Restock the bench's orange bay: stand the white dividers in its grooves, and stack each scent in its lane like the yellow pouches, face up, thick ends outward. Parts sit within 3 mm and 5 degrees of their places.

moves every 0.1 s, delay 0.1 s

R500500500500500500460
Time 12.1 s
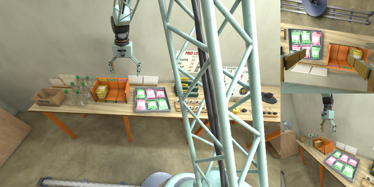C545 R473619420500600500400500504176e515470329

R502499502500498500460
R506498507500495500460
R515498515500490500460
R523498524500484500460
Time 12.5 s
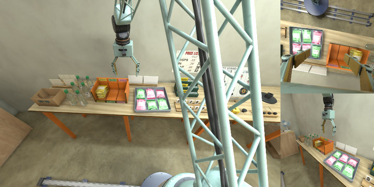C545 R475618422500600500400500499142e515470330

R532502532500478500460
R538508539501473500460
R540517541502470500460
R539525540503470499460
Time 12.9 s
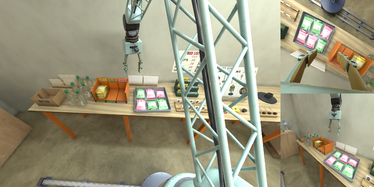C545 R490620436500600500407500463086e521475338

R538529540504471499460
R538531539504471498473
R538531539504471498500
R537532539504471498500
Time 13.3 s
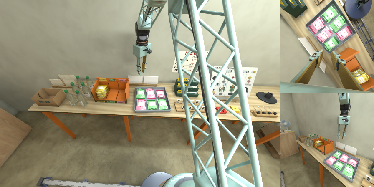C545 R506633453500600502433501426038e528485352

R538532538504471498500
R537531538504471498500
R533528535504474498500
R529525531504477498500
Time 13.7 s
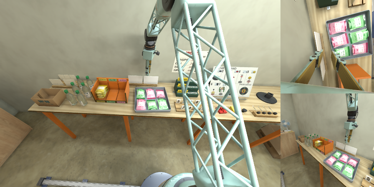C545 R523646470500600504471504404038e536498365

R521518523504483498500
R514511514504490498500
R506505507503495498500
hold
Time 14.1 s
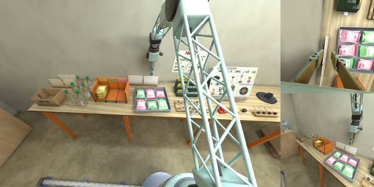C545 R531653479500600506493506400038e541507373

hold
R500500500501500500500
R500500500
R500500500500500500496
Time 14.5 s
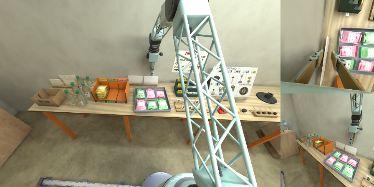C545 R531653479500600508494508400038e541507372

R499504500
R499511501499501500500
R499519502498501500500
R499525502498501500500
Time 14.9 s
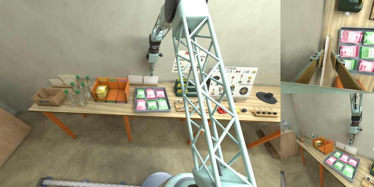C545 R531656479500600507494507400034e541508373

R500525502
R500520501500500500500
R500511500
R500504500
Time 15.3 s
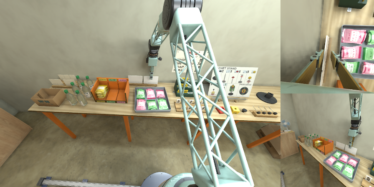C545 R531666480501600505493505400034e541515378

hold
R500500500
R500500500500500500466
hold
hold
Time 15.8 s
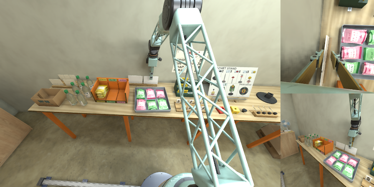C545 R531666480500600505493505400033e541516378

hold
hold
hold
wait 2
R500493500
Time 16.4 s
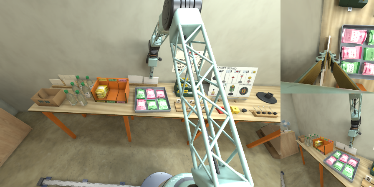C545 R531666480501600505493505400004e541516378

R500485499
R500472498
R500465496500502500500
R501464488499509501500
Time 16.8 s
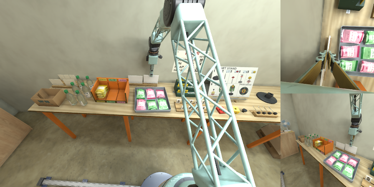C545 R531658479500600506493506400004e541512376

R502468481498516501500
R504472472498525501500
R504472465498532501500
R505472460497536501500
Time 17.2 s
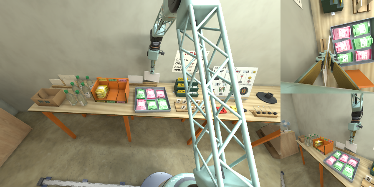C545 R532645470500600505463505407004e542500367

R505471458496537502500
R506473457496538502500
R506475456496539501500
R506480455496539501500
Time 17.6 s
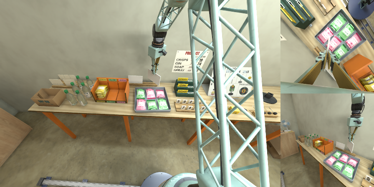C545 R534632451500600504419502442004e544483353

R505485456496537500500
R505491460496532500500
R504495467497526500500
R504498477498518500500
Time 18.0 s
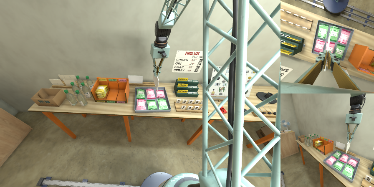C545 R537627433500600502400500491004e545472339

R502499486498511500500
R501501495
R500501499
hold
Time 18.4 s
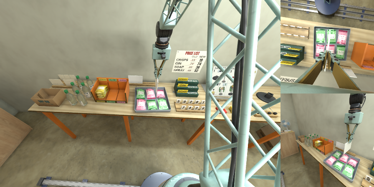C545 R537626428500600500400500505004e546469335

hold
hold
B500504500
B500511500
B500520500
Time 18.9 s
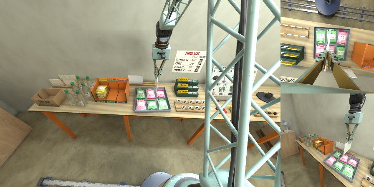C545 R537626428500600500400500505004e546469335

B500528500
B501535500
B501541500
B500547500
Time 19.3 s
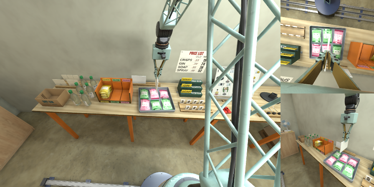C545 R537626428500600500400500505004e546469335

B500552500
B500557500
B500561500
B501564500
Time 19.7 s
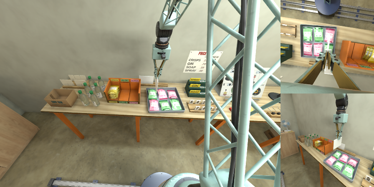C545 R537627428500600500400500505004e546469335

B501565500
B500566499
B500567499
B501566500
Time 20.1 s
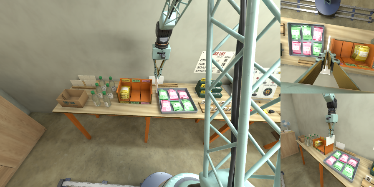C545 R537626428501600500400501505004e546469335

B501563500
B500560500
R500499500500500501500 B500556500
B500551500
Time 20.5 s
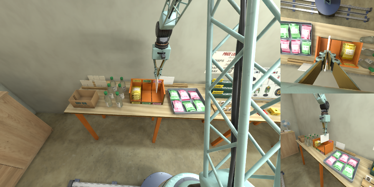C545 R537626428501600500400501505004e546469335

R501500500 B500546500
B501540500
B501533500
B500526500
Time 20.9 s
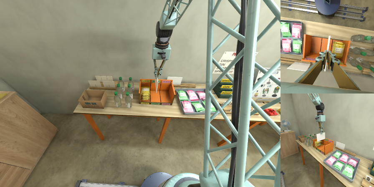C545 R538626428500600500400500505004e546469335

B499518500
B500510500
hold
hold
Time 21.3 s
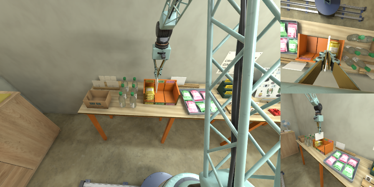C545 R537626428500600500400500505004e546469336

hold
hold
hold
hold
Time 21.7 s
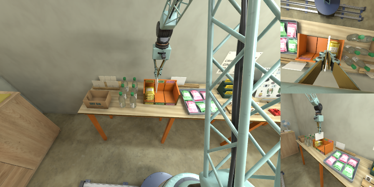C545 R537626428500600500400500505004e546469335

hold
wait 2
R500505502
R500510505
R499515508
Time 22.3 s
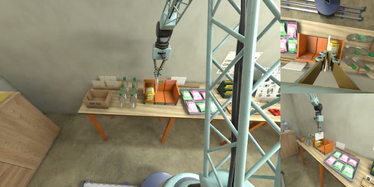C545 R537627428500600500400500505004e546469336

R499516508
R500516505
R500513502
R500510500
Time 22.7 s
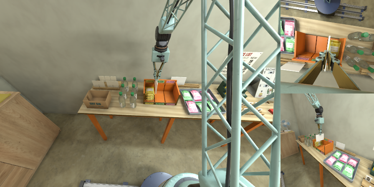C545 R537634431500600499400500505004e546474341

R500509500500500500500
R500506500
hold
hold
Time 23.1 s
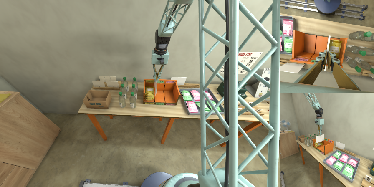C545 R537638431500600499400500505004e545475343

hold
R500506500
R500514500
R500526500
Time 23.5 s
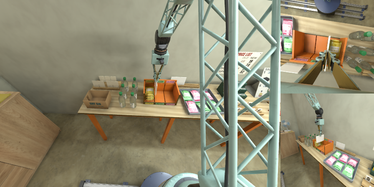C545 R537639431500600499400500505004e545476344

R500534500
R500538501
R500535501
R500526500
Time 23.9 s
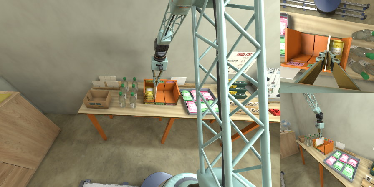C545 R537653431500600499400500505004e545482351

R500518499
R500512499
R499510500
hold
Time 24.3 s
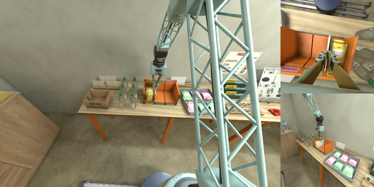C545 R537662431500600499400500505004e544487356

hold
R500500500
hold
R500501500500500500510
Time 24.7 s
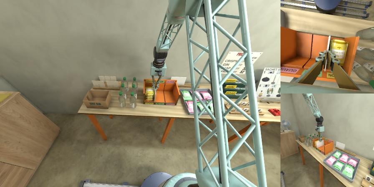C545 R537663431500600499400500505004e544488357

R500501500500500500509
hold
hold
hold
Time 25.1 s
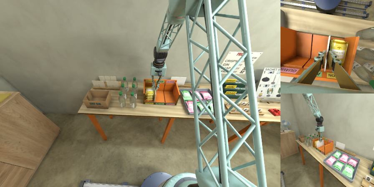C545 R537664431500600499400500505015e544488357

hold
hold
R500493500
R500486501
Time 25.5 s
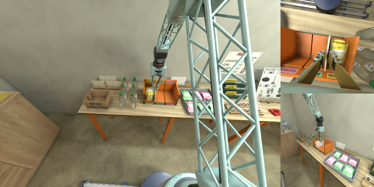C545 R537663431500600499400500505015e544488357

R505478503500496500500
R512475508500491500524
R524473515500484500500
R536476522500476500500
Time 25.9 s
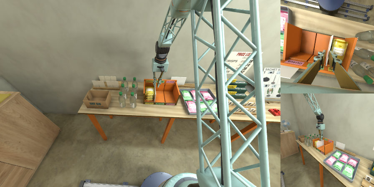C545 R541654434500600500400500495015e546484353

R545482529500470500500
R550488532500468500500
R553495534500467499500
R555499534501467499500
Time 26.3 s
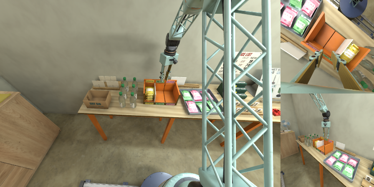C545 R561646446499600499412499452039e557485355

R556501535502467499500
R556503535502467499500
R555507535503467498500
R554512534505467498500
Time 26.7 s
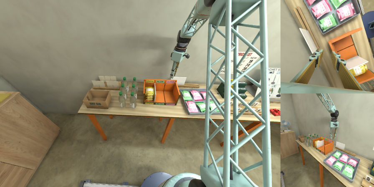C545 R584646461498600499447498415039e571495363

R548514530507470497500
R540516525507475497500
R527512517506482497500
R517509511505489497500
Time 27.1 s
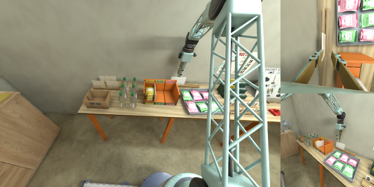C545 R604652473499600505487505401039e582506370

R508504505504495498500
hold
hold
hold
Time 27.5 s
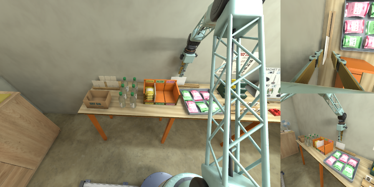C545 R607653475500600509494509401039e585507370

R500507502499500499497
R501515503498500500500
R501524503
R502525502499500500500
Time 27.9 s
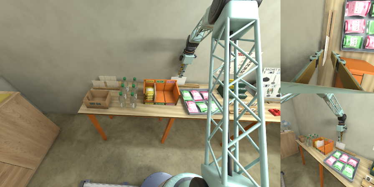C545 R607658476500600507494507400036e585510372

R501521502
R500517501
R500508499
R500503500
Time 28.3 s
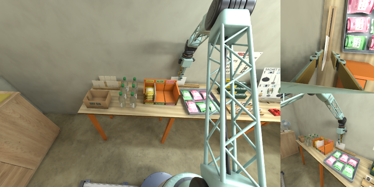C545 R607666477500600506494506400036e586516376

hold
hold
R500500500500500500464
hold
hold
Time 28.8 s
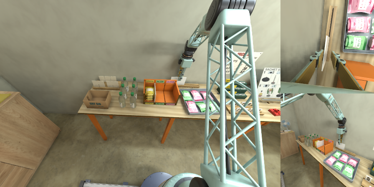C545 R607667477500600506494506400036e586516376

hold
hold
hold
hold
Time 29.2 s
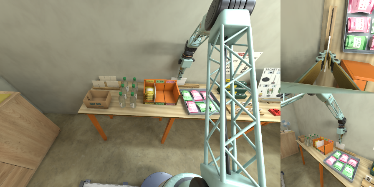C545 R607667477500600506494506400004e586516376

hold
R500494499
R500487499
R500474498
R499465497499502500500
R494459492499506500500
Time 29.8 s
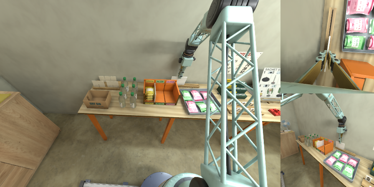C545 R607661476500600507494507400004e585513373

R487460487499512501500
R480459479498519501500
R475457473497524502500
R471455470496527502500
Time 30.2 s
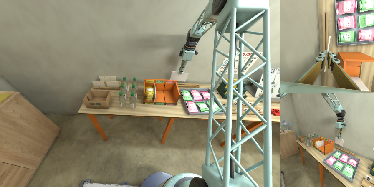C545 R602644470501600506476506403004e581500365

R471455470496528502500
R470457469495529502500
R468461468496529502500
R464473464496529502500
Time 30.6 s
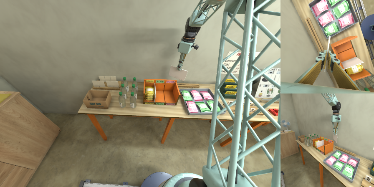C545 R590624457501600504438503422004e573483352

R460485459497529501500
R459495458497528501500
R461499459498527501500
R468508467498525502500
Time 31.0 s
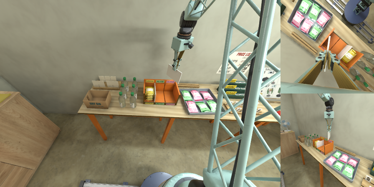C545 R574616440501600502410502456004e564471338

R476517476498523502500
R486527487498521502500
R493532493498519501500
R498527498499514501500
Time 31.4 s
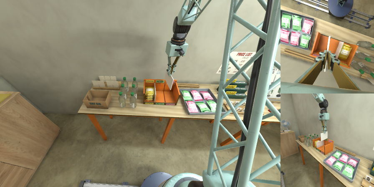C545 R563623429501600501400501490004e559468334

R500518499500508501500
R500506500
R500502500501501500500
hold
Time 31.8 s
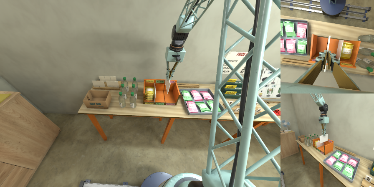C545 R562631429500600500400500504004e559471338

hold
hold
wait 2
R500504502499500500500
R500509504
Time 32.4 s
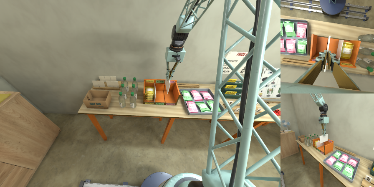C545 R562631429500600500400500505004e559471338

R500512504
R500511501
R500509500
R500509500
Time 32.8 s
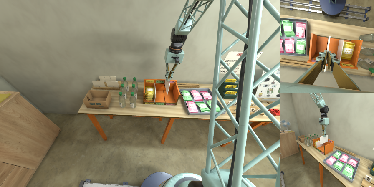C545 R562636430500600499400500505004e559473342

R500505500
hold
hold
hold
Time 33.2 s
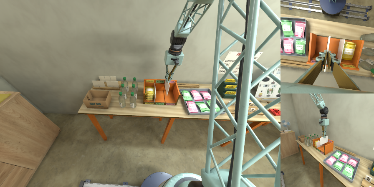C545 R563638430500600499400500505004e559474343

R500506500
R500514500
R500527500
R500535500
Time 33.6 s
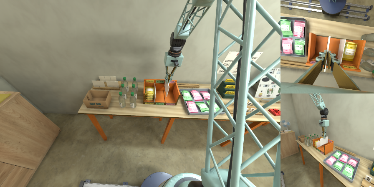C545 R563643430500600499400500505004e559476344

R500538500
R500535500
R500525500
R500517500
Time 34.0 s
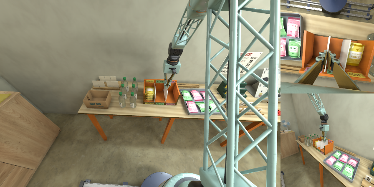C545 R563658430500600499400500505004e560483353

R500512499
R500510500
R500505500
hold
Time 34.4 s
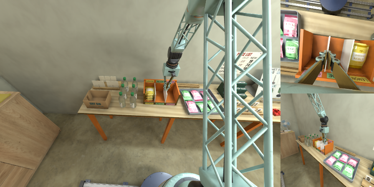C545 R563664430500600499400500505004e560487356

hold
R500500500500500500510
R500500500500500500509
hold
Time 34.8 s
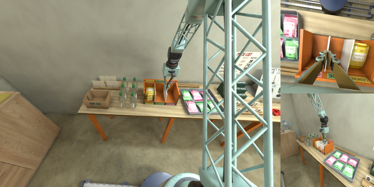C545 R563664430500600499400500505008e560487356

hold
hold
hold
hold
hold
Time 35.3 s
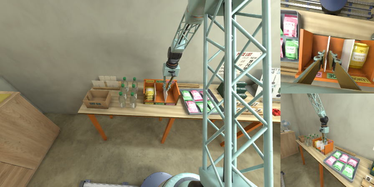C545 R563664430500600499400500505015e560487356

R500494500
R500487500
R502480500500503500500
R506477501500507500540
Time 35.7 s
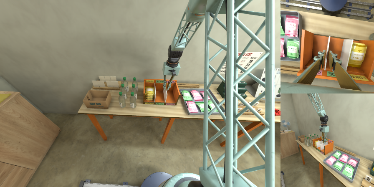C545 R563660430500600500400500505015e560485355

R514479503500514500540
R522483504500521500540
R530485506500528500540
R535483506500533500540
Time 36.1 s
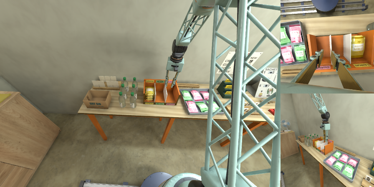C545 R570651431500600500405500531042e563481350

R536484507500536500538
R537487507500537500500
R537492507500537499500
R537497506500537499500
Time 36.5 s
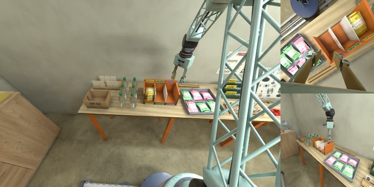C545 R586645434499600500435499576064e572480348

R537503507500537499500
R537508507500536499500
R536513507500536499500
R536517507500537499500
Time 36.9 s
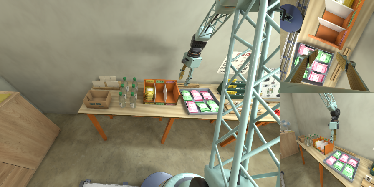C545 R602646437499600500487500599087e581484350

R536521506500536499500
R536521507501536499500
R536521506501536498500
R536522507501537498500
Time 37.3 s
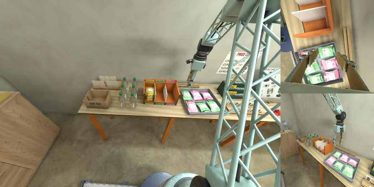C545 R618655440499600499542501591087e591492356

R535522507501537499500
R536521506501536499500
R536521506501536498500
R533521506501535498500
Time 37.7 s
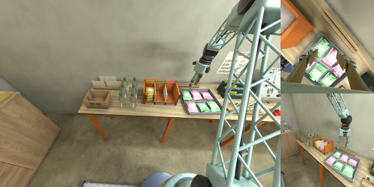C545 R634665443499600499584502554087e601501360

R529517506501529499500
R523513504501523499500
R515509502501516498500
R509506502501509498500
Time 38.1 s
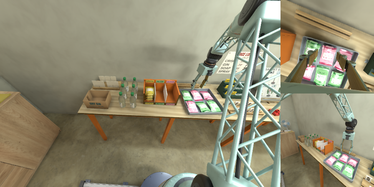C545 R646672445499600499599501515087e610510363

R504502501501504499500
hold
hold
hold
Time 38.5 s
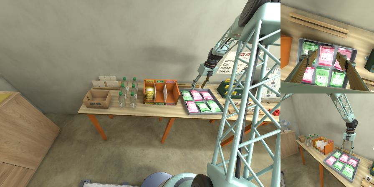C545 R648673445500600500600500509087e611511364

R499506501
R499513501
R500522501
R500527500
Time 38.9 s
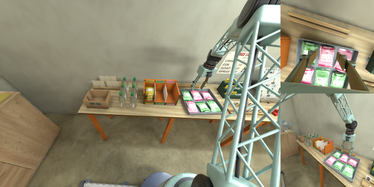C545 R647677446500600500600500509087e611512365

R500527500
R499524500
R500518500
R500514500500499499500
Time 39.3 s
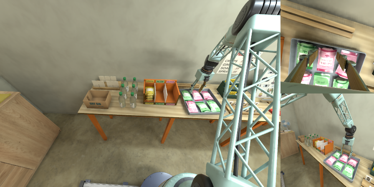C545 R647688445500600500600500509087e613519369

R500507500
hold
hold
R500500500
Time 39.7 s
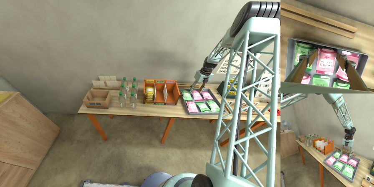C545 R647690446500600500599500510087e613522370

hold
hold
R500500500500500500461
hold
hold
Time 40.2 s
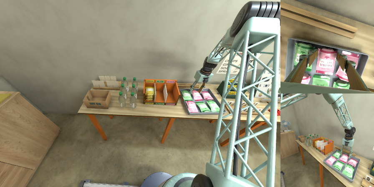C545 R647691446500600500599500510087e613522370

hold
hold
hold
hold
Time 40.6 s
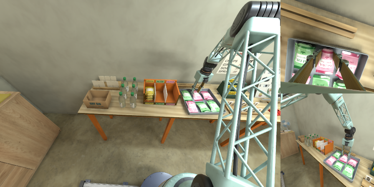C545 R647690446501600500599499510052e613522370

hold
R500500500500500500495
hold
hold
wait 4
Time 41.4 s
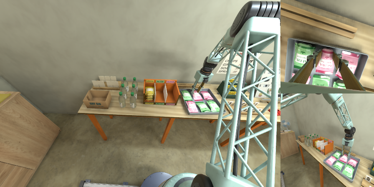C545 R647690446501600500599499510051e613522370

R500494500
R500486500
R499475499500499501500
R498467498500496501500
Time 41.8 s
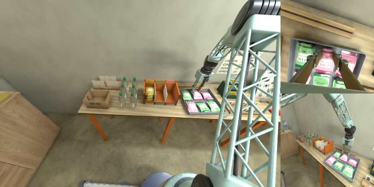C545 R647686446501600500599499510051e613520369

R494462497499488500500
R490462494499480500500
R486463492499472500500
R484461490499467500500
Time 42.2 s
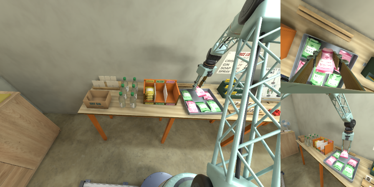C545 R644670443501600501594499533051e609509363

R481462489498464501500
R480464488498463501500
R477469486498463501500
R474472485499463500500
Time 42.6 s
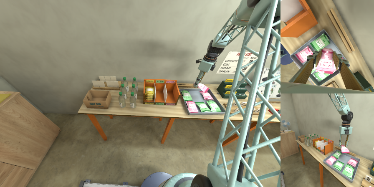C545 R636654439501600501563499578051e602495355

R471479484499463500500
R469484481498463501500
R466491480498463501500
R463495478498463501500
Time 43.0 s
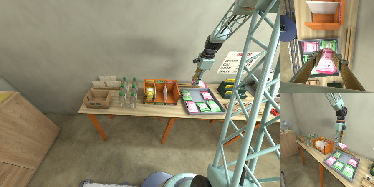C545 R623645431501600501511499599051e593484347

R461498477499463501500
R460499476498463501500
R461499477499463501500
R461501477499463501500
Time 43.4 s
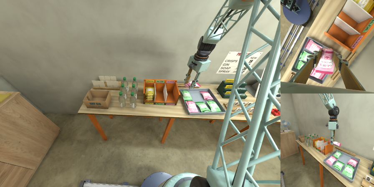C545 R606645421501600501455499589051e584476341

R460502476498463501500
R461503477498463501500
R462504478498464501500
R463505478499466501500
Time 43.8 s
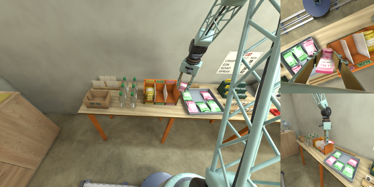C545 R588646411501600501414501551051e574471336

R468506481499470501500
R475505485499476501500
R484504491499484502500
R491503494499491502500
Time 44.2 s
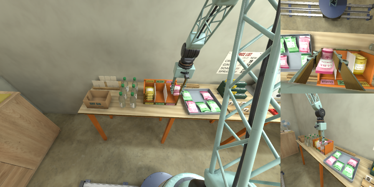C545 R576648403501600501401501511051e567468333

R496501498499496501500
hold
R500500500500500500500
hold
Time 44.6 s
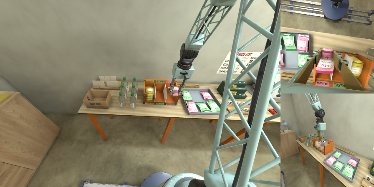C545 R574648402500600500400500505051e566468334

hold
hold
hold
hold
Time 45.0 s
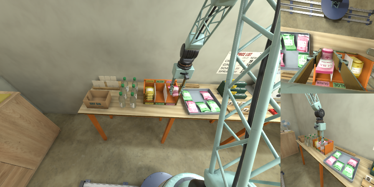C545 R574648402500600500400500505051e566468334

R500505500
R500511500500499500500
R500522500
R500531500
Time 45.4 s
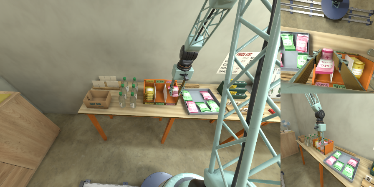C545 R574652402500600500400500504051e566469335

R500538500501500500500
R500541500
R500541500
R500539500
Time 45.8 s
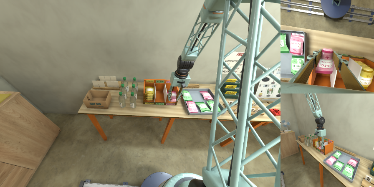C545 R574669402500600499400500504051e568478347

R500531500
R500523500
R500515500
R499510500
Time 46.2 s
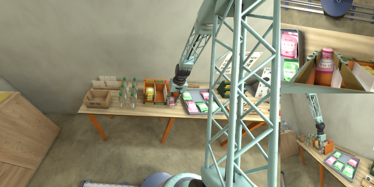C545 R574682402500600500400500504051e569488356

R499505500
hold
hold
R500500500500500500532
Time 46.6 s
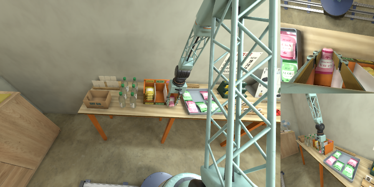C545 R574684402500600500400500504051e569490358

hold
hold
hold
hold
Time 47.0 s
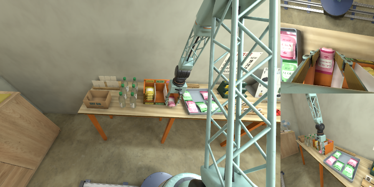C545 R574684402500600500400500504079e569489358

hold
hold
hold
hold
R500494500
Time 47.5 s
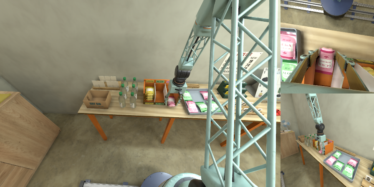C545 R574684402500600500400500504083e569489358

R501487500
R503477499
R508472497500500500504
R520478492499499500500
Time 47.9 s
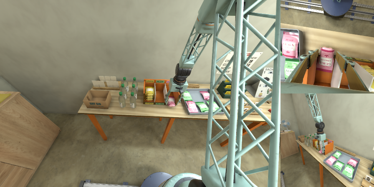C545 R574678402500600501400500504083e569485354

R533490487499498500500
R546498483499498501500
R555499479500498500500
R560500479500497499500
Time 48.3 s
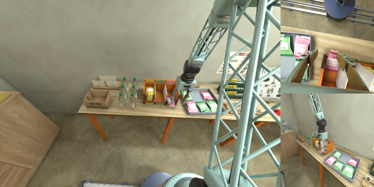C545 R588672397499600500400499502087e578480347

R560501481499497499500
R562501485499497499500
R563501490499497498500
R564501496499497498500
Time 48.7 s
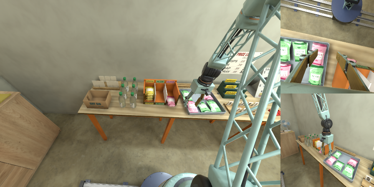C545 R614672389498600501400498497087e597480342

R563501500500497498500
R556501504500497498500
R545500505500497497500
R532501505
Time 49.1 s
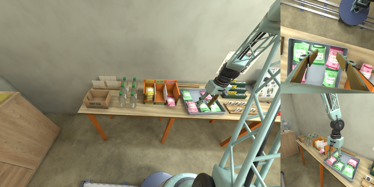C545 R640672388497600501400497492087e613484338

R519501504
R509500502
R503500502500500498500
hold
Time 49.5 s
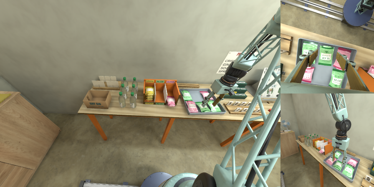C545 R650672389499600500400499491087e618487338

hold
R500506500
R501513499
R501523499500499500500
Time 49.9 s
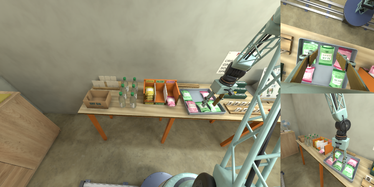C545 R650673390500600500400500491087e618487339

R501528499
R501528500
R500523500
R500517500
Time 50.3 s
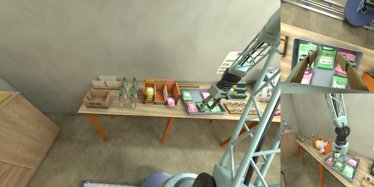C545 R650684389499600500401499490087e622495344

R500514500
R500508500
hold
hold
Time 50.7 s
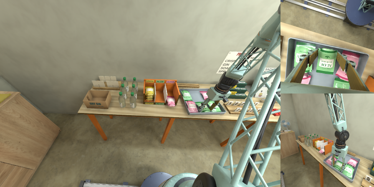C545 R650691389500600500401500490087e624499347

hold
R500500500500500500462
hold
hold
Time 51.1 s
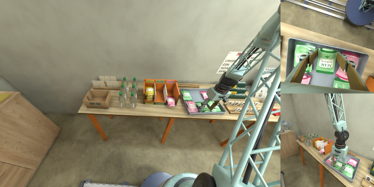C545 R650690389500600500401500490085e624499347

hold
hold
hold
hold
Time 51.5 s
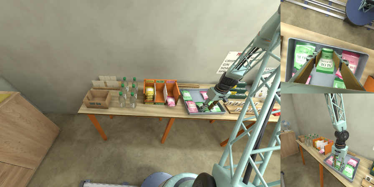C545 R650690389500600500401500490053e624499347

hold
R500500500500500500494
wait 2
R500495500
R500487500
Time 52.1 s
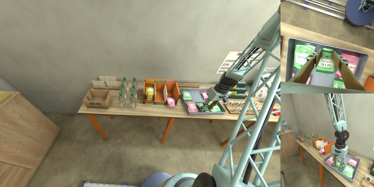C545 R650690389499600500401499490051e624499347

R498475500
R495465501
R482462502499501500500
R469464505
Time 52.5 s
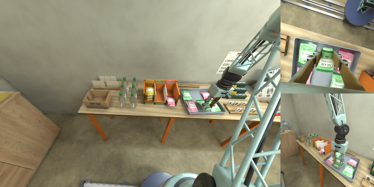C545 R648678390500600501400500490051e620491342

R458466507499502500500
R454465508
R453466507499502502500
R453467507499502502507
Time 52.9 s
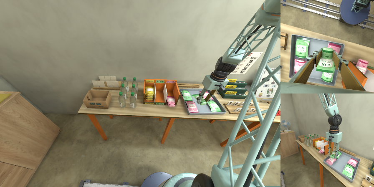C545 R630663392502600500400502493051e604479337

R452468508500502502500
R450470508500502502500
R448475508499503502500
R445481509
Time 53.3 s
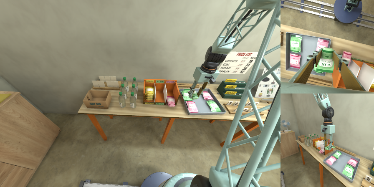C545 R609649396502600500400502496051e587469331

R443488510500502502500
R443495510500502503500
R442503510500502503500
R442510510500502503500
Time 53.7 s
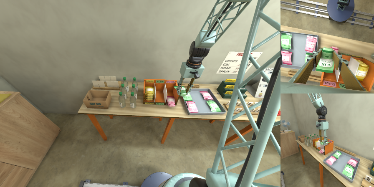C545 R585644400502600500400502500051e572466329

R442513509501503502500
R444512509
R450511508500502502500
R459510507
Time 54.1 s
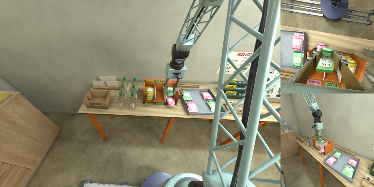C545 R560649403502600500400502503051e559468334

R471508505500501503500
R482504503
R492502501
hold
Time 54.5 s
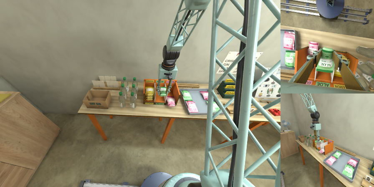C545 R549652405501600499400501505051e551470338

hold
hold
hold
hold
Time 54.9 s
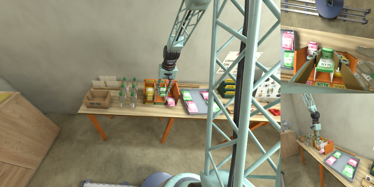C545 R549652405500600500400500505051e552470338

hold
R500506500501499500500
R499515500
R499528500
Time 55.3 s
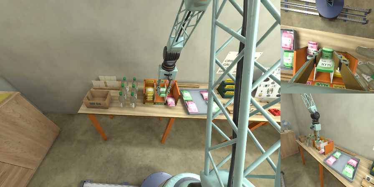C545 R549654405500600500400500504051e551471339

R500537500
R500544500
R500545500
R500538500
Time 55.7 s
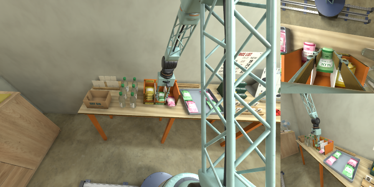C545 R549671405500600499400500504051e551480349

R500529500
R500519500
R500513500
R500506499
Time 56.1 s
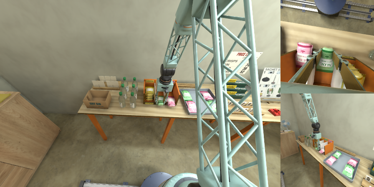C545 R549683405500600500400500504051e551489358

hold
hold
hold
R500501500499500500531
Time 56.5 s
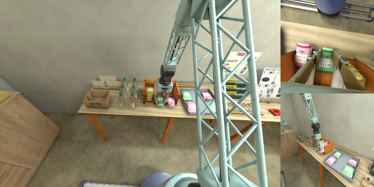C545 R549684405500600501400500504051e551490359

hold
hold
R500500500
hold
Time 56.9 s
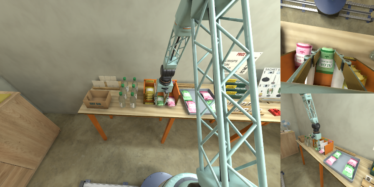C545 R549684405500600500400500504071e551490360

hold
hold
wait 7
R500494500
R501487500
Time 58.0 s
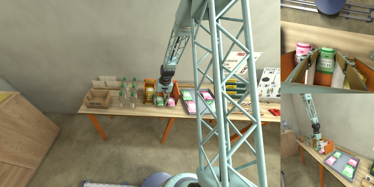C545 R549684405500600500400500504082e551490360

R502478499
R506473497500500500505
R516478492
R528488486
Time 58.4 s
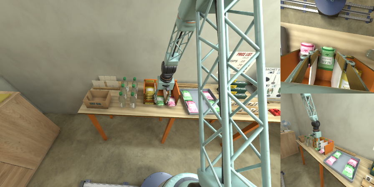C545 R550675404500600500400500504082e552484353

R540497480
R549499474
R554500475500500499500
R557501478
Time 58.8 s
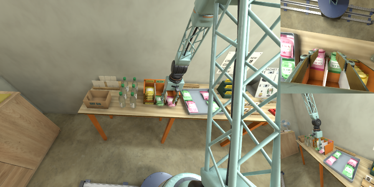C545 R566672396499600501400499503082e563479348

R559500486
R560501496
R559501506
R559501516
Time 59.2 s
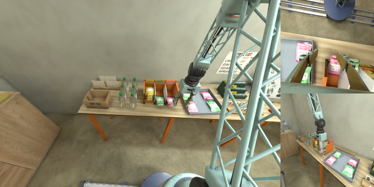C545 R591672390498600501400498503087e581479345

R556501525
R554501530
R553501533
R552500533
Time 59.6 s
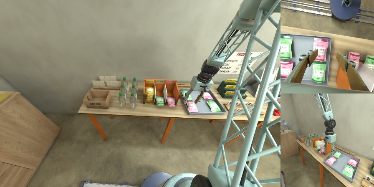C545 R616672399498600500400498503087e597484346

R552501535501499498500
R552501534
R553501535
R552501534
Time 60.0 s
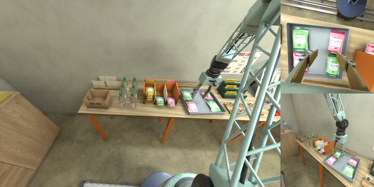C545 R638672413498600499400498502087e609494350

R552501534
R551501533
R545501529
R536502525
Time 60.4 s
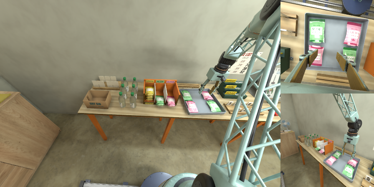C545 R661672428498600499400498502087e621506355

R525501518
R515501511
R507500505
hold
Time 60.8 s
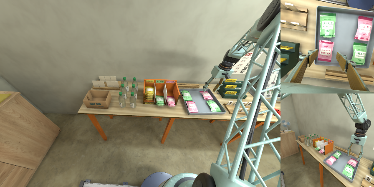C545 R673672435498600499400498503087e626514357

hold
hold
R500506501500500499500
R500512500
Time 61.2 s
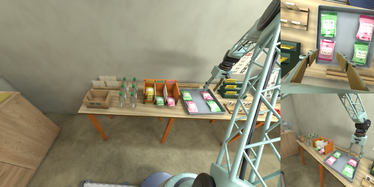C545 R673672436500600500400500503087e626513357

R500521500
R500525500
R499525500
R496521500
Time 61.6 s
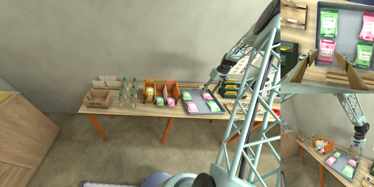C545 R673680436500600500400500503087e627518360

R491511500
R487506501
R487502500
R490500500
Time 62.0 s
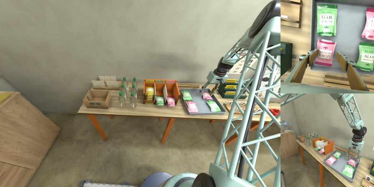C545 R670687436500600500400500503088e627520362

R497495499
R503490498
R507490489
R508493481
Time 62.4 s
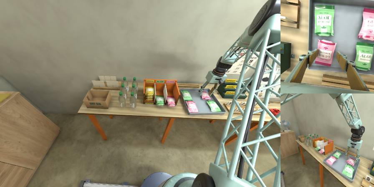C545 R668685435501600500400501503087e625518362

R507495480
R504497485
R501499492
hold
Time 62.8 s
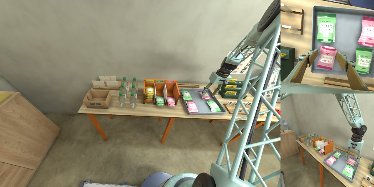C545 R671682428500600501400500503087e627513357

R500500500
hold
hold
hold
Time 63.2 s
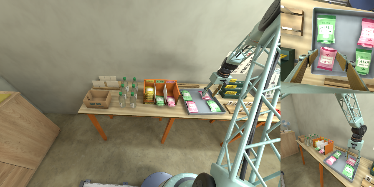C545 R671682427500600500400500503087e627513357

R498502500500503500500
R497505500500505500500
R497512500500504500500
R498516500500502500500
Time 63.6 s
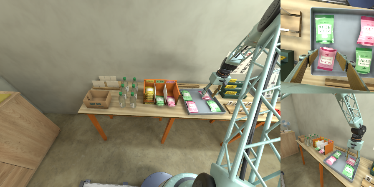C545 R670684427500600500400500507087e627514357

R499517500
R500513500
R500508500
hold
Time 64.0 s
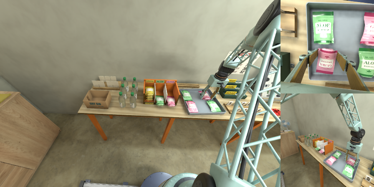C545 R670690427500600500400500508087e628518359

hold
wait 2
R500500500500500500461
hold
hold
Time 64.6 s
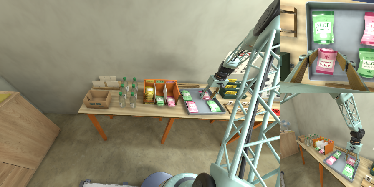C545 R670691427500600500400500508087e628518360

hold
hold
hold
hold
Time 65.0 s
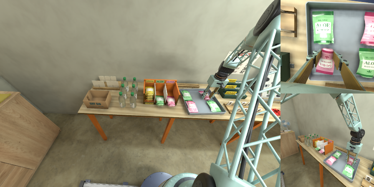C545 R670690427500600500400500508053e628518360

hold
R500500500500500500495
hold
hold
hold
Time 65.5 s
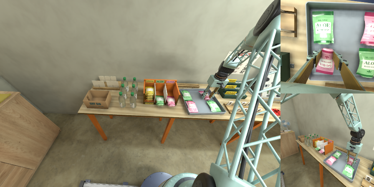C545 R669690427500600500400500508051e628518360

hold
R500494500
R500485500
R497470499
R492460498
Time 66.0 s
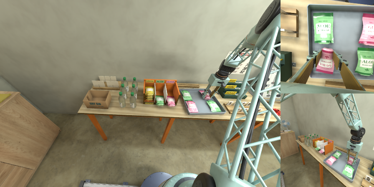C545 R669686427500600500400500508051e628516358

R480453494
R468453491
R460453490
R458454489
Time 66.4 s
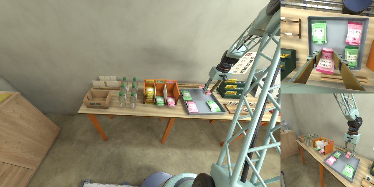C545 R659666424501600502400501508051e619500351

R455458488
R452462487
R448470486
R444478485
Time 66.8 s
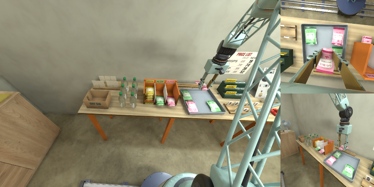C545 R639648419502600502400502508051e604483342

R440488485
R439496484498499502500
R439503484499498502500
R439507484
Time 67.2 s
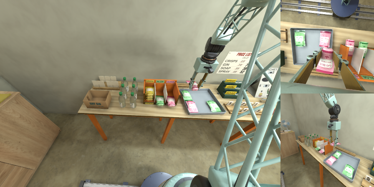C545 R613644412502600501400502507051e588473336

R439508484499499502500
R440508484
R445507486499499502500
R453506488
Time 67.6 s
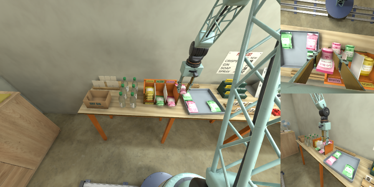C545 R587647405502600501400502506051e574469334

R467505492
R480503495
R491502498
hold
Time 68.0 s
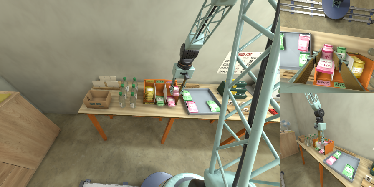C545 R575648402501600501400501505051e566468333

hold
hold
R500505499500499500500
R501512499
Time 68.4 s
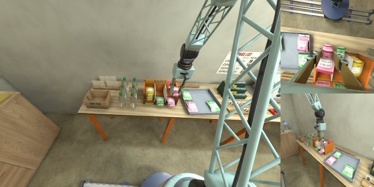C545 R574649402500600500400500505051e566468334

R501524500
R500534500
R500540500
R500540500
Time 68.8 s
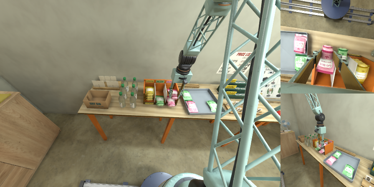C545 R574661402500600499400500505051e567473341

R500534500
R500526499
R500516499
R500510500
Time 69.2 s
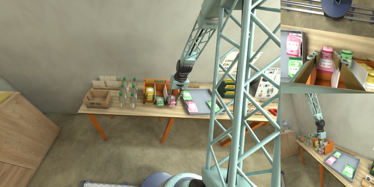C545 R574675402500600500400500505051e568483351

R500505500
R500502500
hold
hold
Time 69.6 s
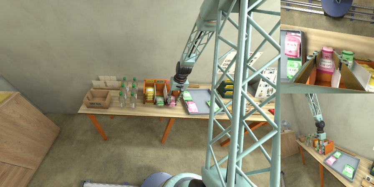C545 R574677402500600500400500505051e569484353

R500500500500500500532
hold
hold
hold
hold
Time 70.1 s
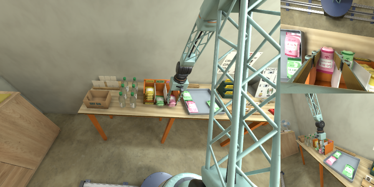C545 R574677402500600500400500505066e569484353

hold
hold
hold
hold
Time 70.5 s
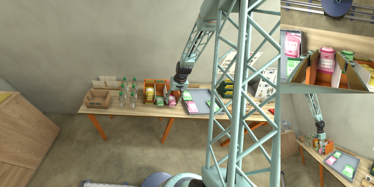C545 R574677402500600500400500505083e569484353

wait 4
R500495500
R500488500
R500479499500501500500
R502475497500504500504
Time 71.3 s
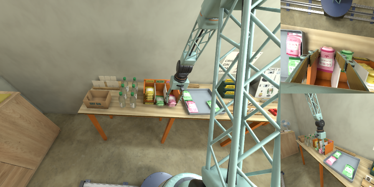C545 R574673402500600500400500505083e568483351

R506478493500510500500
R510486489500516500500
R514494483499523501500
R518498479499530501500
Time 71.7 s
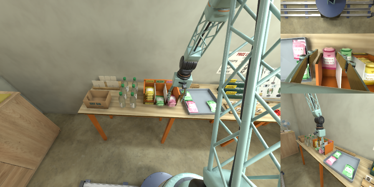C545 R578665398500600501403500523087e569476344

R521500476499534500500
R522500474499536500500
R522500474499536500500
R521500476499536499500
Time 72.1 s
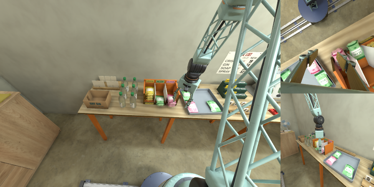C545 R587665387499600501428499569087e576473339

R521500479499536499500
R521501482499535499500
R522502486499536500500
R521502491499536500500
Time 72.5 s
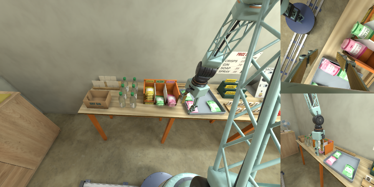C545 R596665378499600501476499597087e583471335

R520503495499536499500
R520503500499536499500
R520504505499535499500
R521504509499536499500
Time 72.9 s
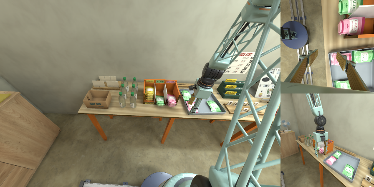C545 R605666377499600500531500595087e589472334

R519505513500536499500
R519506517500536499500
R519506521500536499500
R519506525500536499500
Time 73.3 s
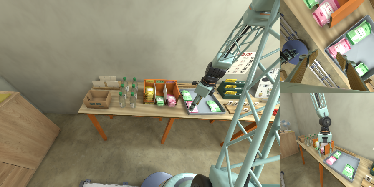C545 R614669383499600499577501564087e595476337

R519506526501535499500
R518506526501534499500
R515505522501529499500
R512505517501523499500
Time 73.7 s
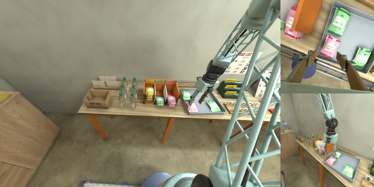C545 R622671394499600499599501517087e599482343

R508503511502515499500
R505502507502509499500
R502500503501504499500
R501500501
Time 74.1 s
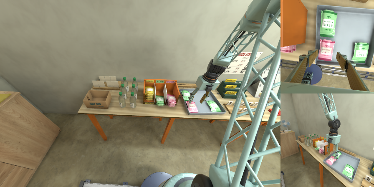C545 R625672399500600500600500496087e602485345

hold
hold
R499505500
R499511500
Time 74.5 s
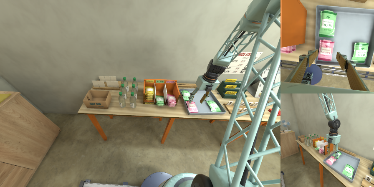C545 R625673399500600500600500496087e601485345

R499520501
R499526501
R501526501
R504520500
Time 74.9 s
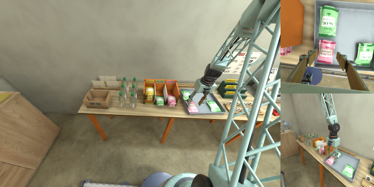C545 R625682399500600499600500496087e603491350

R508512499
R512506500
R513502499
R511500499
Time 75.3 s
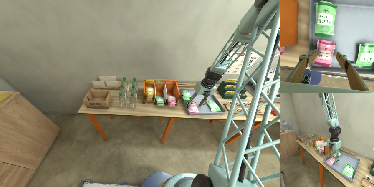C545 R629687399500600500600500496087e607495353

R504496500
R497491502
R493490511
R493493520
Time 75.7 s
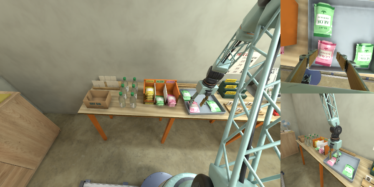C545 R630684400500600500600500496087e608495352

R494496521
R496497516
R498498508
hold
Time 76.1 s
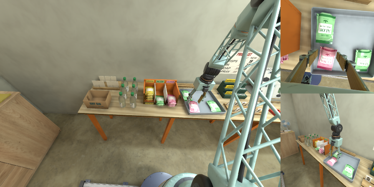C545 R627682408500600499600500496087e604495354

hold
hold
hold
R502502499500503500500
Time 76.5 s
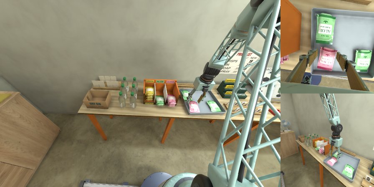C545 R627682408500600500600500496087e604495354

R504505498500505500500
R503512499500505501500
R501516500
R501517500
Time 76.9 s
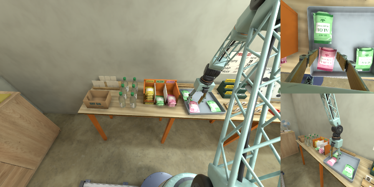C545 R628686407499600500599501490087e606497355

R500513500
R500507500
R500502500
hold
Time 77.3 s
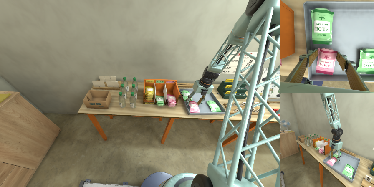C545 R628691407499600499599501490087e607501358

hold
hold
R500500500500500500461
hold
hold
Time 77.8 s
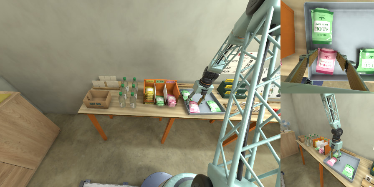C545 R629690407499600500599501490087e607501358

hold
hold
hold
hold
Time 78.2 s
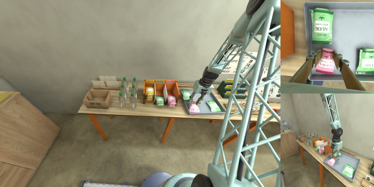C545 R629690407499600500599501490053e607501358

hold
R500500500500500500495
hold
hold
R500501500
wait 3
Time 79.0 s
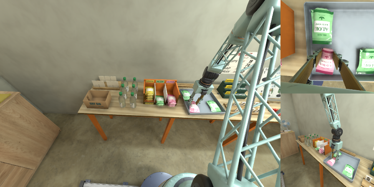C545 R629690407499600500599501490051e607501358

hold
R500494500
R500486500
R500476500
R500471500500499500500
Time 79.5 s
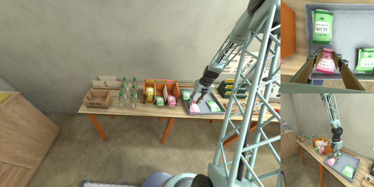C545 R629688407499600500599501490051e607499356

R500469500499493500500
R500472500499486500500
R500472500499478500500
R500470500500471500500
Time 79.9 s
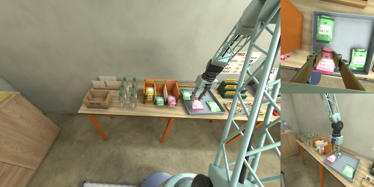C545 R629675407500600500600500501051e603490349

R500467500500466500500
R499466500499464500500
R497467500499463500500
R495470500499463500500
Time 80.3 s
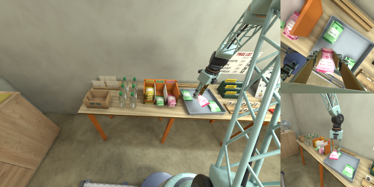C545 R628661407500600500587500549051e600482342

R490475499499463500500
R486478499499462500500
R481483498499463500500
R477487498499463501500
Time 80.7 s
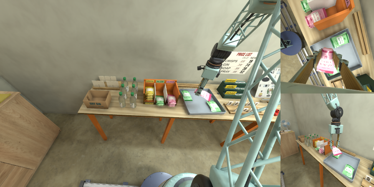C545 R624649407500600500546500589051e594475335

R473492498499463501500
R469495497500463501500
R466498497500462501500
R464499496500462501500
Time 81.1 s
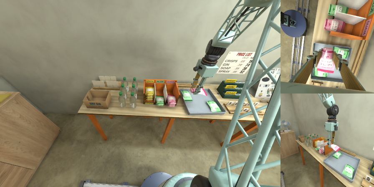C545 R613645406501600500491500600051e587471333

R464500497499463501500
R464500497499463501500
R465501496500463501500
R465502496500463501500
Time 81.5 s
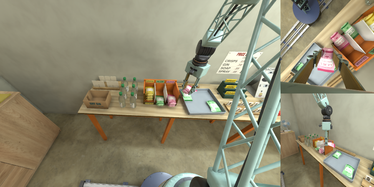C545 R597645404501600500438501578051e578468332

R466503497500464501500
R467506498499465501500
R472506497499470501500
R477506497500476501500
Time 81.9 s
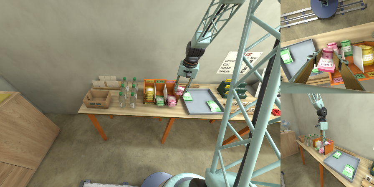C545 R582646403502600500406502533051e569467333

R485504498500483502500
R492503499500490502500
R497501500500496501500
R499500500
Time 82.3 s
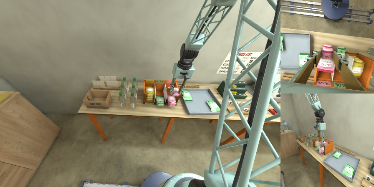C545 R574648402501600500400501506051e566468334

hold
hold
R500506499500501500500
R500514498500503500500
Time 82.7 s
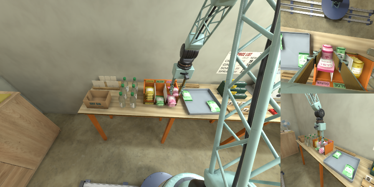C545 R574649402501600500400501505051e566468334

R500526499
R500534499
R500535500501499500500
R500529500
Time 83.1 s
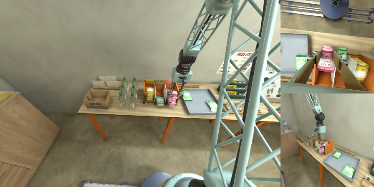C545 R574659401500600499400501508051e567473341

R500520500
R500513500
R500506500
hold
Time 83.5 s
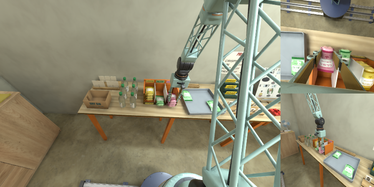C545 R574669401500600500400500507051e568479348

hold
R500500500500500500532
hold
hold
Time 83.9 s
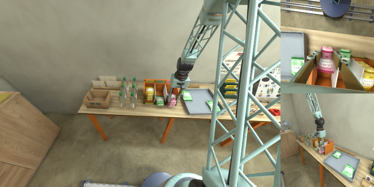C545 R574669401500600500400500507054e568479348

hold
hold
hold
hold
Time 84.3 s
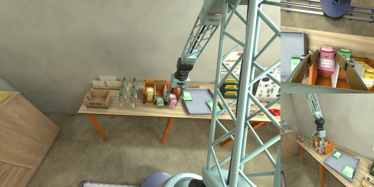C545 R574669401500600500400500507083e568479348

hold
R500494500
R500487500
R500477499
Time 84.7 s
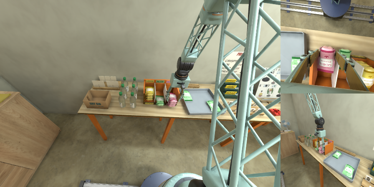C545 R574668401500600500400500507083e568479347

R500472498
R500478488499499500500
R499489478499498500460
R499501471500499500460
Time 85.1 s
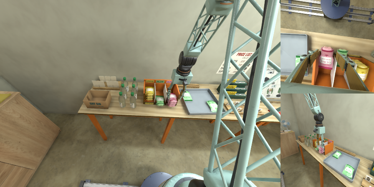C545 R574658398501600500400501506083e567472339

R499508469500500500460
R499521479500500500460
R499532491500499500463
R500541498
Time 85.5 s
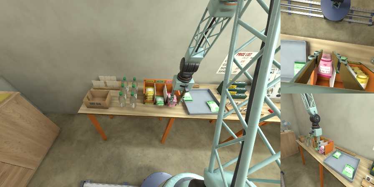C545 R574664388501600502400501505037e567470337

R500544500500500500500
R500537502501501500500
R500526505502500500500
R501513511
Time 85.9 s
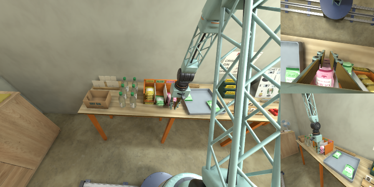C545 R574681388501600502400500505022e569482351

R501504517
R501500520
R501499522
R501500522
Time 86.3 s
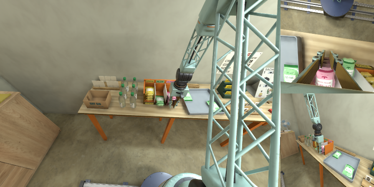C545 R574683395501600503400500505022e569486355

R500500521
R500501520
R501501517
R501500514
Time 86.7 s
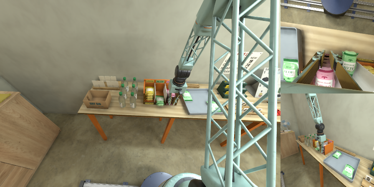C545 R574683404501600502400500505022e569489358

R500500510
R500500505
hold
hold
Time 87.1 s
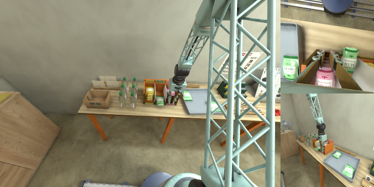C545 R574683408501600503400500505022e569490359

hold
R500499495
R499497489499500500500
R499493482498500500500
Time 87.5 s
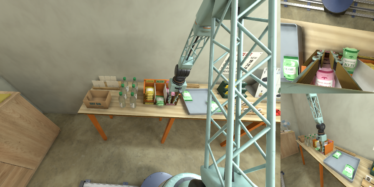C545 R574683406501600503400500505022e569490358

R499488479498500500540
R499477484498500500540
R499466493498500500540
R500456497498500500540
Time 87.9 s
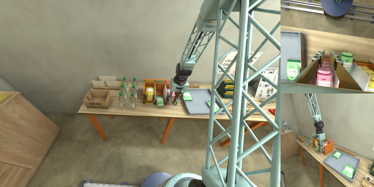C545 R574675399501600501400501505031e568484352

R500452499499500500540
R500454500499500501535
R500463501
R501475502
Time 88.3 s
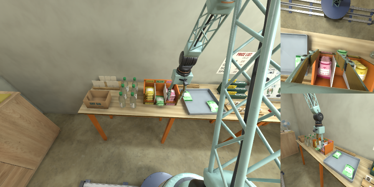C545 R574656398500600501400500505086e567471338

R500485501
R500494501
hold
hold
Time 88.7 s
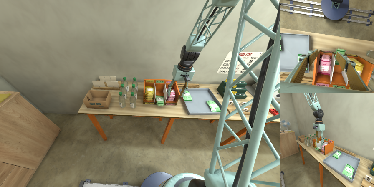C545 R574650399500600500400500505087e566467333

hold
R504500500500504500500
R509500500500508500500
R517500500500514500500
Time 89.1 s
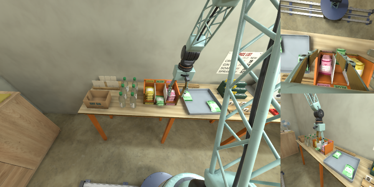C545 R575650399500600500400500509087e567467333

R525500500500520500500
R534500501500528500500
R541500501500534499500
R544500501500536499500
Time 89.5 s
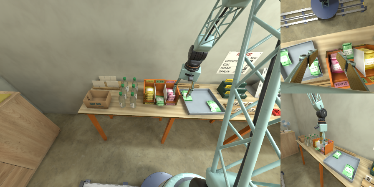C545 R587650399499600500410500543087e573468333

R545501501500536499500
R546501501500537499500
R544502500500537499500
R544503500500536498500
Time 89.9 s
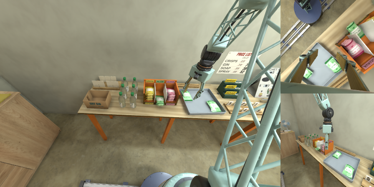C545 R607650399499600500447500585087e585470333

R544506501500536498500
R543509501500537499500
R543510501500537499500
R542512501500537498500
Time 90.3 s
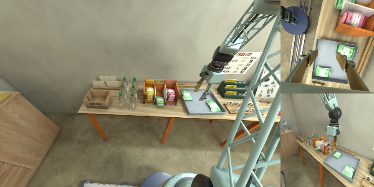C545 R626653400498600500501500600087e596474334

R541514501500537498500
R541516501500536498500
R542518500500537498500
R541519501500537498500
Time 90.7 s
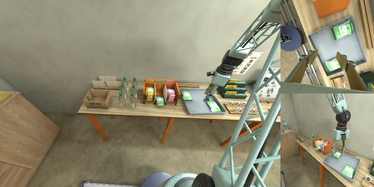C545 R645659400498600499555502583087e608481336

R541519501500537498500
R540519501500535498500
R538517500501534498500
R532515501501530498500
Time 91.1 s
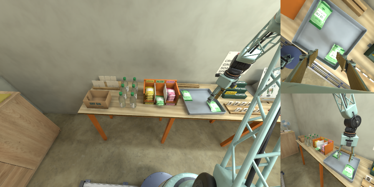C545 R662667400498600499591502541087e621490339

R526513501501524498500
R518509501501516498500
R511505500500509498500
R505502500500504498500
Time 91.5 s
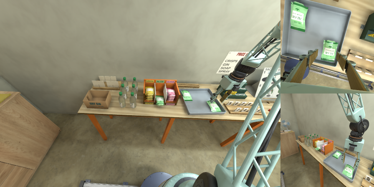C545 R673672400498600500600502509087e629496340

hold
R499499500
hold
hold
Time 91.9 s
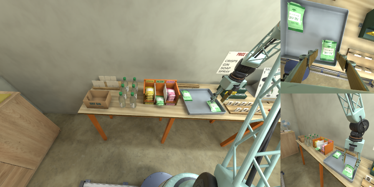C545 R673673400500600500600500507087e629496340

hold
R500505500
R501511500
R501520501
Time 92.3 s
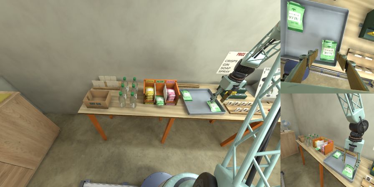C545 R673674400500600500600500508087e629497341

R501526502500499500500
R499526501
R497521500
R492511499501500500500
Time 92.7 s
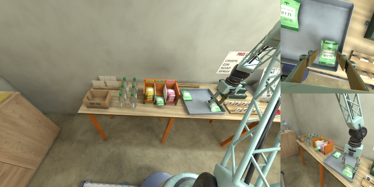C545 R673684401500600499600501508087e632503345

R487506499
R487501498
R489500499
R496496500
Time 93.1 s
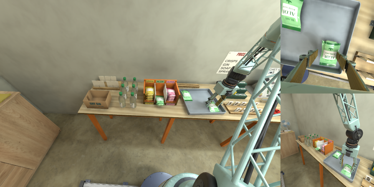C545 R669687400500600500600500509087e631504347

R503492503
R506491511
R506493520
R505495521
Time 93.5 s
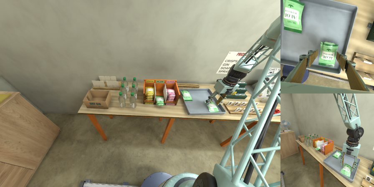C545 R669683404500600500600500508087e630503346

R504497516
R502499508
hold
hold
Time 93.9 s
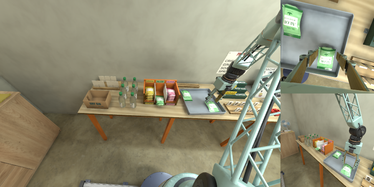C545 R671682409499600499600501508087e630505349

hold
hold
R499503500
R497508500
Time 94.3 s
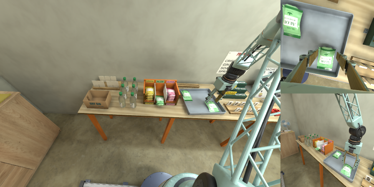C545 R671682409500600500600500508087e630505349

R498514500
R499516499
R500515499
R500511500
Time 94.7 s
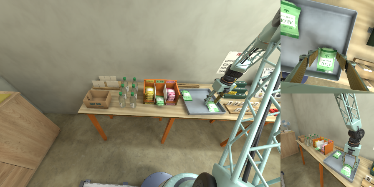C545 R670688409499600500600501508087e630508351

R500505500
R500501500
hold
hold
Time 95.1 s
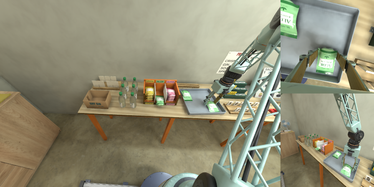C545 R670690409500600500600500508087e631510352

hold
R500500500500500500462
hold
hold
hold
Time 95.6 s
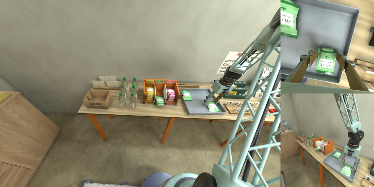C545 R670690409500600500600500508079e631510352

hold
hold
hold
hold
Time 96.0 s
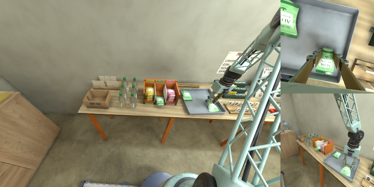C545 R670690409500600500600500508053e631510352

R500501500500500500494
hold
hold
hold
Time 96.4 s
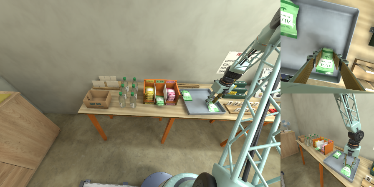C545 R670690409500600500600500509051e631510352

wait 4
R500500500
hold
hold
R500495500
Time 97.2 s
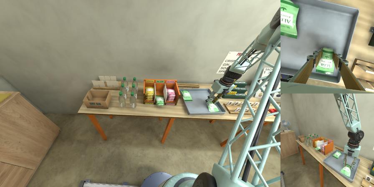C545 R670690409500600500600500509051e631510352

R500488500
R499476500500499500500
R497467500500497500500
R490460499499490500500
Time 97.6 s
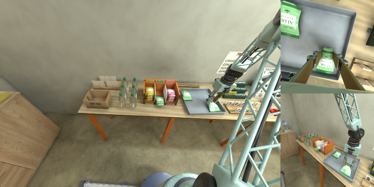C545 R670685409500600501600500509051e630506349

R483458499499482501500
R476456500499475501500
R470454500499470501500
R464453499499466500500
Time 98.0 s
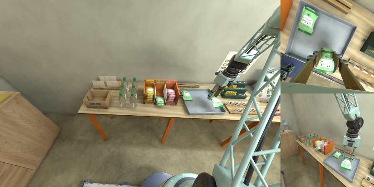C545 R663667409500600501594500533051e621493343

R461455499498465500500
R456462499498464501500
R452470499498463502500
R448479499499464502500
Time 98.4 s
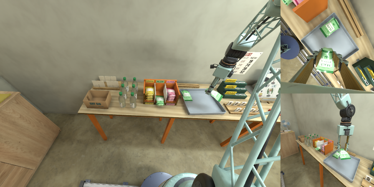C545 R646648408501600500564499576051e606479335

R443486499499464501500
R441493499499465501500
R440498498499466502500
R440501498499466502500
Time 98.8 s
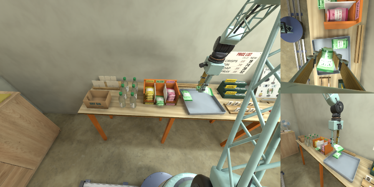C545 R623641407502600500516499599051e591471331

R440501499499466502500
R440500499499467502507
R440500498499466502500
R440500498499466502500
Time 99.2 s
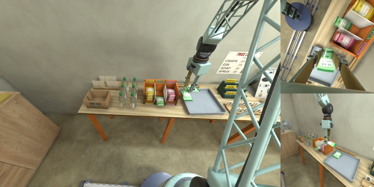C545 R597641407502600500465501594050e577467331

R439500498499466502500
R439501499500467502500
R440501499500467502500
R446505498500467502500
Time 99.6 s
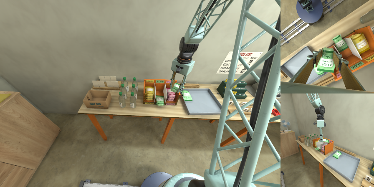C545 R571641406502600500423502564051e562465330

R454511499499468502500
R469519500499472503500
R481524500499477503500
R492521500500484502500
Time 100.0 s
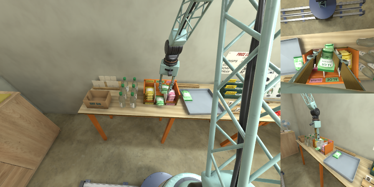C545 R551645405502600500403502522051e552467333

R497516500501490501500
R500508500501495501500
hold
hold
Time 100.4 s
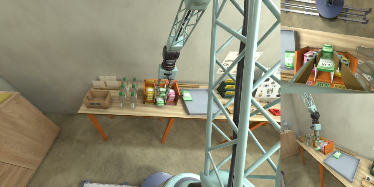C545 R549652405500600500400500505051e551470338

hold
R499505499500502499500
R498510497500504499500
R499518498
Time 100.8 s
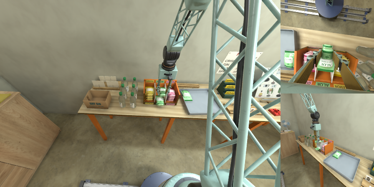C545 R549653405500600500400500506051e551471338

R500525499
R500533501
R500537500
R500532500501499500500
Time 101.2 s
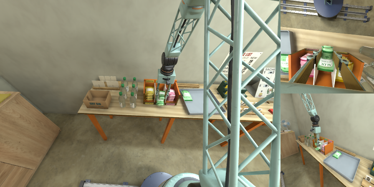C545 R548664404501600499400501508051e550477346

R500524500
R500516499
R500511500
hold
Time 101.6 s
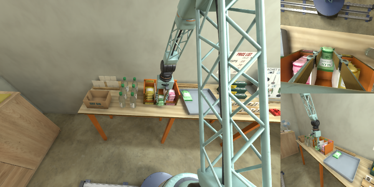C545 R549675404501600500400501507051e550484353

R500501500
hold
hold
R500501500500500500532
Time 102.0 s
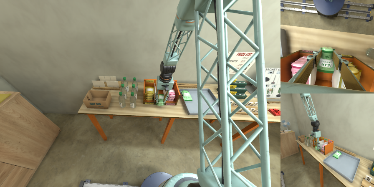C545 R549677404501600500400501507051e550485354

hold
hold
hold
hold
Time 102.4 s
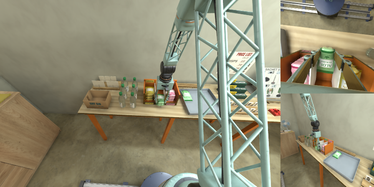C545 R549677404501600500400501507072e550485354

hold
hold
hold
hold
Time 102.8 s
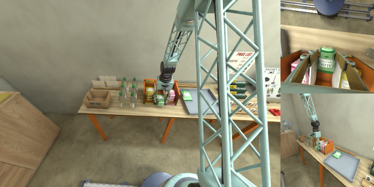C545 R549677404501600500400501507083e550485354

hold
hold
hold
R500493500
R500486500
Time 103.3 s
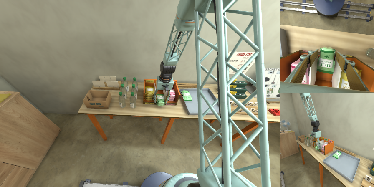C545 R549677404501600500400501507083e550485354

R502477499500502500500
R505473497500505500504
R513476491499511500500
R522484486499519501500
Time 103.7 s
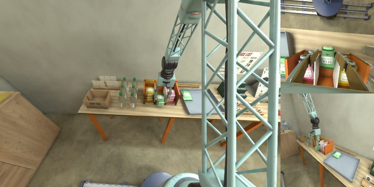C545 R550666403501600501401501513085e551479348

R532491480499527501500
R539492474500533500500
R542493473500537499500
R543493473499538499500
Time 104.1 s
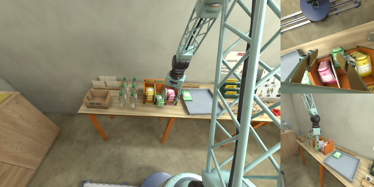C545 R565662394500600501416499554087e560473341

R542494478499538499500
R541496484499538499500
R539499493498538499500
R536501501498538499500
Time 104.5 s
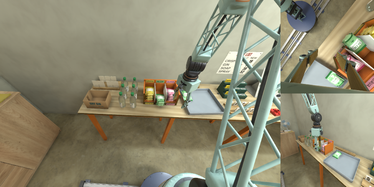C545 R583659385499600501460499592087e572469334

R534503511499538499500
R532504518499538499500
R530507527499538499500
R528510535499538498500
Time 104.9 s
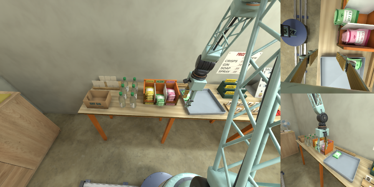C545 R597661391498600499518501598087e582472336

R526511541500538498500
R525512545501538498500
R525512547501538498500
R524512546502538498500
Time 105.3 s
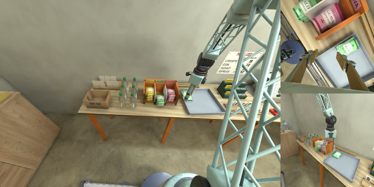C545 R609665409499600498570503572087e589482346

R524512546502538498500
R524512545502537499500
R521511539502531499500
R516508531503525498500
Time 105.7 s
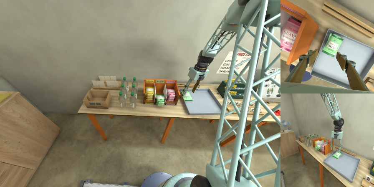C545 R619670428498600497597502523087e595494356

R510505522503517498500
R506503513502510499500
R503502506502504499500
R501501502502501499500
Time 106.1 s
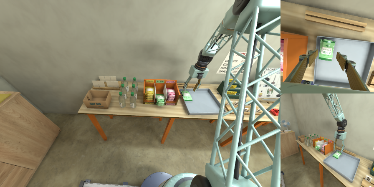C545 R624672436499600498600501499087e598501361

hold
hold
R500505500
R499511501
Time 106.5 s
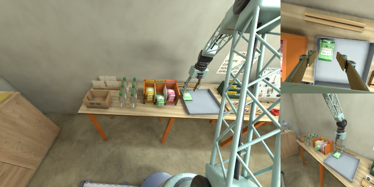C545 R624673436499600500600501499087e598501361

R499520501
R499526500
R502526500
R504520500
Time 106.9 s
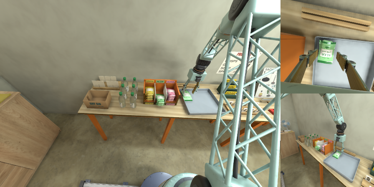C545 R623682436499600499600501499087e599506365

R509511500
R513506500
R514502500
R511499499
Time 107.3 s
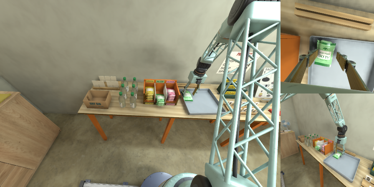C545 R628687437499600500600501499087e602510367

R503495500
R496491502
R493490511
R492493520
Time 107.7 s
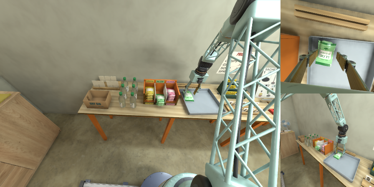C545 R629684437499600500600501499087e603509366

R493496521
R495497515
R498498507
hold
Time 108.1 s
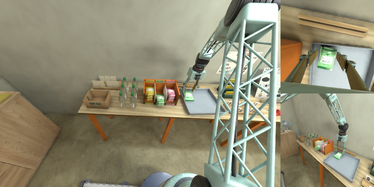C545 R626682445500600499600500499087e600511369

hold
hold
R502503500501502500500
R504506499501505500500
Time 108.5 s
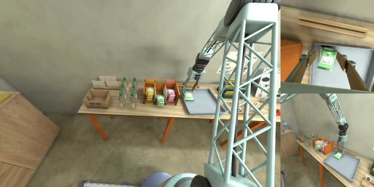C545 R626682445500600500600500499087e600511369

R503512499500504500500
R501516500
R500516500
R501512500
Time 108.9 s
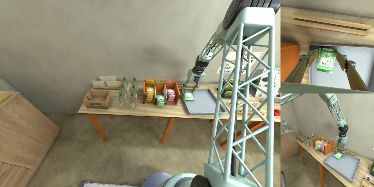C545 R627688445499600500600501495087e601514370

R500507500
hold
hold
hold
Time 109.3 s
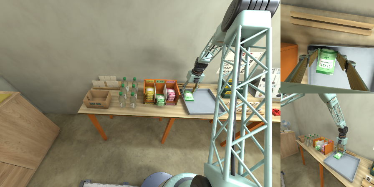C545 R627690445500600500600500495087e602517371

R500500500500501500500
R500500500500501500461
hold
hold
hold
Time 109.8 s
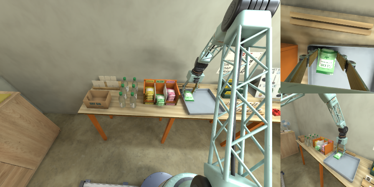C545 R627690445500600500600500494087e602517371

hold
hold
hold
hold
hold
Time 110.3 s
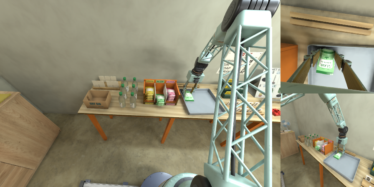C545 R627690445500600500600500494061e602516371

hold
hold
hold
R500500500500500500495
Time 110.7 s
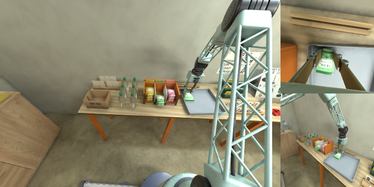C545 R627690445500600500600500494052e602516371

hold
hold
R500495500
R500487500
R500476499
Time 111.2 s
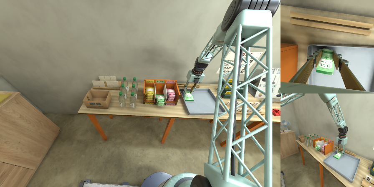C545 R627690445500600501600500494051e601516371

R500468500500498500500
R500465500499492500500
R500466500499486500500
R500463500499478500500
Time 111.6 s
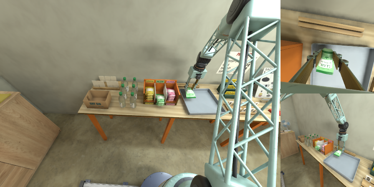C545 R627677445500600501600500499051e600508366

R500458500499471500500
R498457499499467500500
R495458498499464500500
R488462494499463500500
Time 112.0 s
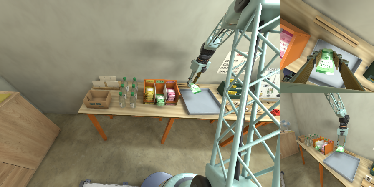C545 R627660444500600501592499540051e597498359

R482470491499463500500
R474480487499463500500
R467487483498463501500
R460494480498463501500
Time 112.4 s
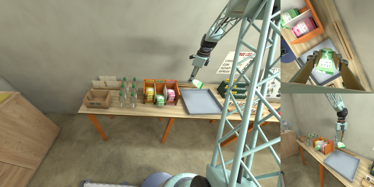C545 R619646441500600501556499583051e591488352

R456498479499463501500
R455500478499464500500
R455499477499464501500
R455500477498463501500
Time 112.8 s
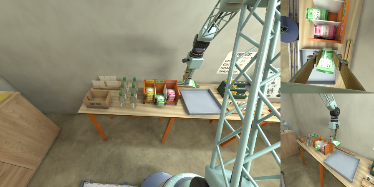C545 R601645431501600501502499600051e580480346

R456500478498463501500
R455501478498463501500
R456501478499463501500
R456503478499463501500
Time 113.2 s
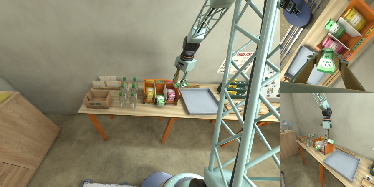C545 R581645422501600500448500585051e569474341

R457506478499464501500
R458509479498464501500
R460511480498465502500
R466511483499471502500
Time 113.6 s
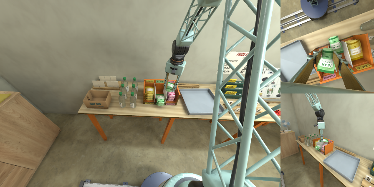C545 R562647412502600500410501544051e558470338

R473510487499477502500
R482508491499484501500
R490505495499490501500
R496502497
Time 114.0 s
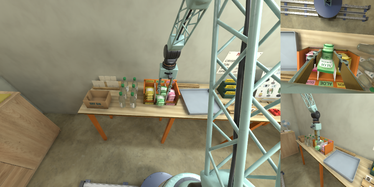C545 R550651406501600500400501509051e552470338

R499501499500499501500
hold
hold
R499504497500502500500
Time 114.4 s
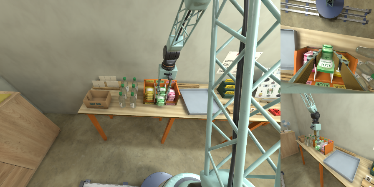C545 R549652405500600499400500504051e551471338

R499510495501503500500
R499521496
R499528499
R500529501
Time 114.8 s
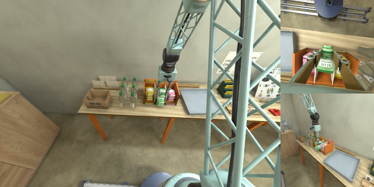C545 R549657404500600500400500507051e551473341

R500524500500499500500
R500517500
R500512500
R500505499
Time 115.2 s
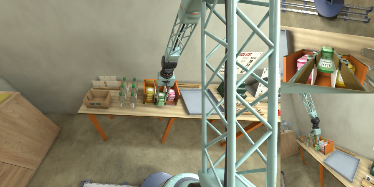C545 R548668404500600499400500506051e551479348

hold
hold
hold
R500501501500500500532
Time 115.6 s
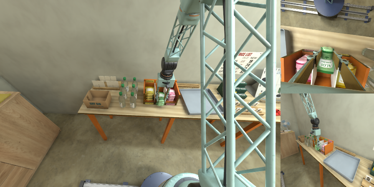C545 R548669403500600500400500506051e551480349

hold
hold
R500500500
hold
hold
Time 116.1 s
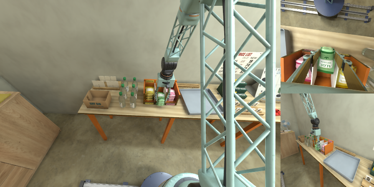C545 R548669404500600500400500506076e551480349

hold
hold
hold
hold
R500494500
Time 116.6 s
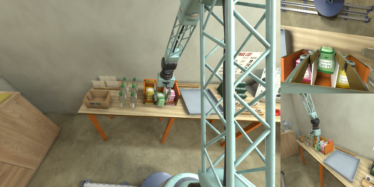C545 R548669404500600500400500506083e551480349

R500487500
R500478500
R500473498
R500477489
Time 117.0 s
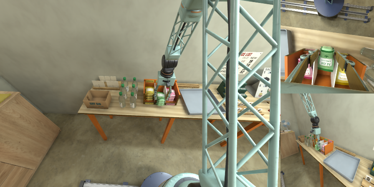C545 R548664404500600500400500506083e551477345

R500487480499499500460
R499499473499499500460
R499507469500499500460
R499518478
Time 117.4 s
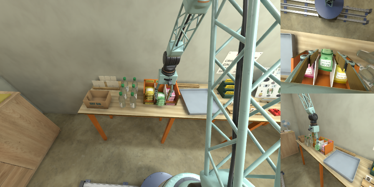C545 R548658396500600500400500505083e551470338

R500529489500500500460
R500540497500500500462
R500543500
R500538501501500500500
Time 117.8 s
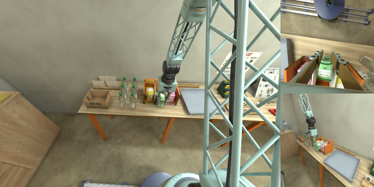C545 R548670390500600502400500505031e550476344

R500530503
R500516508
R501507516
R501501519
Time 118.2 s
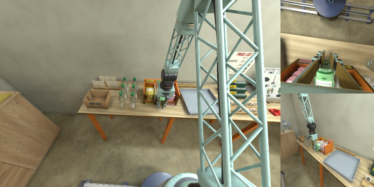C545 R548683392500600502400500505022e550485355

R501500521
R501500521
R501500520
R501500519
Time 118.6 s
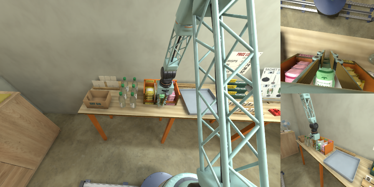C545 R549683400500600502400500505022e550488357

R501500517
R501500513
R501500510
hold
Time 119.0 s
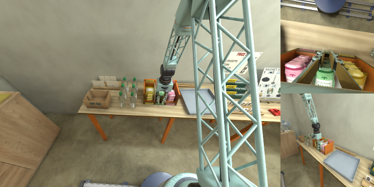C545 R549683408500600502400500505022e551490359

R500500502
hold
hold
R500499494
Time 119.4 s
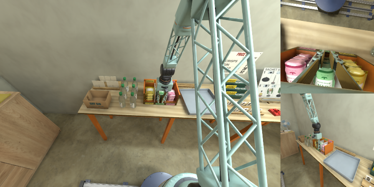C545 R549683409500600502400500505022e551490360

R499497486499500500500
R499490479498500500500
R499480476498500500540
R499465480498500500540
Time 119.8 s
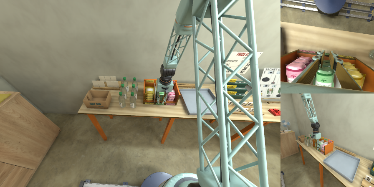C545 R549681403500600501400500505022e550487357

R499452487499500500540
R499444491498500500540
R500442492498500500540
R500446493498500500529
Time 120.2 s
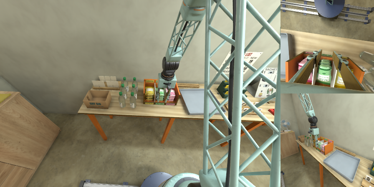C545 R548662397500600501400500505058e551473341

R500454493
R499468496
R499481498
R500491499
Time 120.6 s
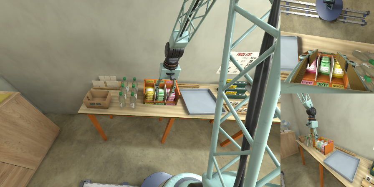C545 R548642394500600501400500505087e551461325

R500497500
hold
hold
hold
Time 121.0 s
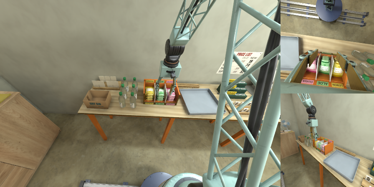C545 R548640394500600500400500505087e551461323

hold
hold
hold
hold
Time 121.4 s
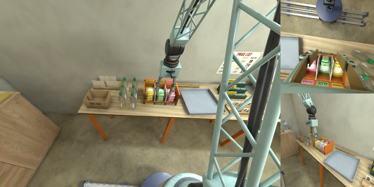C545 R548640394500600499400500505087e551461323

hold
hold
hold
hold
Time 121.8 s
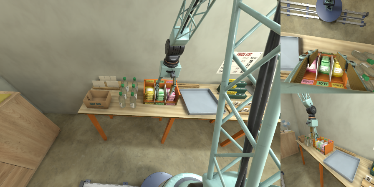C545 R548640394500600499400500505087e551461323

done
